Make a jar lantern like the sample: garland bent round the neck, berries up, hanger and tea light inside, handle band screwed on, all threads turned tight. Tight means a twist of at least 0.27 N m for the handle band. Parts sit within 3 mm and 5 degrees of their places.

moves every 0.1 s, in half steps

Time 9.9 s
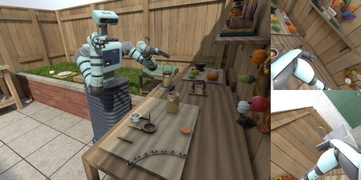C523 R471510409588501452452510413081t513490603i518589604m503590605e434581448 L545540493533514407414465464081t513510603i518411604m503411605e535578569

R497496503 L497496503
B501498500
B504492502
B508484504
R498502493 B511475505
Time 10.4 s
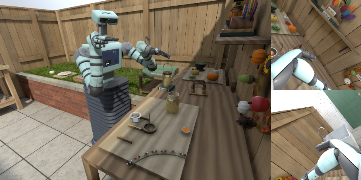C523 R471510406588501453453510412081t513490603i518589604m503590605e434581444 L545540490534514407414464464081t513510603i518411604m503411605e534578566

B515467506
L494498492 B518461508
B521455510
B524449511
B526445512
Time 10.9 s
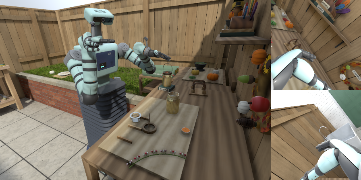C523 R470510381590501456456510411081t513490603i518589604m503590605e432581420 L541540467537514408415464461081t513510603i518411604m503411605e528578546

B528442512
B529439512
B530437513
B529438513
B529439513
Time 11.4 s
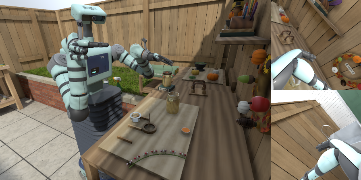C523 R471511345592501461461510409081t513490603i518589604m503590605e431581385 L537540435541514410417465456081t513510603i518411604m503411605e521578514

B528441512
B527444512
B524448511
B522453510
B519459509
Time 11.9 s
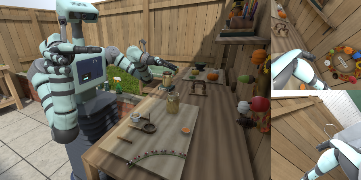C523 R473511316593501465465510407081t513490603i518589604m503590605e431581353 L535540409545514412419465453081t513510603i518411604m503411605e516578487

L499496507 B516466507
B513473505
B509481504
B505489503
hold
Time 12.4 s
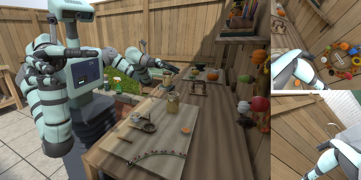C523 R474511305594501466466510406081t513490603i518589604m503590605e432581338 L535540399547514413420465452081t513510603i518411604m503411605e514578474

hold
hold
hold
hold
hold
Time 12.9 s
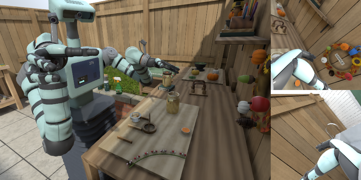C523 R474511306594501466466510406081t513490603i518589604m503590605e432581339 L535540399546514413420465452081t513510603i518411604m503411605e514578474

hold
hold
hold
hold
hold
Li499500500m500511500
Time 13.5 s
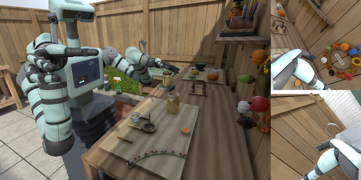C523 R474510306594501466466510406081t513490603i518589604m503590605e432581339 L535540400546514413420465452081t513510603i518411604m503411605e514578474

Li497500500m500533492
Li496500500m501548473
Li496500500m502541461
Lm502522465
hold
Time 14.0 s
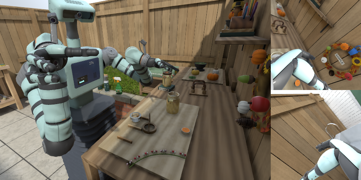C523 R474510306594501466466510406081t513490603i518589604m503590605e432581339 L535540399546514413420465452061t513510603i513412604m505462570e514578474

Lm500501493
Lm500500498
hold
L503492503498498496500
L510480504497494489500
L520466505494488480500
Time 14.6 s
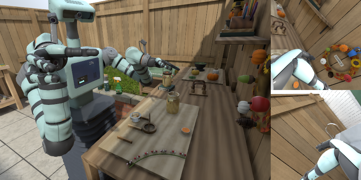C523 R474510306594501466466510406081t513490603i518589604m503590605e432581339 L537539400549511413420467450060t513511603i513412604m505463563e514578474

L527454506489484471500
L530440509487480461500
L527426509486478451500e498500493
L519414509487478441500e498500490
L504404507489478432500e498498490
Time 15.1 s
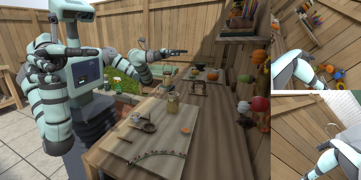C523 R474511306594501466466510406081t513490603i518589604m503590605e432581338 L545521401562480424422493438060t513511603i513412604m505463563e514577472

L486400498493480422500e500496492
L463402484499486414500e500494492
L439416465510490408500e501494490
L420436442522494406500e501494490
L408466417537498405500e501492490
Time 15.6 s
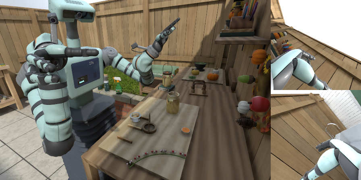C523 R474511306594501466466510406081t513490603i518589604m503590605e432581339 L532496394537442428447551432060t513511603i513412604m505463563e514576468

L404504391551502408500e503490491
L407542369565506413500e507480490
L405568353578520428500e519456485
L405582353592538452500e528430479
L412598371600542473500e529416475
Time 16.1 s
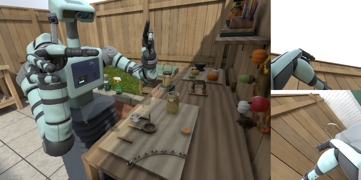C523 R474511306594501466466510406081t513490603i518589604m503590605e432581339 L505510357491486401496599486060t513511603i513412604m505463563e516567463

L432610400603534484500e525408477
L455616434601524488500e521408478
L479612464599512491500e515408481
L501604490596500491500e508412483
L520588511589490490500e502416483
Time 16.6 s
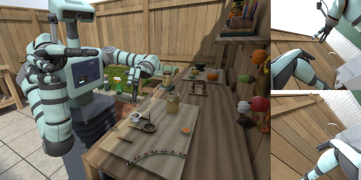C523 R474510306594501466466510406081t513490603i518589604m503590605e432581338 L495544340476569432509571570060t513511603i513413604m505463563e520545457

L533570526578484490500e498426484
L541554535568480489500e495434487
L545536542559478487500e493440488
L545522542551476487500e491450489
L540510540541478489500
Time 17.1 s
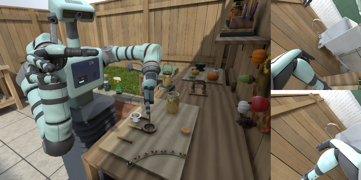C523 R474510306594501466466510406081t513490603i518589604m503590605e432581339 L507559351493598482497518598060t513511603i513413604m505463563e519528454

L534504534531482491500
L526498527522486491500
L516496521514490494500
L507496512507494498500
hold
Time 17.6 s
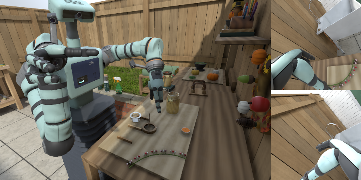C523 R474511306594501466466510406081t513490603i518589604m503590605e432581339 L514560357500600500485500599060t513511603i513412604m505463563e518521454

hold
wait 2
L499496504
L497494506
hold
hold
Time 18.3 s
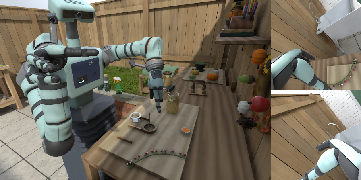C523 R474511306594501466466510406081t513490603i518589604m503590605e432581339 L514560358500600500485500599060t513511603i513412604m505463563e518521454

hold
L499520501t500496501i500504501
L499546501t500492501i500509497
L499572504t500489496i500512492
L499590504t500487490i500510489
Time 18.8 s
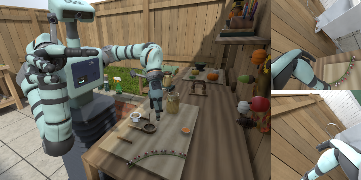C523 R474511306594501466466510406081t513490603i518589604m503590605e432581339 L514572358500600500485500599044t513501603i513425601m505463563e519527454

L499600504t500488487i500509488
L499602504500500497500t500490489i500510493
L499598504t501489494i501510496
L499590501t500496499i500503499m500500499
L499570501t499501499i500502499
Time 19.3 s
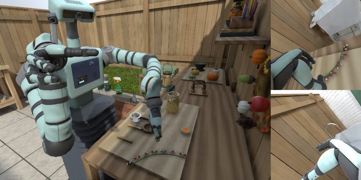C523 R474511306594501466466510406081t513490603i518589604m503590605e432581339 L514599358501600500485500599024t513487591i513436592m505463562e519543453

L497546503t500497500i500502500
L499520504t500495499i501505499
L499504504t501488497i502511496m500500498
Lt501498499i500500501m500500501
Lt500498499i500502500m500501500
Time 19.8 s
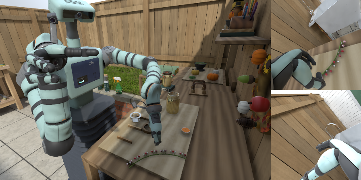C523 R474510306594501466466510406081t513490603i518589604m503590605e432581339 L514604358501600500485500599015t514480589i514443590m505463561e518547453

L499500501t500503501i499494502m500500501
L500518497t500502501
L500538494499500501500
L500552492
L500554492
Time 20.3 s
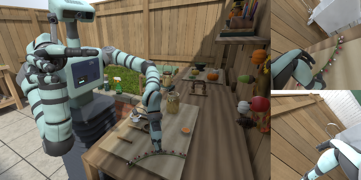C523 R474511306594501466466510406081t513490603i518589604m503590605e432581339 L514614356500600500485500599019t514483590i514438591m505463562e516552451

L498544496
L497528500
L499512501
L499500504500500500500
L499500504
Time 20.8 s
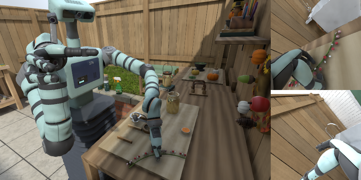C523 R474510306594501466466510406081t513490603i518589604m503590605e432581339 L514619355500600500485500599019t514483590i514438591m505463562e513557450

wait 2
Lt500497500i500502501
Lt500495500i500504501
hold
Li501505500
L499500504
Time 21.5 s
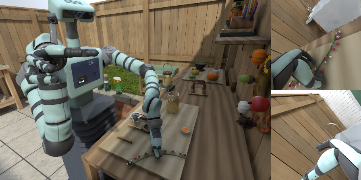C523 R474511306594501466466510406081t513490603i518589604m503590605e432581339 L514619355500600500485500599013t514478590i514441591m505463562e513557449

Li501505500
Lt500499500i500504500
Lt500498500i500504500
Lt501498500i500504500
Lt501497500i501504501
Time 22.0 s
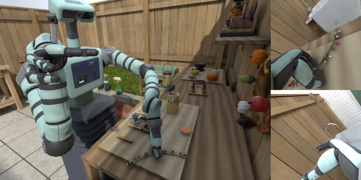C523 R474510306594501466466510406081t513490603i518589604m503590605e432581339 L514619355500600500485500599009t514476590i515446591m505463562e513557449

Lt501497500i501504501
Li500504501
Lt500497500i500504500
Li500505500
Lt500497500i500500501
Lt500500499i500501500
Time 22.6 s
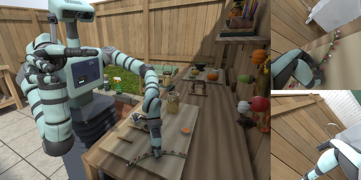C523 R474511306594501466466510406081t513490603i518589604m503590605e432581339 L514619355500600500485500599004t515473591i515449592m505463562e513557449

Lt500498498i500503498m500500499
Lm500500498
Lt501497499i501504499
Li501505499m500500498
L499496504t501496499m500500498
L499488504i501505498m500500498
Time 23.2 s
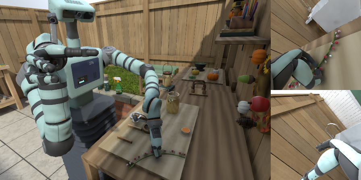C523 R474511306594501466466510406081t513490603i518589604m503590605e432581339 L514619355500600500485500599003t515472590i516451591m505463559e513557449

L499476504t500494498i501506498m500500498
L499458504t500494498i501507497m500500498
L499446501t500493498m500500498
L499448501t500494498i501508496m500500498
L497458503t501494498i501506497
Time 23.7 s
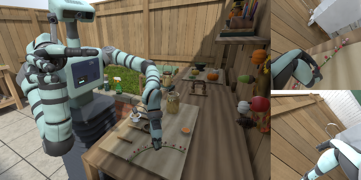C523 R474510306594501466466510406081t513490603i518589604m503590605e432581339 L514608355500600500485500599000t515467588i516456589m505463556e515551450

L499474504t501494497i501506497m500499498e504482498
Lt501493497i501506497
Li501507497
Lt501492496i502508496m500500499
L497494503t501491496i501509496
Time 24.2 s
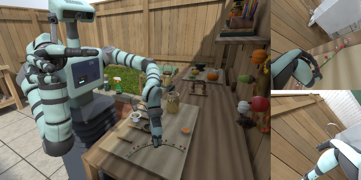C523 R474511306594501466466510406081t513490603i518589604m503590605e432581338 L514606355500600500485500599000t515467589i516457590m505462554e516549450

L497478503497500500500t501490495i501510494
L497460506493500499500t502489494
L490450510483504498500t502488493i502511492
L486444515472506498500t502487493i502512492
L485442516467506497500
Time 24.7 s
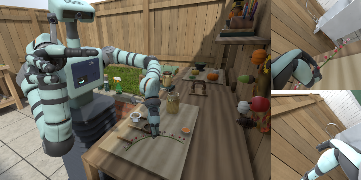C523 R474511306594501466466510406081t513490603i518589604m503590605e432581338 L512595356501599484488516598000t515467589i516457591m505463554e520546457

L485442516466506498500t503486492i503513491
L485442516466508498500
L485442516466508498500t503485491i503514490m500500499
L484444515466506498500
L484444515466506498500
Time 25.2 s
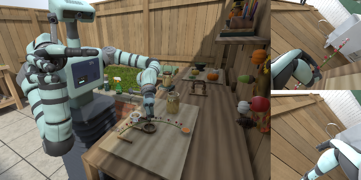C523 R474511306594501466466510406081t513490603i518589604m503590605e432581339 L508579359501589454494546589000t515466590i516457591m506463553e524551470

L485448513467506497500
L486452512470506497500
L489462509477504498500
L493474507484504499500
L495486506492502500500
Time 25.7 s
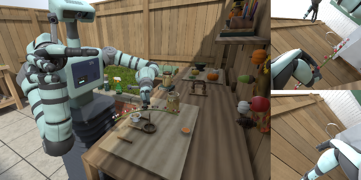C523 R474510306594501466466510406081t513490603i518589604m503590605e432581338 L505569360501577436499564577000t515466590i516457591m506463553e523559477

hold
hold
hold
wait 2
L497498500
hold
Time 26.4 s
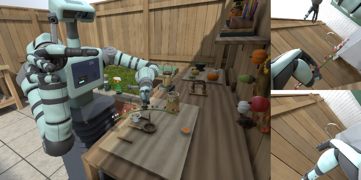C523 R474510306594501466466510406081t513490603i518589604m503590605e432581339 L505569360500577436499564577000t515466590i516457591m506463553e523560477

hold
hold
B499502505
B497510519
B493519536
B490526550
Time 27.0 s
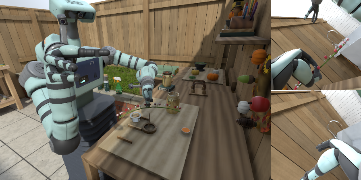C523 R482511312596501472472511405081t513490603i518589604m503590605e439581344 L510569368504577437495564577000t515466590i516457591m506463553e522560488

B489530557
B490529555
B491523544
B495514527
hold
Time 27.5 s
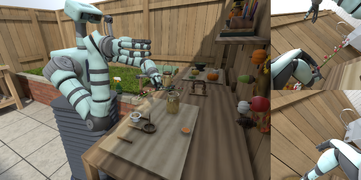C523 R506510345599501488488509401081t513490603i518589604m503590605e457581365 L524569404515576437481565574000t515466590i516457591m506463553e515560520

hold
hold
hold
hold
hold
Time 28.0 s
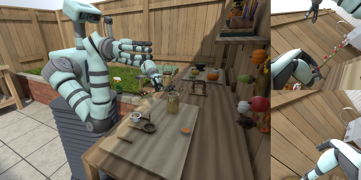C523 R506511342599501489488510401081t513490603i518589604m503590605e458581364 L524569402515577438481564574000t515466590i516457591m506463553e515560520

hold
hold
hold
hold
Ri500501500
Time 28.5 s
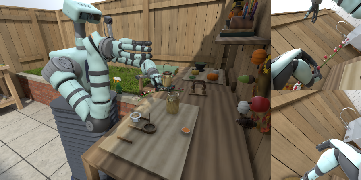C523 R506511342599501489488510401081t513490603i518589604m503590605e458581365 L524569402515577438481564574000t515466590i516457591m506463553e515560520

Rt500495498i500506497m500503498
Rt500488494i500513493m500510495
Rt498483490i500516490m500513492
Rt499484489i500517488m500518488
Rt500490491i500513490m500512490
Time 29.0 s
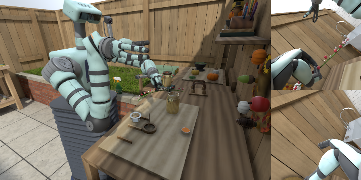C523 R506510342599501489488510401081t512474595i518603598m503602598e458581365 L524569402515577438481564574000t515466590i516457591m506463553e515560520

Ri500508492m500508493
Rt501497497i500504496
Ri500501498
Le504486501
Rt500500499 Le513454504
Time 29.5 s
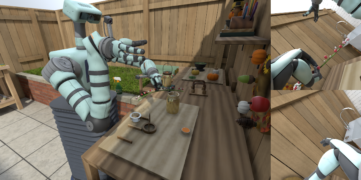C523 R506511342599501489488510401081t513469590i518610590m503610591e458581365 L524569402515577438481564574000t515466590i516457591m506463553e515559520

Rt499500500 Le517428502
Le516420498
Rt500500499 Le511426494
Rt501500499 L496498502e507432493
Le504434487
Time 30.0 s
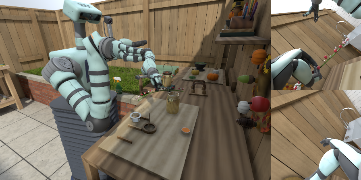C523 R506510342599501489488510401081t512469589i518610590m503610591e458581364 L524569402516576437481565574000t515466590i516457591m506463553e518540520

Le501436484
Le500452489
hold
hold
hold
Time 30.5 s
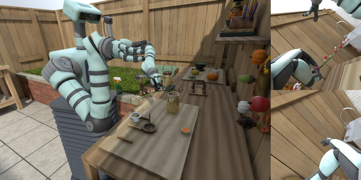C523 R506511342599501489488510401081t513469589i518610590m503610591e458581364 L524569402515576437481564574000t515466590i516457591m506463553e519530518

hold
R499490501497502497500
R501480499494506492500e500498497
R506470500491512486500e497494492
R510458501487514482500e497492489
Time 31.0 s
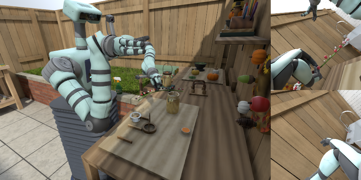C523 R508506342598494482483506402081t513469589i518610590m503610591e457580363 L524569402515577437481564574000t515466590i516457591m506463553e519530518

R514446508479514475500e497490489
R518438519473512467500e495490485
R524430536468506461500e495488482
R530426556459498459500e492486479
R537432581452486458500e489484476
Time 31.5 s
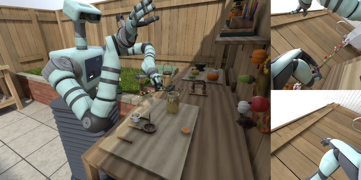C523 R515487351589457485476483404081t513469589i518610590m503610591e457576359 L524569402515577437481564574000t515466590i516457591m506463553e519530518

R546448609446472461500e488484472
R557472633441456467500e486482471
R567502656437442479500e488478472
R574534676433430495500e496470477
R577558693431424512500e512458487
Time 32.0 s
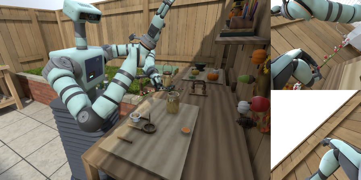C523 R533487393569452553513436424081t513469589i518610590m503610591e455570353 L524569402515577438481564574000t515466590i516457591m506463553e519530518

R573576706427424525500e534444499
R563592705425430534500e546432510
R550610684421438541500
R537626647420450548500e545418520
R528636605420462554500e539416520
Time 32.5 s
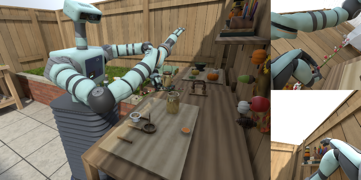C523 R547520442528525593566425501081t513469589i518610590m503610591e466553356 L524569403515576437481564574000t515466590i516457591m506463553e519530518

R523636560421474555500e533420523
R520626519425486553500e528424523
R517608488431498548500e522430523
R514588464436506542500e516438524
R511566450443512534500e515446522
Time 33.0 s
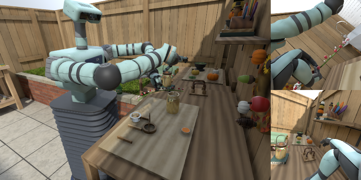C523 R551552441497581559589476538081t513469589i518610590m503610591e473535362 L524569402515576437481564574000t515466590i516457591m506463553e518530518

R507548449453514527500
R507532452461512521500
R504518460472510515500
R501508476482508508500
R497502489492504503500
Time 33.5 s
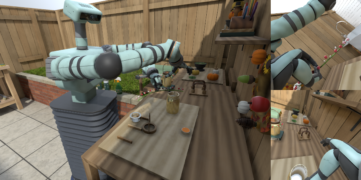C523 R553560429488592536595499532081t513469589i518610590m503610591e474526365 L524569402515576437481564574000t515466590i516457591m506463553e519530518

hold
Lt504485490
R499496501
hold
L489500515
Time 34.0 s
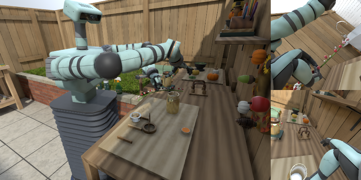C523 R553560429488593536595500532081t513469589i518610590m503610591e474526365 L524569403515576437481564574000t515466590i516457591m506463553e519530518

L477508533496500499500
L468516558493500499500
Rt500500501 L464520582490498499500
R496508504t500505505i500495504m500495504 L478520597487498499500e476554601
R496524504497500500500 L501518605489498500500
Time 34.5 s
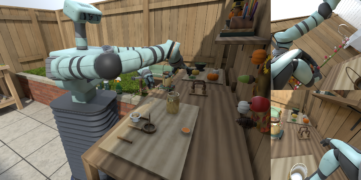C523 R553562429488593536595500532081t513471591i518608591m503608592e474526365 L518574422517571432481571568000t515466590i516457591m506463553e516541536

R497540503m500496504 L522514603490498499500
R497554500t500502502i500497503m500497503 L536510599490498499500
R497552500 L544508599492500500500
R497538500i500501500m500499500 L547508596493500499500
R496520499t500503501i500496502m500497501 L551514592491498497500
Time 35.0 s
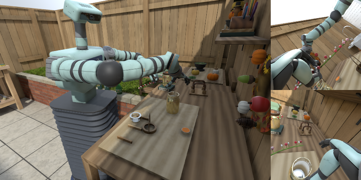C523 R553574430488593535595500532081t513474594i518605595m503604596e475533365 L529577449518565426481576562000t515466590i516457591m506463553e499555564

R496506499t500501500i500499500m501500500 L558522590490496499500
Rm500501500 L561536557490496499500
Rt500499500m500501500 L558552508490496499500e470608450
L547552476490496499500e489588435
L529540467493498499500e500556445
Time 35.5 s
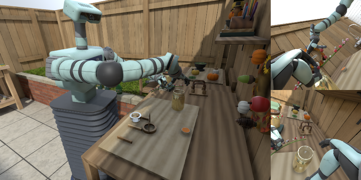C523 R553575430488593535595500532081t513475595i518603595m504604596e475533365 L544588456521558421480581554000t515466590i516457591m506463553e486582561

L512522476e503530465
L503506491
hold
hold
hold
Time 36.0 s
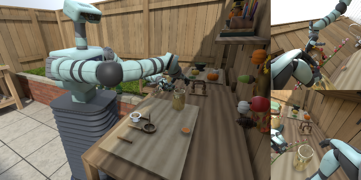C523 R552575430488593535595500532081t513475595i518603595m504604596e475533365 L545590454521557421480582554000t515466590i516457591m506463553e486586557

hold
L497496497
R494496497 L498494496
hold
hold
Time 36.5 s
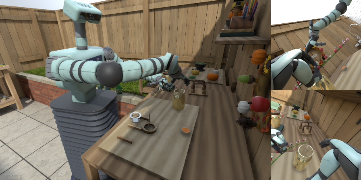C523 R552575430488593535595500532081t513475595i518603595m504604596e474533364 L545590453521557421480582554000t515466590i516457591m506463553e486586556

R497496500
B500501506
B500502521
B500504538
B500505550
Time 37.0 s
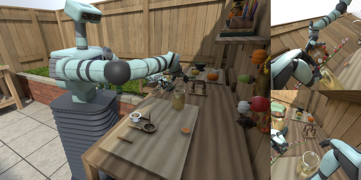C523 R555575442485593534592500540081t513475595i518603595m504604596e481533369 L546590465527558423476582552000t515466590i516457591m506463553e481586562

B500506554
B500505548
B500504533
L497496494500500500500 B499502515
hold
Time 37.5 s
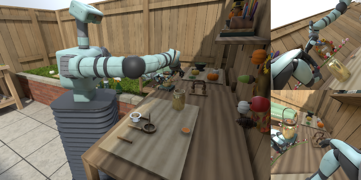C523 R557575463481593531586500551081t513475595i518603595m504604596e494533382 L545590484537557427469582548000t515466590i516457591m506463553e466586573

L497496494
hold
hold
hold
hold
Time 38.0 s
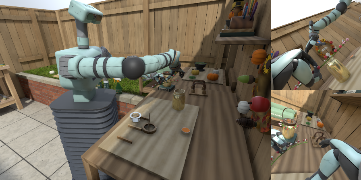C523 R557575462481593532586500551081t513475595i518603595m504604596e494533382 L545590484537557427469582549000t515466590i516457591m506463553e466586573

hold
hold
R502498480 L502496480
R511498461 L511498461
R521498440 L518498440501500499500
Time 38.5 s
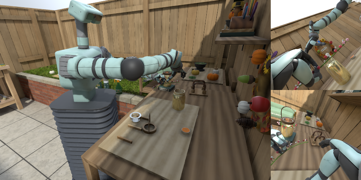C523 R559575457481593532586500551081t513475595i518603595m504604596e493534381 L547590478536557426470582549000t515466590i516457591m506463553e469586570

R524498424 L523498426
R524498421 L523496423503500500500
R522500427 L520496429503500500500
R517498444 L515496446
R509498464 L509496464
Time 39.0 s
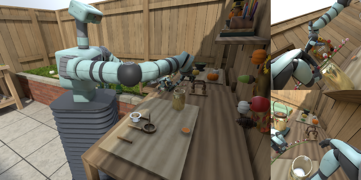C523 R565575438481593532586500551081t513475595i518603595m504604596e491537375 L553591460537558427470581550000t515466590i516457591m506463553e481585558

R504496484500500500500 L504496484
hold
hold
hold
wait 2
R496496502 L496496502
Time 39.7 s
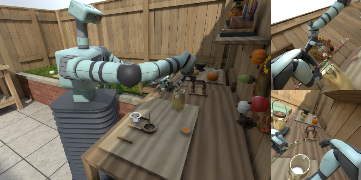C523 R566575437481593532586500551081t513475595i518603595m504604596e491537374 L553590459537558427470581550000t515466590i516457591m506463553e482584557

hold
hold
R497496500
hold
R492500509499500499500 L498498496497500497500t505483489i504515488
R482508525496500496500 L503500491493500493500
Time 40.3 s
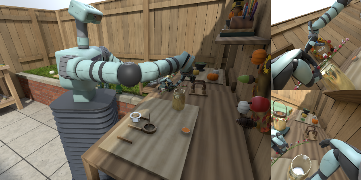C523 R565576439481593531586500551081t513475595i518603595m503604596e491537374 L553591459537556426471583549000t515466590i516457591m506463553e482585556

R472516542491500495500 L507504490487500491500i504516488
R464522559490500493500 L508506486483500489500
R457526569488500492500e509484520 L508508483480500489500
R454530572486500492500 L508508483480498489500
R462532561488500492500 L507506487483498489500
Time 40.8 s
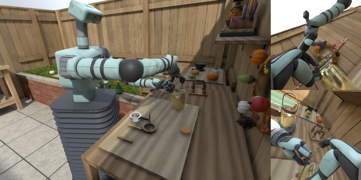C523 R555584456488597520586500551081t513475595i518603595m503604596e492534377 L556593454542540418480592534000t515466590i516457592m506463553e475599540

R476538538493500496500 L505504489487500491500
R486540517496500499500 L503502491491500495500
R496536504
R499528499
R498526496
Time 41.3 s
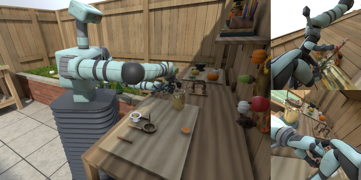C523 R553594459489598518586500551081t513475595i518603595m503604596e493538381 L557593453543534416483594529000t515466590i516457592m506463553e473601533

R499518499
hold
R504500490499498499500 L497496500506500503500
R515500470496494496500 L499494499516500509500
R517498464496492496500 L499494499522500512500
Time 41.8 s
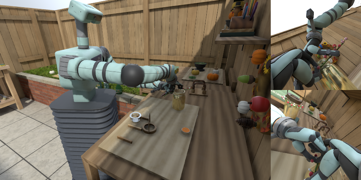C523 R556596455490598516585500553081t513475595i518603595m504604596e493540380 L557593453542542419479591536000t515467590i516457592m506463553e475599536

R513496471499494499500 L499494499522500512500
R509496478t499497497i500503498m500503497 L499494501520500511500
R508496483500498500500 L499494501519500512500
R509496478500498500500t499495496 L499494501517500511500
R513492471t498496496m500501499 L499494501513500507500
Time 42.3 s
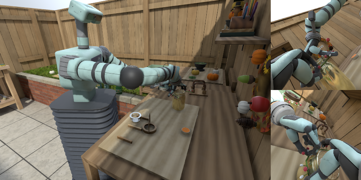C523 R559596449490598515583500556081t515474593i518606593m504607594e492541378 L557593453537559428470581551000t516466590i516457592m506463553e485587549

R516492466501502501500t498496497m500500501 L499496501507500504500
R516494466503504503500m500501500
R517496467503506500500t499503502i500498501m500499500 L497494500501500501500
R516498468501510499500t500505504i500497502m500498500
R513498471500512500500t500506504i500496502 L497496500501502501500
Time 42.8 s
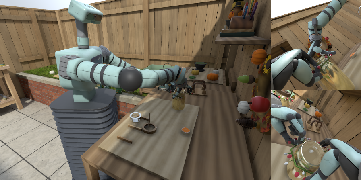C523 R565595440490598518586500550081t513474593i518604594m504606594e491543376 L557594453536562430468579553000t516466590i516457592m506463553e487582551

R510496474501512501500t500505504
R508496480501508501500t500498499i500503499m500501501
R503496491500504500500i500504498m500501500
hold
hold
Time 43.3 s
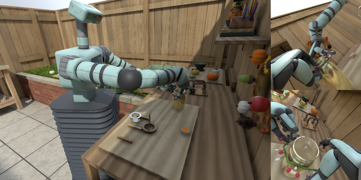C523 R566595436490598519589500546081t513473593i518606593m504607594e490542375 L557594453535562430468578554000t516466590i516457592m506463553e488582551

hold
R500498497500502500500t500503502i500497502m500498502 L497496500501498499500t503485490i503514489
R501498493m500499501 L497496500501496499500t503486491i503513490
R503498491500502500500t500502501m500499501 L497496500501496499500t503487492i503512491
R504496490500504500500t500503503i500495504m500495504 L499496501501496499500t503488493i502511492
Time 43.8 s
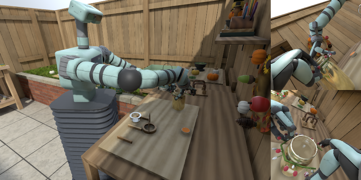C523 R567596435490598519590500544081t513475594i518603595m504605595e490543374 L557594453537563432467578554000t516466590i516457592m506463553e488581552

R504494490t500503502 Lt503489493
R503492491500502497500t500504503i500495504m500493505 L497496500503498500500i502510493
R500492494499502499500t500508505i500494504m500495504 L497498500504496498500
Rt500509505i500493504m500495503 L497496500
R497494500499500499500t500508504i500497501m500494503 L497496500
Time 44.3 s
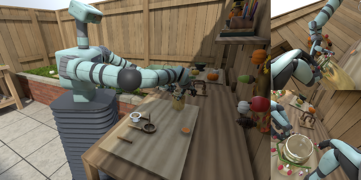C523 R568595433491598518590500543081t513484601i518596601m504597602e490542374 L557594453540564434467577554000t516466590i516457592m506463553e489578553

R497494500t500506503m500494503 Lt502490494
R497494500499500499500t500505502m500495503
R497494500t500505502m500495502 Li502509493
R499494499496500499500t500505501i500501499m500495501
Rt500503501m500495500
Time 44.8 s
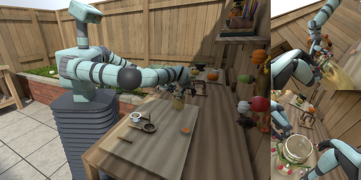C523 R569594433493598516590500543081t513492604i518596600m504589605e490541374 L557594453540564434467577554000t516466590i516457591m506463553e489578553

Ri500502499m500496500
R497496500499500499500t500502501i500502499m500494501
R497496500497500497500t500501500m500498500
R499496499t500505501i499497502m500497501
R499496499499500499500t500510502i499492503m500496500
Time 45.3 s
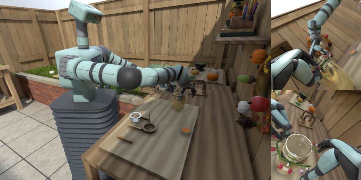C523 R569594432494599515590499543081t513494604i518597600m504583605e490541374 L557594453540564434467577554000t516466590i516457591m506463553e489578553

Rt500516503i499489504m500494501
R497496500499500499500t500514502
Rt500514502i500489504m500492500
Ri500491503
Rt500510498i500488505m500491499
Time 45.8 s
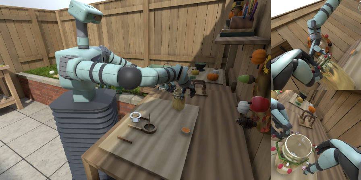C523 R569594432494599514590499543054t513511608i517582605m504574606e490540374 L557594453540564434467577554000t516466590i516457591m506463553e489578553

hold
Rt500504498i500494502
Rt499501498m500497499
Rt500507497i500491498m500488499
Rt500505498i501496498m500490500
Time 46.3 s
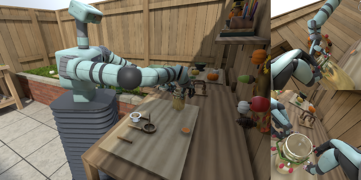C523 R569594432494599514590499543036t513518604i517570608m504563604e490540374 L558594453540564434467577554000t516466590i516457591m506463553e489578553

Rt500502499m499493500
Rt500498500i500502498
Rt500499500i500500499m500498500 Lt502491495i502508495
Rt500497501i500501500m500502501 L496494499497500497500t501496498i501504498
Rt500489501i500506500m500512501 L496494499496500496500t500501500i500500501
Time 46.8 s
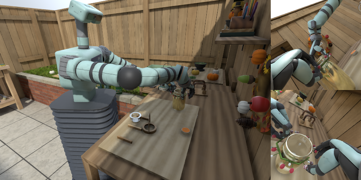C523 R569594432494599514590499543036t513517604i518571606m503559605e490540374 L557594453540562433468578553000t516466590i516456592m506463553e489579553

Rt500481501i500510500m500521501 L497492497493500496500i500499500
Rt500482500i500510500m500521500 L497490497491500495500t500502500i500498499
L497492497491500495500t500502500i499498499
Rt500497499i500499500m500499499 L497492497491500495500t500505500i499496499e474544470
Rt500506500i500492500m500489500 L499490499493498496500t499511501i498488500m500501504e481532474
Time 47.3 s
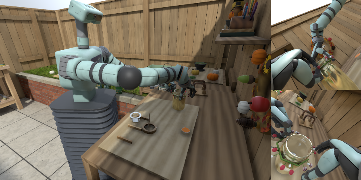C523 R569594432494599514590499543068t513499605i518580606m503579605e490540374 L557592452543555429471583547000t516470590i515452591m506463553e483588548

Rt500510500i500489500 L500492497t498518500i498484500m500500505e495512487
R497496500497500500500t500511500i500490500m500489500e504494507 L500490494499500499500t497521499i498486500m500500505e505500491
R499496499496500499500t500510500i500491500m500495500 L501490493t498514500m500500505e507496493
Rt500502500i500496500m500496500 L503490494t499503500m500500505e507494490
R497496500497500497500t500503500i500496500 L501492493t501498500e505496491
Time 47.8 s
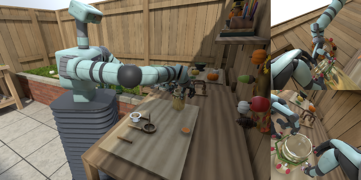C523 R569593432495599512590500543043t513511605i518567606m503566606e491539374 L559590450543554428472584546027t513489591i513437591m506463561e484589546

R497496500t500499500i500499500 L500492494t501495500e507496493
Rt500507499i500495499m500497499 L500492494t500496500e507498493
R497496500497500500500t501515497i500490498m500494498 L501492496e504500493
Rt501517497i500488498m500494498 Le503500491
Rt501511498m500494499 L499496499t501499499
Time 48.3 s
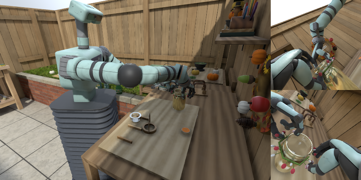C523 R569593432495599510590500543023t513523603i518558604m503560604e491538375 L559590449543554428472584546023t513486591i513437591m505463562e485588545

R496496502t500502500i500496500m500496500 L497496497
Rt500498501i500499500 L497496497t501499499
Rt500496501i500500501m500499501 Lt500498500
Rt500498501m500499501 L499496499
hold
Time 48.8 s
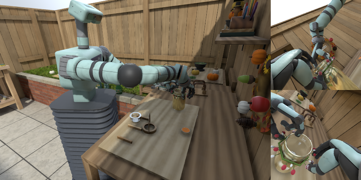C523 R569594432495599510590500543024t512521604i517557605m504557605e491538375 L559590449543554428471584546023t514486590i513437591m505463562e485588544

R496496504i500499500
Rm500499500 L496498502
Rm500499500 Lt499498500
L497500503
R497496500 L497500503
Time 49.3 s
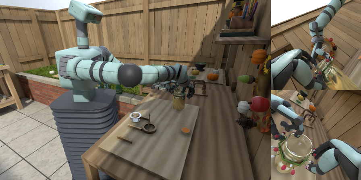C523 R569593432495599510590500543023t512521604i517556605m504556605e491538375 L559590449543554428472584546022t514484590i513437591m505463562e484589544

R498496496t501500500 L494502503
R501498493t501498500i500501500m500502500 L492502509
R503498491t501500500 L489500512t500501500
R504496490t500495500i500507500m500508500 L489498515
R504496490t500489500i500513500m500513500 L488498516
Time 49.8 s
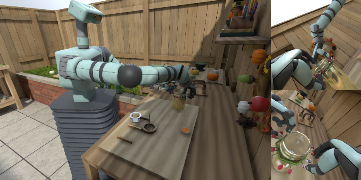C523 R570593430495599510590500543029t513518604i517560605m504560605e491539375 L557591452543554428472584546022t513484590i513437591m505463562e483590546

R501496493t500486500i500515500m500515500 L490496510
hold
hold
hold
R504478490 L486484517
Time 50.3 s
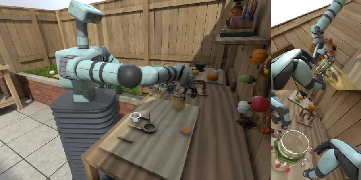C523 R571593429495599510590500543055t513506604i517573605m503573605e491539375 L557591453543554428471584546022t513485590i513437591m505463562e482590548

R509458478t500501500i500499500m500499500 L474470531t500503500i500497500
R509448467504504498500 L457466523499498510500t499508501i499492502
R504452457508510500500 L442468503495494520500t499513508i499487509
R488478451516516501500 L436482484494492527500t500514512i500484513
R471506446521522501500 L434500468494490533500t498515512i500486511
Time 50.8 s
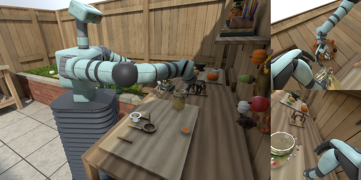C523 R571584419497598519594497534053t513507604i517572605m503572605e487536368 L543585455538558428456580542044t513499600i512420603m505463562e487573563

R464518445524524501500 L435508461496490537500t502510507
R463520446526526502500 L435508461496490537500t501504502e526474481
R464520447526526502500 L435506464495488534500t500501500e520490475
R463520449526526502500 L435506464495488534500e513508468
R463520449526524502500 L435508464494490536500t499501500e509520464
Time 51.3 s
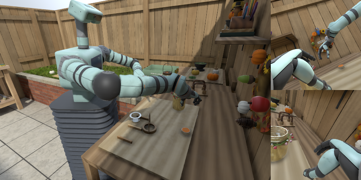C523 R562590405503591542599492509053t513507604i517572605m503572605e474539352 L525589444525566429428561532054t512506604i513415605m505463562e493568558

R463520449526524502500 L435508464494490536500e506528462
R464522450526526502500e454504465 L435508464495488534500e503534456
R464520450524526501500 L437506462494488536500
R462520450524526501500 L437508465494490536500
R463520452526524502500 L434508465494490536500
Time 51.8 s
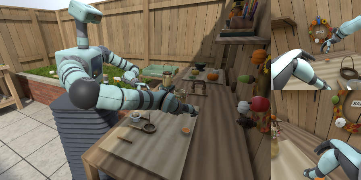C523 R553596391515579560598494483053t513507604i517572605m503572605e460540342 L507592434509568427408534521054t513506605i513415605m505463562e492579546

R465520456524524501500 L437508465495488534500e481548441
R468518459521522501500 L437508465494488533500e477546440
R474514470517516502500 L438508467494488533500e470546442
R482508481511512502500 L444506469495490531500e467544444
R490502493506506500500 L455504477497492524500e472534457
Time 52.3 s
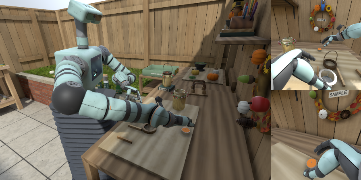C523 R547601382525568569594500467053t513507604i517572605m503572605e451541337 L490595425496566425401505509054t513506605i513415605m505463562e484592530

L470504485496494516500
R499496504 L484500493497498509500
hold
L497498503
hold
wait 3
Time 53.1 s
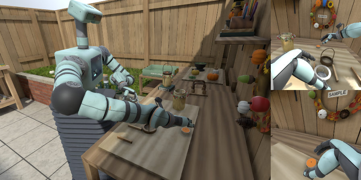C523 R547601382525568569594499467053t513507604i517572605m503572605e450541337 L488595423494564424400500508054t513506605i513415605m505463562e481595526

R497496506 L499498504
hold
hold
L499496501
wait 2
Lt500501500i500498500
Lt500503499i500497499
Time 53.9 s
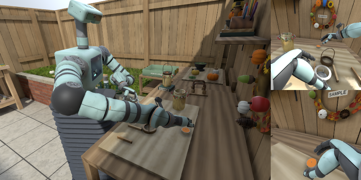C523 R547601382525568569594500467053t513507604i517572605m503572605e450542337 L488595423494564424400500508056t513507604i512414605m505463562e481595526

Lt500504499i500497499
Li500497499
hold
hold
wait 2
Rm500499500
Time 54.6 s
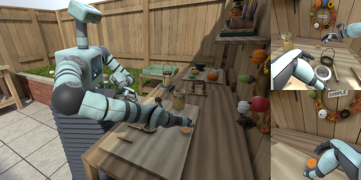C523 R547601382525568569594499467053t513507604i517572605m503572605e450541337 L488595423494564424400500508061t512510603i512411604m505463562e481595526

Rt500496501i499505501m500490498
Rt500490500i497510500m500475485
Rt500487500i496515499m501467466
Rt500487499i496510499m502475462
Rt500491498i498507498
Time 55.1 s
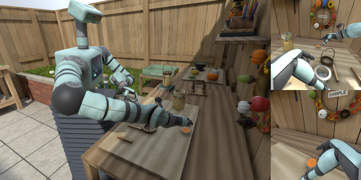C523 R547601382525568569594500467057t513493604i513587604m505538570e450541337 L488595423494564424400500508061t512510603i512411604m505463562e481595526

hold
Rm500499496
Rt500499500m500500498
Rt500508501i500497500 L500500500t500498501i500503501
Rt500514501i500492500 L510514490
Rt500516501i500489500 L519530477t500496501i500504501m500500498
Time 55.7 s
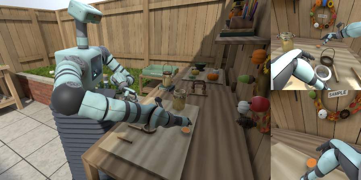C523 R547601382525568569594499467050t513496604i513581606m505537563e450542337 L489597422494564424400500508058t512509604i512413605m505463562e481595526

Rt500511500 L525538471t500499501m499500500
Ri500499499 L525542471t500496501i500505501m500500499e509490487
Ri499500500 L515536478t500499500i500499500m500500501
Rt500505500i500496500m500500499 L505526486i500499500
Rt500501500i500497500m500499500 L498512493
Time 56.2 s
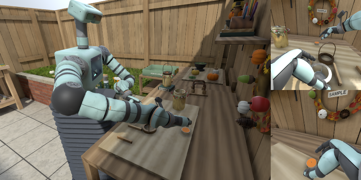C523 R547601382525568569594500467035t513507604i513574605m505537562e450541337 L494607415494564424400500508054t513506604i512415605m505463562e482594522

Rt500503500i500497500m500500499
Rt500498500i499500500m500500501
Ri500501500 Lt500496500i500502500
Ri500501500 Lt500494500i500505500
Lt500494500
Lt500494500i500504500
Lt500494500i500505500
Lt500494500i500505500
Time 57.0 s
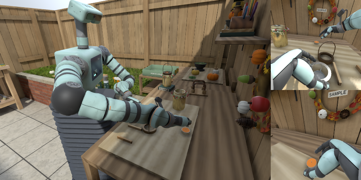C523 R547601382525568569594499467035t513507604i513572605m505537563e450541337 L494608414494564424400500508042t513497604i513423605m505463562e482594522

Lt500494500i500505500
Lt500499500i500501500
Lt500496500i500504500m500500499
Lm500500497
Lt500495500i500505500
Lm500500497
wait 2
L499478504
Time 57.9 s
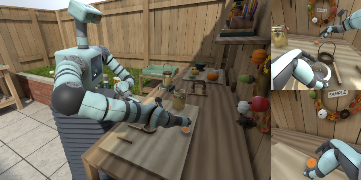C523 R547601382525568569594500467035t513507604i513572605m505537563e450541337 L494608415494564424400500508039t513495604i513425605m505463558e482594522

L504458507500498500500
L527446515500494500500t500495500i500504500m500500499e518484498
L549440524500488500500t500495500i500504500e524478503
L563438532500482500500t500497500i500505500m500500504e523478505
L550454525499486499500t500496500i500505500e516482504
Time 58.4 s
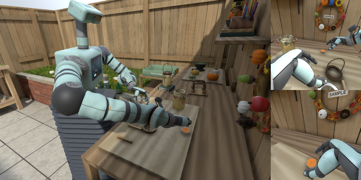C523 R547601382525568569594500467035t513507604i513572605m505537563e450542337 L506593420501564424400500498028t513488604i513432605m505463559e486590523

L522478512t500497500i500505500
L502492504500498500500t500496500i500505500m500500502
Lt500496500i500505500
Lt500496500i500505500
Lt500496500i500505500
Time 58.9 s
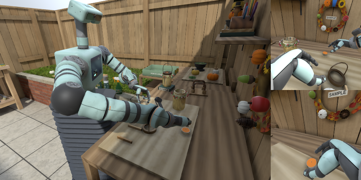C523 R546601382525568569594499467035t513507604i513572605m505537563e450541337 L507592420503564424400500497019t513483604i513439605m505463562e487589523

Lt500496500i500505500
Li500505500
Lt500496500i500505500
Lt500496500i500505500
Lt500496500i500505500
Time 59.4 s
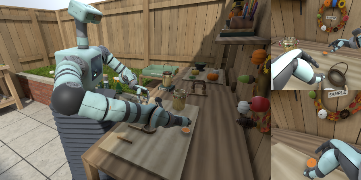C523 R547601382525568569594499467035t513507604i513572605m505537563e450541337 L507592420503564424400500496011t513478604i513446605m505463562e487589523

Lt500496500i501505500
Lt500496500i501505500
Lt500496500i501505500
Lt499496500i500505500
Lt499496500i500505500
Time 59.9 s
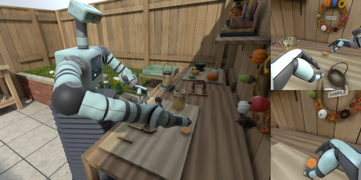C523 R547601382525568569594499467035t513507604i513572605m505537563e450541337 L507592420503564424400500496002t513473604i514453606m505463562e487589523

Lt499496500i500505500
Lt500499500i500501500
L493500502500502500500t500506500i499489499
L489504500t500512500i498481500
L486506500500504500500t500517500i499478500
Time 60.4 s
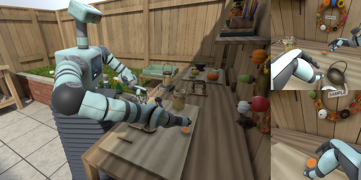C523 R547601382525568569594500467035t513507604i513572605m505537563e450541337 L505593420502565424400500498011t512478605i513445606m505463562e486590523

L483506501t500519500i499479500
L483506501500504500500t500519500i500481500
L484508499499504499500t500519500i500481499
L483508501499504499500t501514500i501486499
L482508499500504500500t500509499
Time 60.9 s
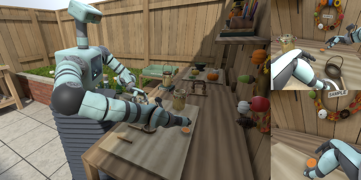C523 R547601382525568569594500467035t513507604i513572605m505537563e450541337 L501596420499564423400500501051t513504605i513417605m505463562e485591524

L480508498500506500500
L479510499500506500500t500502500i500499500
L483508501500504500500
L486506500500504500500e503498503
L486506500e503496503
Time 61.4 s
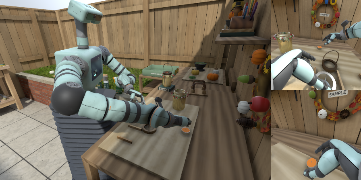C523 R547601382525568569594500467035t513507604i513572605m505537563e450542337 L497599419496564424400500506055t513507604i513415605m505463562e484592524

L486504500500502500500
L486504500500504500500
L489506500
L493512496
L495520490
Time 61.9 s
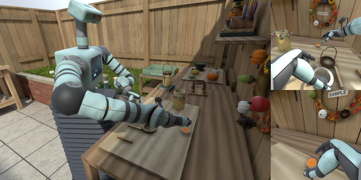C523 R547601382525568569594499467035t513507604i513572605m505537563e450541337 L494602418494564424400500508055t513507604i513415605m505463562e483593524

L497526489
L497526489
L497520492
L497514494
L499508499
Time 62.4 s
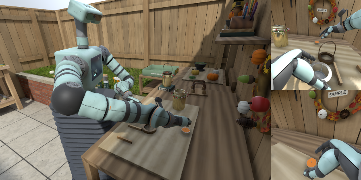C523 R547601382525568569594499467035t513507604i513572605m505537563e450541337 L494608415494564424400500508055t513507604i513415605m505463562e481595523

hold
L499498501
hold
Lt500498500i500501500
Lt500495500i500505500
Lt500495500
Lt500496500i500505500
Lt500496500i500505500
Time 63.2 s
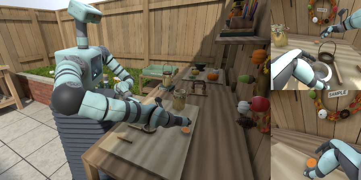C523 R547601382525568569594499467035t513507604i513572605m505537563e450541337 L494609415494564424400500508046t513501605i513422605m505463562e481595522

Lt500495500i500505500
Li500505500
Lt500496500i500505500
Lt500499500i500502500
Lt500496500i500504500m500500498
Lm500500497
Lt500495500i500505500
Lm500500497
hold
Lm500500498
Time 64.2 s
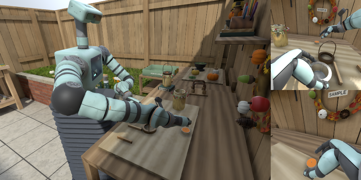C523 R547601382525568569594499467035t513507604i513572605m505537563e450541337 L494609415494564424400500508040t512498604i513426605m505463558e481595522

hold
L497488503e510492498
L497476503
L507460507500498500500
L522448512500494500500
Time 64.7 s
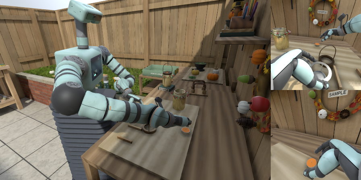C523 R547601382525568569594499467035t513507604i513572605m505537563e450541337 L496603415495565424400500506040t512498604i513426605m505463558e482594522

L545440523499488499500e520480502
L563434532499482499500e526474505
L576436539500480500500e524476506
L583440540500478500500e521476506
L585448541500476500500e521476506
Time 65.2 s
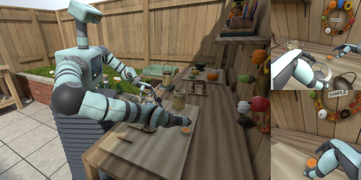C523 R547601382525568569594499467035t513507604i513572605m505537563e450542337 L516586424508564424401500489040t512498604i513426605m505463558e488588524

L585452541499476499500e521474506
L589456542499474499500e521474506
L591458544500474500500e521472504
L591464544501474499500e520472502
L591470544501474499500e518472501
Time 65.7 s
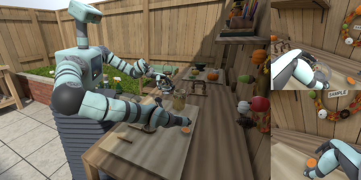C523 R547601382525568569594499467035t513507604i513572605m505537563e450541337 L542576435526565428406500466040t512498604i513426605m505463558e494581525

L591478544499474499500e517474502
L586488542499476499500e516476501
L569494535500480500500e511480497
L549496524501486499500e507486496
L523498513500492497500e506492497
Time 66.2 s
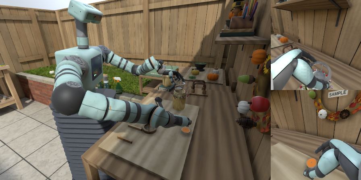C523 R547601382525568569594500467035t513507604i513572605m505537563e450541337 L561574444538564434413500450040t512498604i513426605m505463558e498575525

L506498505e501498499
hold
hold
L497514503
L499530504
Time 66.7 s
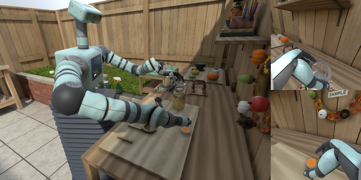C523 R547601382525568569594499467035t513507604i513572605m505537563e450541337 L562577444539564434414500449040t512498604i513426605m505463558e497575526

L499538504
L497540503
L499534501
L499526501e497504503
L496514502
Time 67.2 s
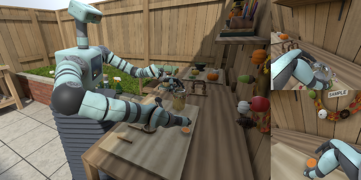C523 R547601382525568569594499467035t513507604i513572605m505537563e450541337 L562587444539564434414500449040t512498604i513426605m505463558e495579527

Lt500497500i500503500
Lt500499500i500501500
Lt500501500i499500500
Lt500502500i500499500
Lt500503500i500498500
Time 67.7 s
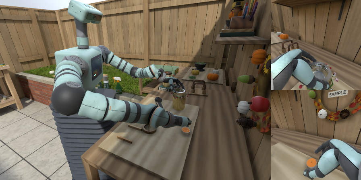C523 R547601382525568569594500467035t513507604i513572605m505537563e450541337 L562587444539564434414500449043t512499604i513424605m505463558e495579527

Lt500503500i500498500
Lt500506500i500493500m500500501
Lt500506500i499492500m500500503
Li500494500m500500504
Lt500501500
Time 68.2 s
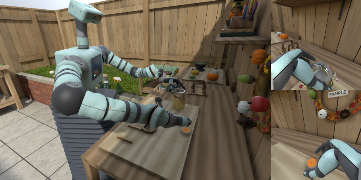C523 R547601382525568569594500467035t513507604i513572605m505537563e450541337 L562587444539564434414500449054t512506604i513415605m505463561e495579527

Lm500500502
hold
Lm500500501
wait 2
R511516505 L495478509
R526534508 L492462517499502499500t501502500i500499500
R530542509 L492462529493508496500t501505499i500496499
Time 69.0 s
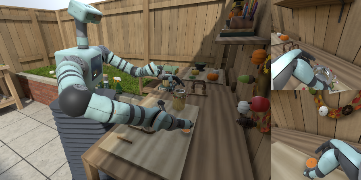C523 R550606383525568569594499467035t513507604i513572605m505537563e454544339 L561582446539563433413501451055t513506604i513414605m505463562e495579528

R529544510 L494470536486516495500i500496499
R519538509 L496492540481520494500
R507526510 L496514540478524491500e478506576
R502512507 L497534538477526489500t500501500e471510575
L497546538478524491500e467514565
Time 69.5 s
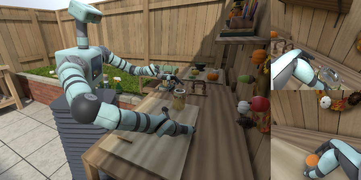C523 R554614384525568569594500467035t513507604i513572605m505537563e458553342 L560585456527547416405500469060t513510603i513411604m505463562e490580547

L497560535479522494500
L498566531481520496500
L497554524486516498500
L496536516491510497500
L497518509496504499500
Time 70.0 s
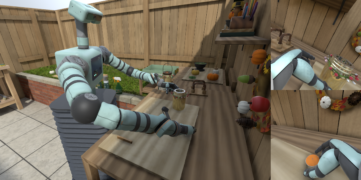C523 R554614384525568569594499467035t513507604i513572605m505537563e458553342 L560599462516535408401500483061t513510603i513411604m505463562e483584555

hold
hold
Rt500503500i500498500
Rt500506500i500495500
hold
Rt500505500i500495500
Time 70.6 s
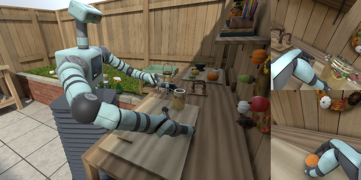C523 R554614384525568569594499467028t513512604i513568605m505537563e458553342 L560599462516534407401500483061t513510603i513411604m505463562e483585556

Rt500504500i500495500
Rt500504500i500495500
Ri500495500
Rt500504500i500495500
Rt500502500i500497500m500500499
Rt500505499i501495499m500500497
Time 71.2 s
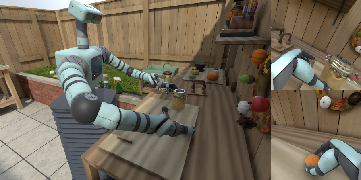C523 R554614384525568569594499467022t513515605i513563606m505537562e458553342 L560599462516534407401500483061t513510603i513411604m505463562e483585555

hold
Rt500507499i500493499m500500497
Rm500500497
Ri500494499
Rt501506499m500500497
R497492503
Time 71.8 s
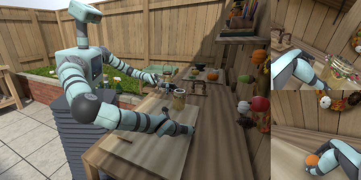C523 R554614384525568569594499467021t513516604i512562605m505537558e458553342 L560599462516534407401500483061t513510603i513411604m505463562e483585555

R496478504
R498458511e503474497
R501442531499498501500e500482497
R503432552
R505430568500498500500
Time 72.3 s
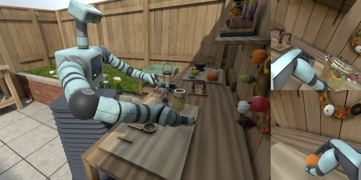C523 R555603390524569569595500467021t513516604i512562605m505537556e458549341 L560599462516534407401500483061t513510603i513411604m505463562e483585555

R510430578 L499496501
R510436583500496500500
R509442587
R509448590503496500500
R510452592503494500500
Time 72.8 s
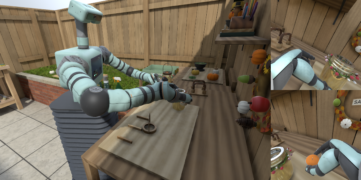C523 R558587412522568570595500470021t513516604i512562605m505537556e466550346 L560599462516534407401500483061t513510603i513411604m505463562e483585555

R509454593
R510462594500496500500e552498546
R510474592t499506499
R509484587500496500500
R505490568
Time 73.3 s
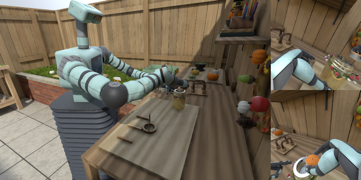C523 R562579437519568571597501474021t512516604i512562605m505537556e479550359 L560599462516534407401500483061t513510603i513411604m505463562e483585555

R503496544500498497500
R501496523
R499496507500500500500
hold
hold
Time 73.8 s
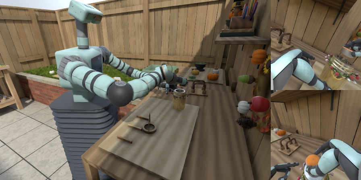C523 R563579444518568571597500475021t512516604i512562605m505537556e482552363 L560599462516534407401500483061t513510603i513411604m505463562e483585555

hold
hold
R497498497t501506499
hold
R497496497
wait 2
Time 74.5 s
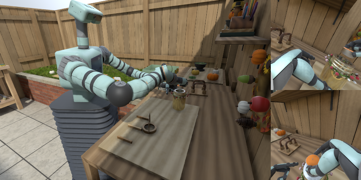C523 R562579443519568571597500475021t512516604i512562605m505537556e482552362 L560599462516534407401500483061t513510603i513411604m505463562e483585555

hold
R497508497
R496520496
R497522497
R497518500
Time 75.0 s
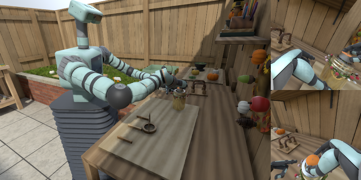C523 R562583442519568571597500475021t512516604i512562605m505537556e481554362 L560599462516534407401500483061t513510603i513411604m505463562e483585555

hold
Rt501504500i501495500
Rt500501500i500498500
R497498500t500499500i500501500
Rt500499500
Rt500498500i500502500
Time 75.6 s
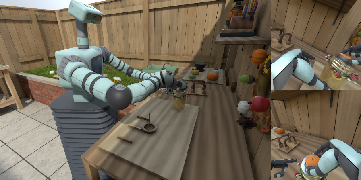C523 R562584442519568571597500475023t512514604i512564605m505537556e481555362 L560599462516534407401500483061t513510603i513411604m505463562e483585555

Rt500498500i500503500
Rt500495500i500506500m500500501
Rm500500503
Rm500500505
hold
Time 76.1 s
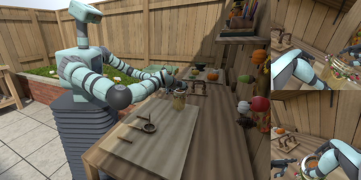C523 R562584442519568571597500475031t512510604i512569605m505537560e481555362 L560599462516534407401500483061t513510603i513411604m505463562e483585555

Rm500500503
Rm500500502
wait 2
R496478493
R494462486
R494472489e494508497
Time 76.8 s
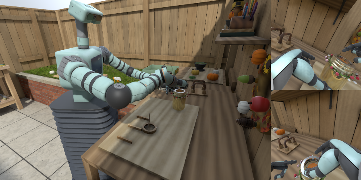C523 R562581441519568571597500475031t512509604i512570605m505537562e480552361 L560599462516534407401500483061t513510603i513411604m505463562e483585555

Re492550512
Re492570523
R499498501e491576530
Re490576537
R485496489t501505500i501495500e482560522
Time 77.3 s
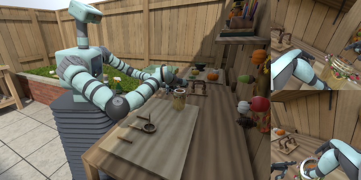C523 R562579440518568571597500475031t512509604i512570605m505537562e477569367 L560599462516534407401500483061t513510603i513411604m505463562e483585555

R461492466500498500500t501511500i501490500e467530480
R440490447501496499500t501504500i501497500
R430496437501496499500i500499500
R424500435500496500500t500503500i500496500
R424502435500496500500
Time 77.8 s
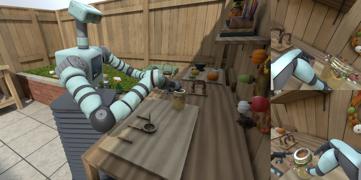C523 R547579427517568571597499477023t513515604i513564606m505537562e463573354 L560599462516534407401500483061t513510603i513411604m505463562e483585555

R423504436501494501500
R423504436501494501500t500501500
R423504436500494500500t500505499i500494499m500500498
R423504436500494500500t499500500i500499500m500500501
R423504436t500504499i500495499m500500499e402456458
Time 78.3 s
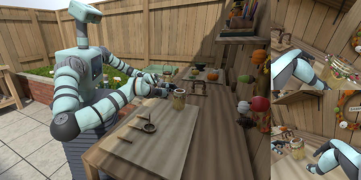C523 R526580409514567572598499481013t513520604i513556605m505536561e438566338 L560599462516534407401500483061t513510603i513411604m505463562e483585555

R423504436501496501500t500500501i500502500m500500501e400450466
R426504439501494501500e403444475
R430502443501494501500e408454485
R439502451e421482497
R455500463500496500500e442500503
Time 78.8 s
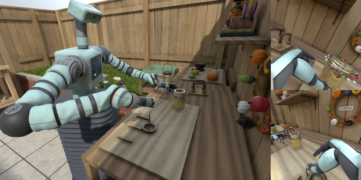C523 R507582392512567573599500485014t513520605i513558605m505536562e412555333 L559599462516534407401500483061t513510603i513411604m505463562e483584555

R472500480
R487500493
hold
R499496501
hold
Lt500501500i500499500
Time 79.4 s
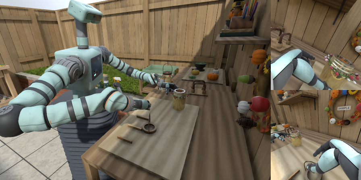C523 R504582389511567574599500486014t513520605i513558605m505537562e407556333 L560599462516534407401500483061t513510603i513411604m505463562e483584555

Lt500505498i501493497m499497509
Lt499512494i503486493m498480528
Lt498517489i504482489m498448533
Lt498516488i504484489m499436521
Lt500510491i503488491m500442502
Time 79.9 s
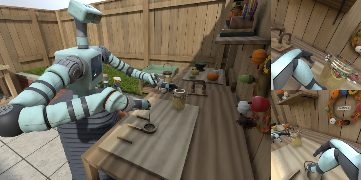C523 R504582389511567574599500486014t513520605i513558605m505537562e407556333 L560599462516534407401500483081t511528593i517396596m503411598e483584555

Lt501505494i502491492
Li501494493
Lt501501499i500495494
hold
Li500500499
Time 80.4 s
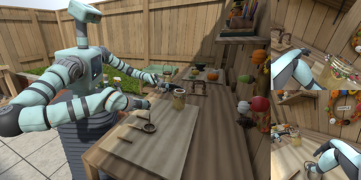C523 R504582389511567574599500486014t513520605i513558605m505537562e407556333 L560599462516534407401500483081t513531589i518388589m504389591e483584555

L500498500499502499500t500496504i500511508m500506504
L503498500499506499500t500490508i500514510m500511508
L506496500500508500500t500489509i500514510m500512509
L506496500500506500500t500491506i500509506m500512508
L503496500499504499500t500495503m500505503
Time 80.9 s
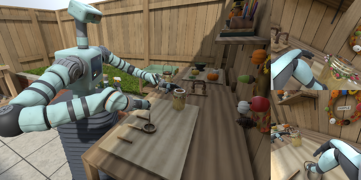C523 R504582389511567574599500486014t513520605i513558605m505537562e407556333 L561599461511534407401500488081t513520598i518404600m504403601e485581556

Lt500496502i500504502m500505503
L499498501500502500500t500495503
Lt500500501i500503502m500502501
Lt500505497i500501501m500501501
R502500504 Lt500499500
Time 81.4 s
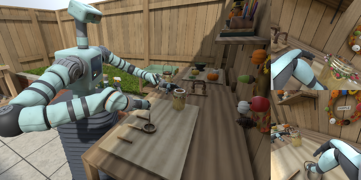C523 R504582389511567574599500486014t513520605i513558605m505537562e407556333 L561599461510534406401500489081t513519599i518407602m504406603e486580556

R514516508 Lt500497501
R526534510 L499496501t501496502
R529542513499502501500
R527542515 Lt500499501
R517534514
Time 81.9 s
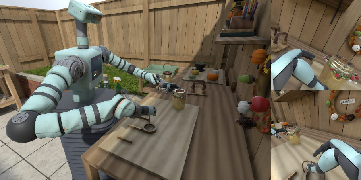C523 R511593392510567573599500485014t513520605i513558605m505537562e414562334 L561599461510534406401500489081t513515601i518407602m504406603e486580556

R505524513 Lt499499500
R497512509
hold
hold
Rt500505499i500498500
Rt500507499i500496500
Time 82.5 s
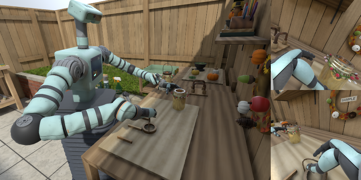C523 R511595393511567573599500485014t513521605i513558605m505537562e415565335 L561599461510534406401500489081t513514601i518407602m504406603e486580556

hold
Rt500504500i500496500
Rt500503500i500496500
Rt500503500i500496500
Rt500503500i500496500
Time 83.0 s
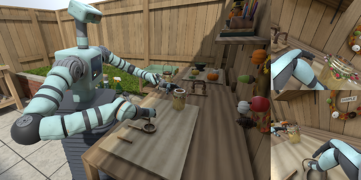C523 R511595393511567573599500485004t513528604i513552605m505537562e415565335 L561599461510534406401500489081t513514601i518407602m504406603e486580556

Rt499503500i500495500
Rt499503500i500495500
Rt499504500i500495500
Rt500504500i501495500
Rt501504500i501495499
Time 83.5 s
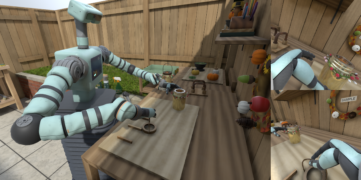C523 R511595393511567573599500485000t512532605i513547606m505537562e415565335 L561599461510534406401500489081t513514601i518407602m504406603e486580556

Rt501502499i501497499
Rt501505498i501494498m500500498
Rt501506498m500500497
Rt501507498i501493498
Rm500500497
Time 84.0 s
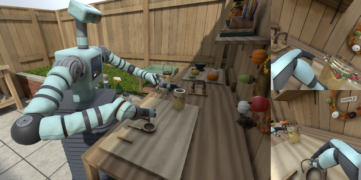C523 R511595393511567573599500485000t513533604i514545606m505537560e415565335 L561599461510534406401500489081t513514601i518407602m504406603e486580556

Rt500505498i500495498m500500497
Rt500503499i500496498
hold
hold
hold
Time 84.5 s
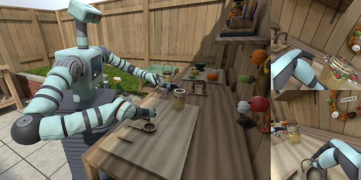C523 R511595393511567573599500485000t513533604i514545605m505537557e415565335 L561599461510534406401500489081t513514601i518407602m504406603e486580556

hold
R500476506 L500504486
R505454510500504500500 L502512469500498500500
R521442525500512500500e534488496 L503518456
R537436543500522500500e558512505 L504520452
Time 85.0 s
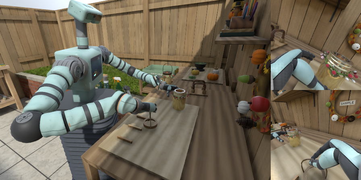C523 R513588396514567573598501481000t513533604i514545605m505537557e419562334 L562602455511534407401500488081t513514601i518407602m504406603e487584549

R549434556500530500500e581530516 L504518455
R556438563501536499500 L504514460
R559442566501538499500t501505499 L502510469
R560448567501538499500i501495499 L501508476
R560452567500538500500t501506498m500500499 L498502487
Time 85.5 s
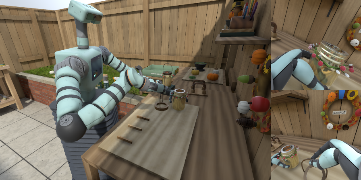C523 R530573412536567565587500451000t513533604i514545605m505537557e447570343 L563607444511534406401500488081t513514601i518407602m504406603e488587538

R560456567500538500500t501507498i501493498m500501498
R559460569500538500500
R559466569499538499500
R559470566499538499500m500500499e590512623
R559476566501538499500e570532645
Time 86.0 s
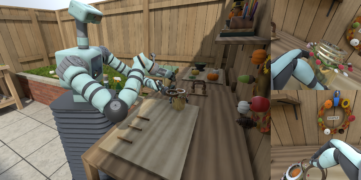C523 R548563429556567548565500424000t513534604i514544606m505538555e478571369 L563607444511534407401500488081t513514601i518407602m504406603e487587538

R557486565501536499500e549534650
R551496559500534500500e533522638
R538500544500526500500e518510604
R525502529499518499500e508504570
R512502514499510499500
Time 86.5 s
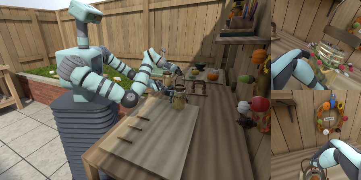C523 R561561443567567531543500410000t513534604i514544605m505537554e487576402 L563607444511534406401500488081t513514601i518407602m504406603e487587538

Rt501505498i501494498
Rt501503499i501496499m500500501
hold
Rm500500502
Rt500504499
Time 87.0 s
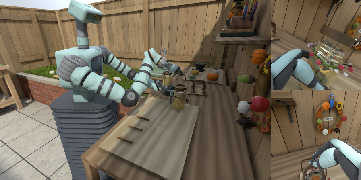C523 R562562443568567530541499409000t513533604i514545606m505537555e487576403 L563607444511534407401500488081t513514601i518407602m504406603e487587538

R497498497 L499496499
R498498496
hold
hold
hold
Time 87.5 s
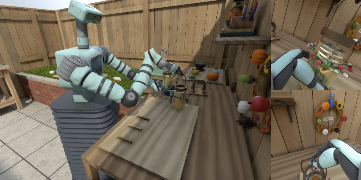C523 R562562443568567530541499409000t512533605i514545606m505537556e487576402 L563607444511534407401500488081t513514601i518407602m504406603e487587538

R496498499501494501500
R494500497501488501500e494508486
R493502496500482500500e491514483
R491502497499480499500
R494508497500486500500
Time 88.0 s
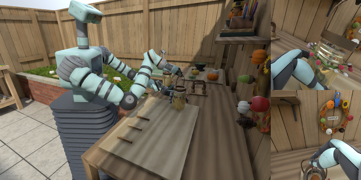C523 R561563443563567538552500415000t512533605i514545606m505537556e485579398 L563607444511534407401500488081t513514601i518407602m504406603e487588538

R496512499500492500500
R497514500
R497514500
R497508500
Rt501504499i500497499
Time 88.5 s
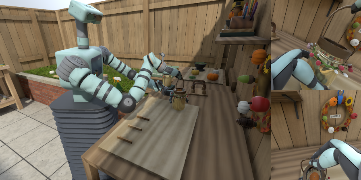C523 R561567443562567540555500416000t512533605i514545606m505537556e484580396 L563607444511534407401500488081t513514601i518407602m504406603e487588538

Rt500501500i500499500
Rt500499500i500501500
Rt500498500i500501500
Rt500498500i500501500
Rt500498500i500504500
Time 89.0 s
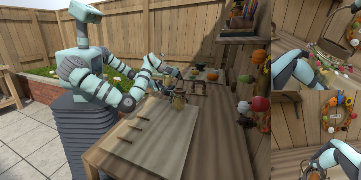C523 R561567443562567540555500416000t512530605i514544606m505537556e484580396 L563607444511534407401500488081t513514601i518407602m504406603e487588538

Rt500495500i499511501m500500501
Ri498514500m500499503
Rt501497500i498514499m500499504
Ri499505497m500500504
Rt500501500i500498499m500500502
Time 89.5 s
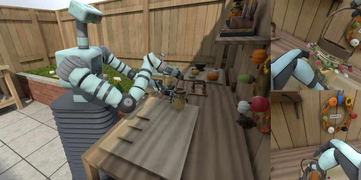C523 R561567443562567540555500416008t513526605i513557605m505537561e484580396 L563607444511534407401500488081t513514601i518407602m504406603e487588538

R497498500i500495500m500500502
hold
hold
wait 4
R497494500
hold
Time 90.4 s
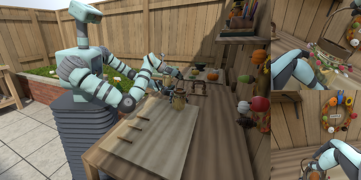C523 R561567443562567540555500416005t512527605i513552605m505536562e484580396 L563607444511534407401500488081t513514601i518407602m504406603e487588538

hold
hold
R497484500499498501500t500495500i500505500
R499470501495494506500t500489500i500510500
R499474501488488510500t500484500i500515500
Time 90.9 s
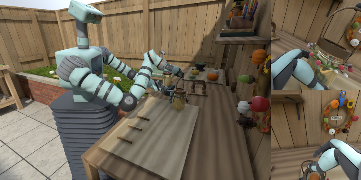C523 R561564443558570540558499418014t512521605i513558605m505537562e485579397 L563607444511534407401500488081t513514601i518407602m504406603e487588538

R501486501481484515500i500513500
R501492501478484518500e518468501
R503492503479482519500
R503492503478482521500
R501490501477482519500
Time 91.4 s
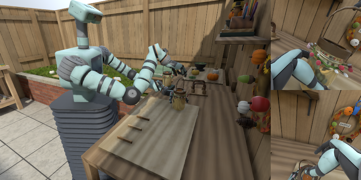C523 R562563443538587532571495430029t512511605i513568605m505537562e489571398 L563607444511534407401500488081t513514601i518407602m504406603e487587538

R500490503478482518500
R502492504479482519500 Lt500498501i500504502m500504502
R503492503479482519500 Lt500496502i500506502m500506502
R503492503478482518500 Li500506502
R502492504477482519500 Lt500497502m500505501
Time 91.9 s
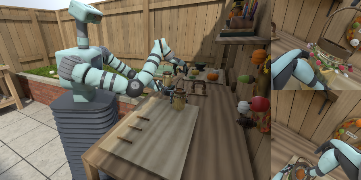C523 R562562444517597517583495444029t512511605i513568605m505537562e493563402 L563607444511534407401500488081t513511603i518413605m504411605e487588538

R502492504477482519500 Lt500497501i500503501m500505500
R500492503481482518500 Lt500497501i500507501m500505500
R500494503482484516500 Lt501500500m500504500
R499494501486488512500 Li500505500m500505500
R499494501490492507500 Lt500501500i500498500m500505500
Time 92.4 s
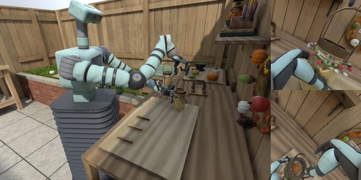C523 R563561444501600502590500457029t512511605i513568605m505537562e496555407 L563607444511534407401500488079t513511603i517420605m504419605e487588538

R497496500494496503500 Lm500505500
Lm500505500
Lt500497501i500502500m500501500
Lt500488503i500509501m500503500
Lt501479504i500514501m500506500
Lt501478503i500514501m500508499
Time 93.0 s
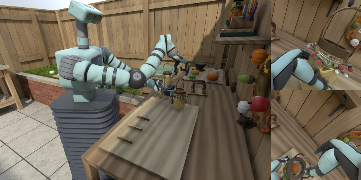C523 R563561444500600500591500458029t512511605i513569605m505537562e496554407 L563607444511534407401500488072t512506604i518421606m504421605e487588538

Rt500499500i500501500m500500501 Lt501478503i500514501m500512499
Rt500494500i501506501m499501510 Li500516500
Rt500487500i503514501m499508527 Lt500480502m500512499
Rt501482499i504515500m498532540
Rt501484498i504514498m499550533
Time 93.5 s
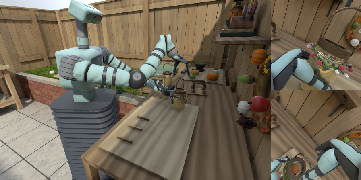C523 R563561444500600500591500458058t513496605i516583606m504551597e496554407 L563607444511534407401500488070t513505605i518423606m504423605e487588538

Rm499546517
Rm500524503
Rm500511499
hold
R497496500500492500500t500509501i500495501m500496500
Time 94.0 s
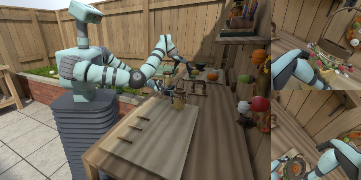C523 R563561444500600500591500459081t513490603i518588605m504589605e496554407 L563607444511534407401500488070t513505605i518423606m504423605e487588538

R494496500500472500500t500515501i500490501m500489500
R493496499500450500500t500515501i500488501m500489500
R494496497500430500500t499513500m500489500
R494498497500418500500t499506500i500493499m500489500
R494496497501414499500t500505500i500493499m500495500
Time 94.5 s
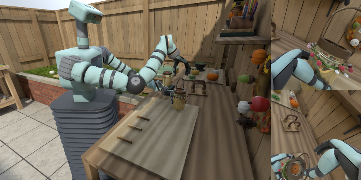C523 R562561444500600500599501516052t512508604i517573606m504572606e495556398 L563607444511534407401500488070t513505605i518423606m504423605e487588538

R494496497503414500500t500502500i500498500m500495500
R494496497501414501500t500501500i500501500m500499500
R494498497500414500500t500505500i500499500m500497500
R496496499501412499500t500501500i500500499m500499500
R496496499501418499500t500501500
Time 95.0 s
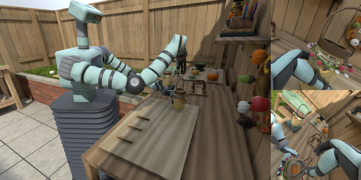C523 R561561444500600500556500583046t513512605i517571605m504569606e495555395 L563607444511534407401500488070t513505605i518423606m504423605e487588538

R496496499501432499500t500498500i500498500
R496502499500452500500
R496512499
R496524499499494499500
R496536499
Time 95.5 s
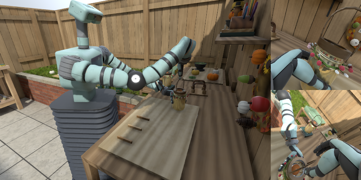C523 R561565444500600501529500596046t513510605i517569605m504569606e496552398 L563607444511534407401500488070t513505605i518423606m504423605e487588538

R497538500
R497532500 L497498500t500481503i499514500
R497522500500510500500 L497500500500498500500
R497510500500532500500 L497500500500494500500
R497502500500554500500e488532489 L497500500500490500500
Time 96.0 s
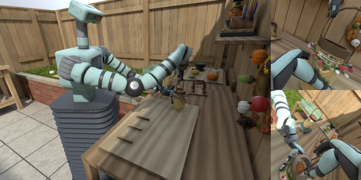C523 R561572444500600500544500590046t512510604i517569605m504569606e494559396 L563607444514534407401500486072t513507604i518423606m504423605e486589537

R499498501500574500500 L496500499501484501500
R500496503500586500500 L496500499501480501500e474532473
R500496503500592500500t502500500 L496500499500480500500
R500498503500592500500t503500500 L496500499500480500500
R501498501500592500500e504502528 L496500499500478500500
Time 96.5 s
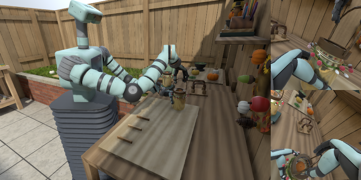C523 R562572444499600500596501529046t512510604i517569605m504569606e491565394 L563607444529534411405500469072t512507604i518423606m504423605e479597531

R501496501500592500500m499499499 L496500499500478500500
R501496501500594500500t503499500 L496500499500478500500
R500496503499594501500e512476558 L497500500500478500500
R500496500497594500500e517454549 L497500500500480500500
R500496497497592500500e518438545 L496500499500480500500
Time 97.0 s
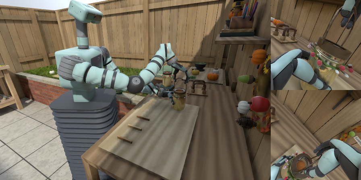C523 R563573444499600501584501446046t513510604i517569605m503569605e494560407 L563607444544534417412500453072t512507604i518423606m504423605e470603521

R500496497497592500500e517428552 L494500497500478500500
R500494497499586499500e513424556 L494500497500480500500
R497494497499572499500e506430552 L497500497500484500500e491502472
R497482497499548499500m500499501e501436537 L497498497500488500500
R496452499500508497500t500500501e504448498 L497498500500498500500e510496507
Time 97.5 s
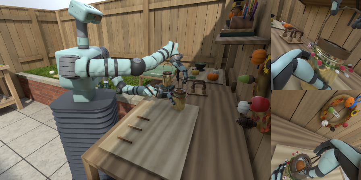C523 R563570444499600500537500407047t514509604i517569605m503569605e497542420 L563607444555534424419500442072t513507604i518423606m504423605e466605513

R496440499501472499500e507462460 L499500499500508500500e521492525
R493464499500452500500e507480440 L500500500500512500500e522490529
R494488500501438501500t499501500m500501500e503508432 L500498500500516500500
R496498502501420501500e497532424 L501498499500518503500
R496498502500408500500 L501500499500518503500t499481503m500510499
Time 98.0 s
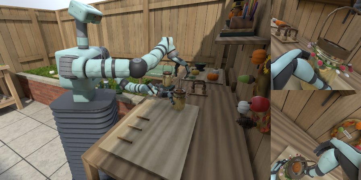C523 R563564445499600500582500443046t513510605i517569605m503569606e498539404 L563607444544534417412500453072t513507604i518422606m504422605e471603521

R494498500501404499500e488550431 L501498499500516500500
R494498497503402500500 L501500499500518500500
R494496497501402501500 L501500499500518500500
R494496497500404500500 L500498500500518500500e522484523
R496498499501404499500 L500498500499518501500
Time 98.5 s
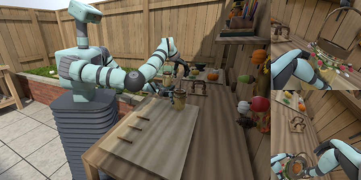C523 R562564444499600499595501531046t513510605i517569605m503569606e494549388 L563607444531534411406501467071t513506605i518422606m504422605e477599528

R496498499503404500500 L500498497499518501500
R496498496501404501500 L501498499500518500500
R496498496500402500500e507498528 L500498500500518500500
R497496497501402499500 L499498499501518501500
R497496497501408499500 L500498500501516501500
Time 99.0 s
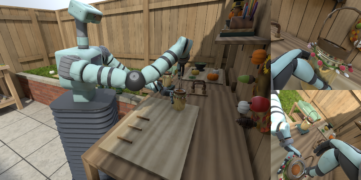C523 R561564443499600500534500594046t513510605i517569605m503569606e495550391 L563607443517534408402500482071t513506605i518422606m504422605e484591535

R496498499500424500500 L499498501500514500500
R496498499500446500500 L499498501499510501500
R496498499499474499500 L497498500500506500500
L499498499
hold
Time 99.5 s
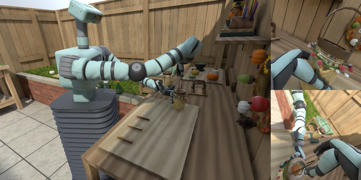C523 R561564443500600500501500600046t513510605i517569605m503569606e498542400 L563607444511534407401501488071t513506605i518423606m504422605e487587538

R496496499500500500500
hold
hold
R499512499
R499528499
R496534499 Lt498482503m500511500
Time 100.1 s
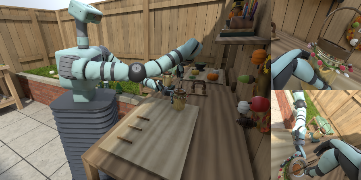C523 R561567443499600500501500600046t513510605i517569605m503569606e497544400 L563607444511534407401501488071t513506605i518423606m504422605e488587538

R496532499500504500500
R497518500500524500500 L496498499500496500500
R499504501500546500500 L496500499500492500500
R497498500500566500500 L494500497500488500500
R496498502500582500500t501500499 L494498497500484500500
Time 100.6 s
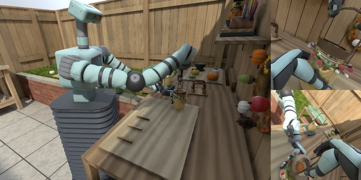C523 R561572444499600500533500595046t511510605i517569605m503569606e495553392 L563607444516534407401500483072t512508604i518423606m504423606e485590536

R497498503500588500500 L494498497500482500500
R500496503501590499500e491518478 L497500497500480500500
R500496503501590499500t502500500 L497500497500480500500
R500498503501590501500m500499499 L497500500500482500500
R501496501501590501500t503500500 L499500499500482500500
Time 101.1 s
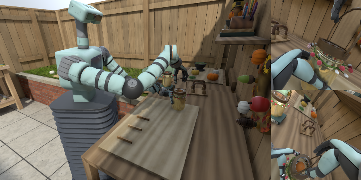C523 R562572444500600501592500539046t511511604i517569605m503569606e492556386 L563607444530534411405500468072t512508604i518423606m504423606e477599529

R501496501500590500500 L497500497500480500500
R501498501499590501500t503499501 L496500499500480500500
R500496500499590501500 L496500499500480500500
R501494499499590501500t503499501 L496500499500480500500e480510465
R501496499499590501500t503499500 L496500499500482500500t500481503
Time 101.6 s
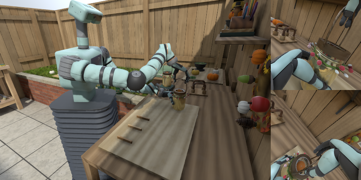C523 R563572444500600501590501456046t512510605i517569605m503568605e496551398 L563607444544534417412500453072t512507604i518423606m504422606e470603520

R499496499499592501500m500500501 L496500499500482500500e486504471
R499498499496588502500e504456586 L496500499500482500500
R497496500496574502500m500501501e502442573 L496498499499484499500e489502473
R496488499499556501500e498440558 L496498499499486499500
R494462497500518500500e501446517 L496498499500496500500
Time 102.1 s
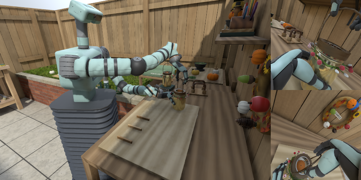C523 R564572444499600500539501408047t513510605i517569605m504569606e498539417 L563607444555534423419500442070t513506605i518423606m504422606e467604514

R494440497500482500500m500499499e504452479 L497498500500504500500
R494454497500458500500m499499499e504468449 L499498501500510500500
R494482500500444500500t499501500e502496436 L500498500500514500500
R496496502500426500500t498501500e499526425 L501498501500516500500
R496498502501410501500 L501500501500518500500
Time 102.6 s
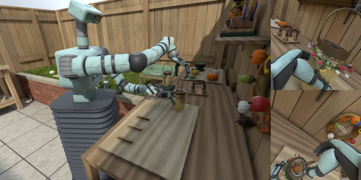C523 R563564444500600500573500432047t514509605i517569605m503569605e498534404 L563607444547534418413500450070t513506605i518423606m504423606e470603520

R494498500501404501500e489556427 L500500500500518500500
R493496499501404499500 L500498500500518500500
R494498497501404499500 L501498499499518501500
R496498499500402500500 L503498500499518501500
R496498499500402500500 L500498500500518500500
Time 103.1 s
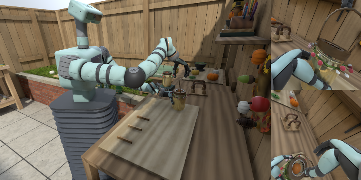C523 R562564444500600500599500517046t513510605i517569605m503569605e495546386 L563607444533534412406500465070t513506605i518423606m504423606e476599528

R496498496501404501500 L500498500500516500500
R496498496501404501500 L501498499500518500500
R497498497500402500500 L501498499501518501500
R497498497500402500500 L500498500501518501500
R496498499501406499500 L500498500499518501500
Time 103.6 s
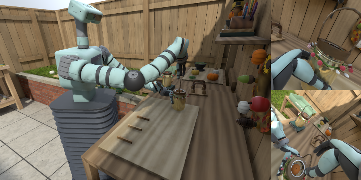C523 R561564444499600500547501588046t513510605i517569605m503569605e495547388 L563607443519535408402500480070t513506605i518423606m504423606e484592535

R496498499501418499500 L500498500499514501500
R496500499500438500500 L500498500500512500500
R496512499500466500500
R496526499499488499500
R497532497
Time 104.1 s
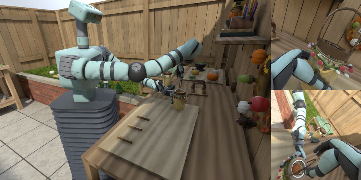C523 R561567443500600501501499600046t513510605i517569605m503569605e497543398 L563607444511534407401500488070t513506605i518423606m504423606e488587538

R497532497500504500500
R497518500500518500500 L494498497500494500500
R496504502500534500500 L494498497500486500500
R496498502500546500500 L494498497500482500500
R497498500500550500500 L493498499500480500500
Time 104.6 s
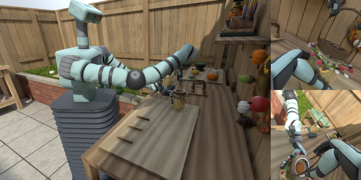C523 R561572444499600500523500597048t509509604i517569605m504569605e495550392 L563607444518534408402500481070t512506604i518423606m504423606e484591535

R497496500500548500500t505502500 L496498499500480500500
R499496501500542500500e492518482 L497500500500480500500
R500498503501534499500t507504500i500498500 L496500502500482500500
R500498500501528499500t507508501i500495500m498497500 L497500503500486500500
R500496500500518500500t508511500i500494499
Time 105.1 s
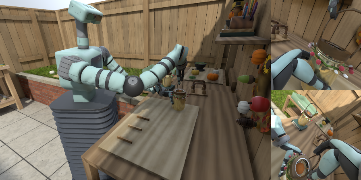C523 R561572444500600501554500584047t503508603i517567605m506570605e493554386 L563607444529534411405500469070t512506604i518424606m504423606e478598530

Rt510509501i500496500
Ri500499500 Lt501482503i499514500
Rt511505501i500502500
Rt511503501i500503500m497497499
R500498500500506500500i500503500 L497498500501490499500
R500498500500508500500t511503501 L497498500500488500500
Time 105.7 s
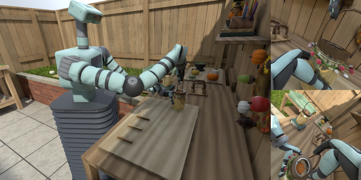C523 R561572444499600501556500583046t502509603i517566605m507570605e493554386 L563607444530534411405500468071t512507604i518424606m505423606e477598529

R500496500499510499500t511503501i500500501m496497500 L496498502499488499500
R500496500499512499500 L497498503500486497500t502481503i498514500
R500498500500512500500 L497498503501486499500
R499498501500512500500 L496500502501488499500
hold
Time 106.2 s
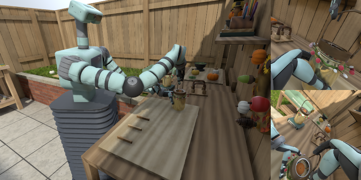C523 R561572444500600501561500580047t499508602i517565606m508570605e493554385 L563607444535534413407500462070t512506604i518423606m504423606e474601526

Ri500501499
hold
Rt513504502
R500498497500502500500 L499498499500494500500
R498498496500490500500t513505502i500499500 L499498499500500500500t503482503i498515500
R497498494499476499500t513507502m496497500 L501498499500504500500t502486502i499511500m499507499
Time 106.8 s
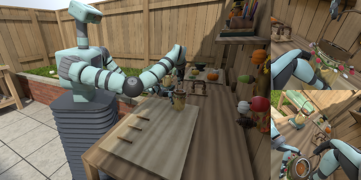C523 R561572444499600501557499582047t501508603i518566605m507569606e493554386 L563607444534534412407500464070t512506604i518423606m504423606e475600527

R498498496499472499500i500498500 L501498499500506500500t501495501i500504500m500502500
R499496499500472500500i500499500 L500498500500506500500t500501500i500499500m500499500
R499482499500474500500t507503500i500502500m499498499 Lt500501499i500498500m500498500
R499466499500478500500 Lt499501499i500498500m500498500
R497456500500480500500t503500500i500503500 Lt499502498i500497500m500497500
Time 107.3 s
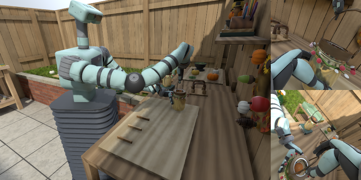C523 R561569443500600501533499594042t511512604i518566605m504567605e495550390 L563607444530534411405500468074t513508603i518421606m504422606e477599529

R494454500500484500500t501501500i500499500m499499500 Lt499506497i500495500m500492500
R490452496504494498500t500497500i500502500m499501500 Lt500509496i500488497m500486498
R484454491508508497500 Lt501507497i499489496m500488497
R483470486511522497500 Lt501503499m500492497
R483486486513530498500 L496496502t501500500
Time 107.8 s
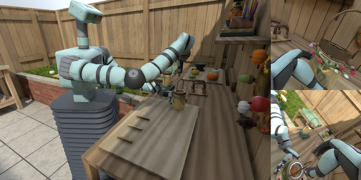C523 R559558441502600506534494594045t512510604i518568605m503568605e494547386 L563607444530534411405500468081t512517600i518409603m504408604e477599529

R483494486513532498500 L492494517t500498501i500498499e501496520
R481494488513534498500 L487490534t500498501i500499500e498496537
R480494489514534500500 L483488547
R480494489516532498500 L481486553
R481494491514532497500 L478476556
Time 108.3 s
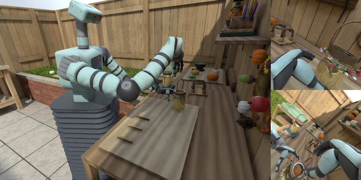C523 R555557438507598517561482577046t512510604i518568605m503568605e488554374 L560605453531534411405500467081t513514601i518407602m504407603e475599539

R483494489513534498500 L477466560
R481494488513534498500 L478456559
R480494489513532498500 L481454553e499476559
R480494489513532498500 L484462540
R483494489513534498500e482518484 L488472527
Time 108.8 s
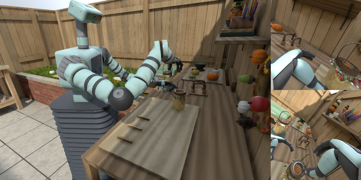C523 R550556435517595526582472551046t512510604i518568605m503568605e481559365 L555595468531534411405500467081t513514601i518407602m504407603e472595554

R483494489513534498500e484518488 L493484513
R481494488513534498500e484514485 L499494504
R481496488513532498500e488512492
R484496491511528500500
R487494493508522500500
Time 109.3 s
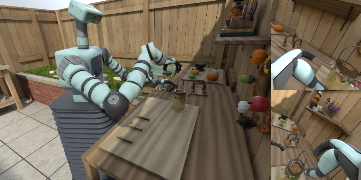C523 R546555432527592530592466520046t512510604i518568605m503568605e478562362 L554593469530534411405500468081t513514601i518407602m504407603e472594556

R490496496506516500500
hold
R497496500501502499500
R497496500
hold
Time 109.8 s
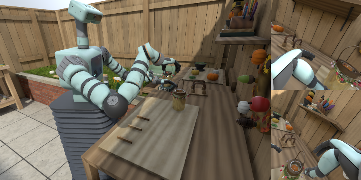C523 R545555432530590531593465512046t512510604i518568605m503568605e477563362 L554594469530534411405500468081t513514601i518407602m504407603e472594556

hold
hold
hold
hold
hold
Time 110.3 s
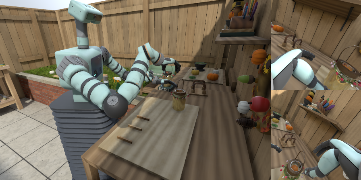C523 R545555432530590531593465512046t512510604i518568605m503568605e477563362 L554594469530534411405500468081t513514601i518407602m504407603e472594556

hold
hold
hold
hold
hold
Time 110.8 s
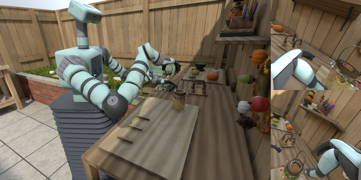C523 R545555432530590531593465512046t512510604i518568605m503568605e477563362 L554594469530534411405500468081t513514601i518407602m504407603e472594556

done
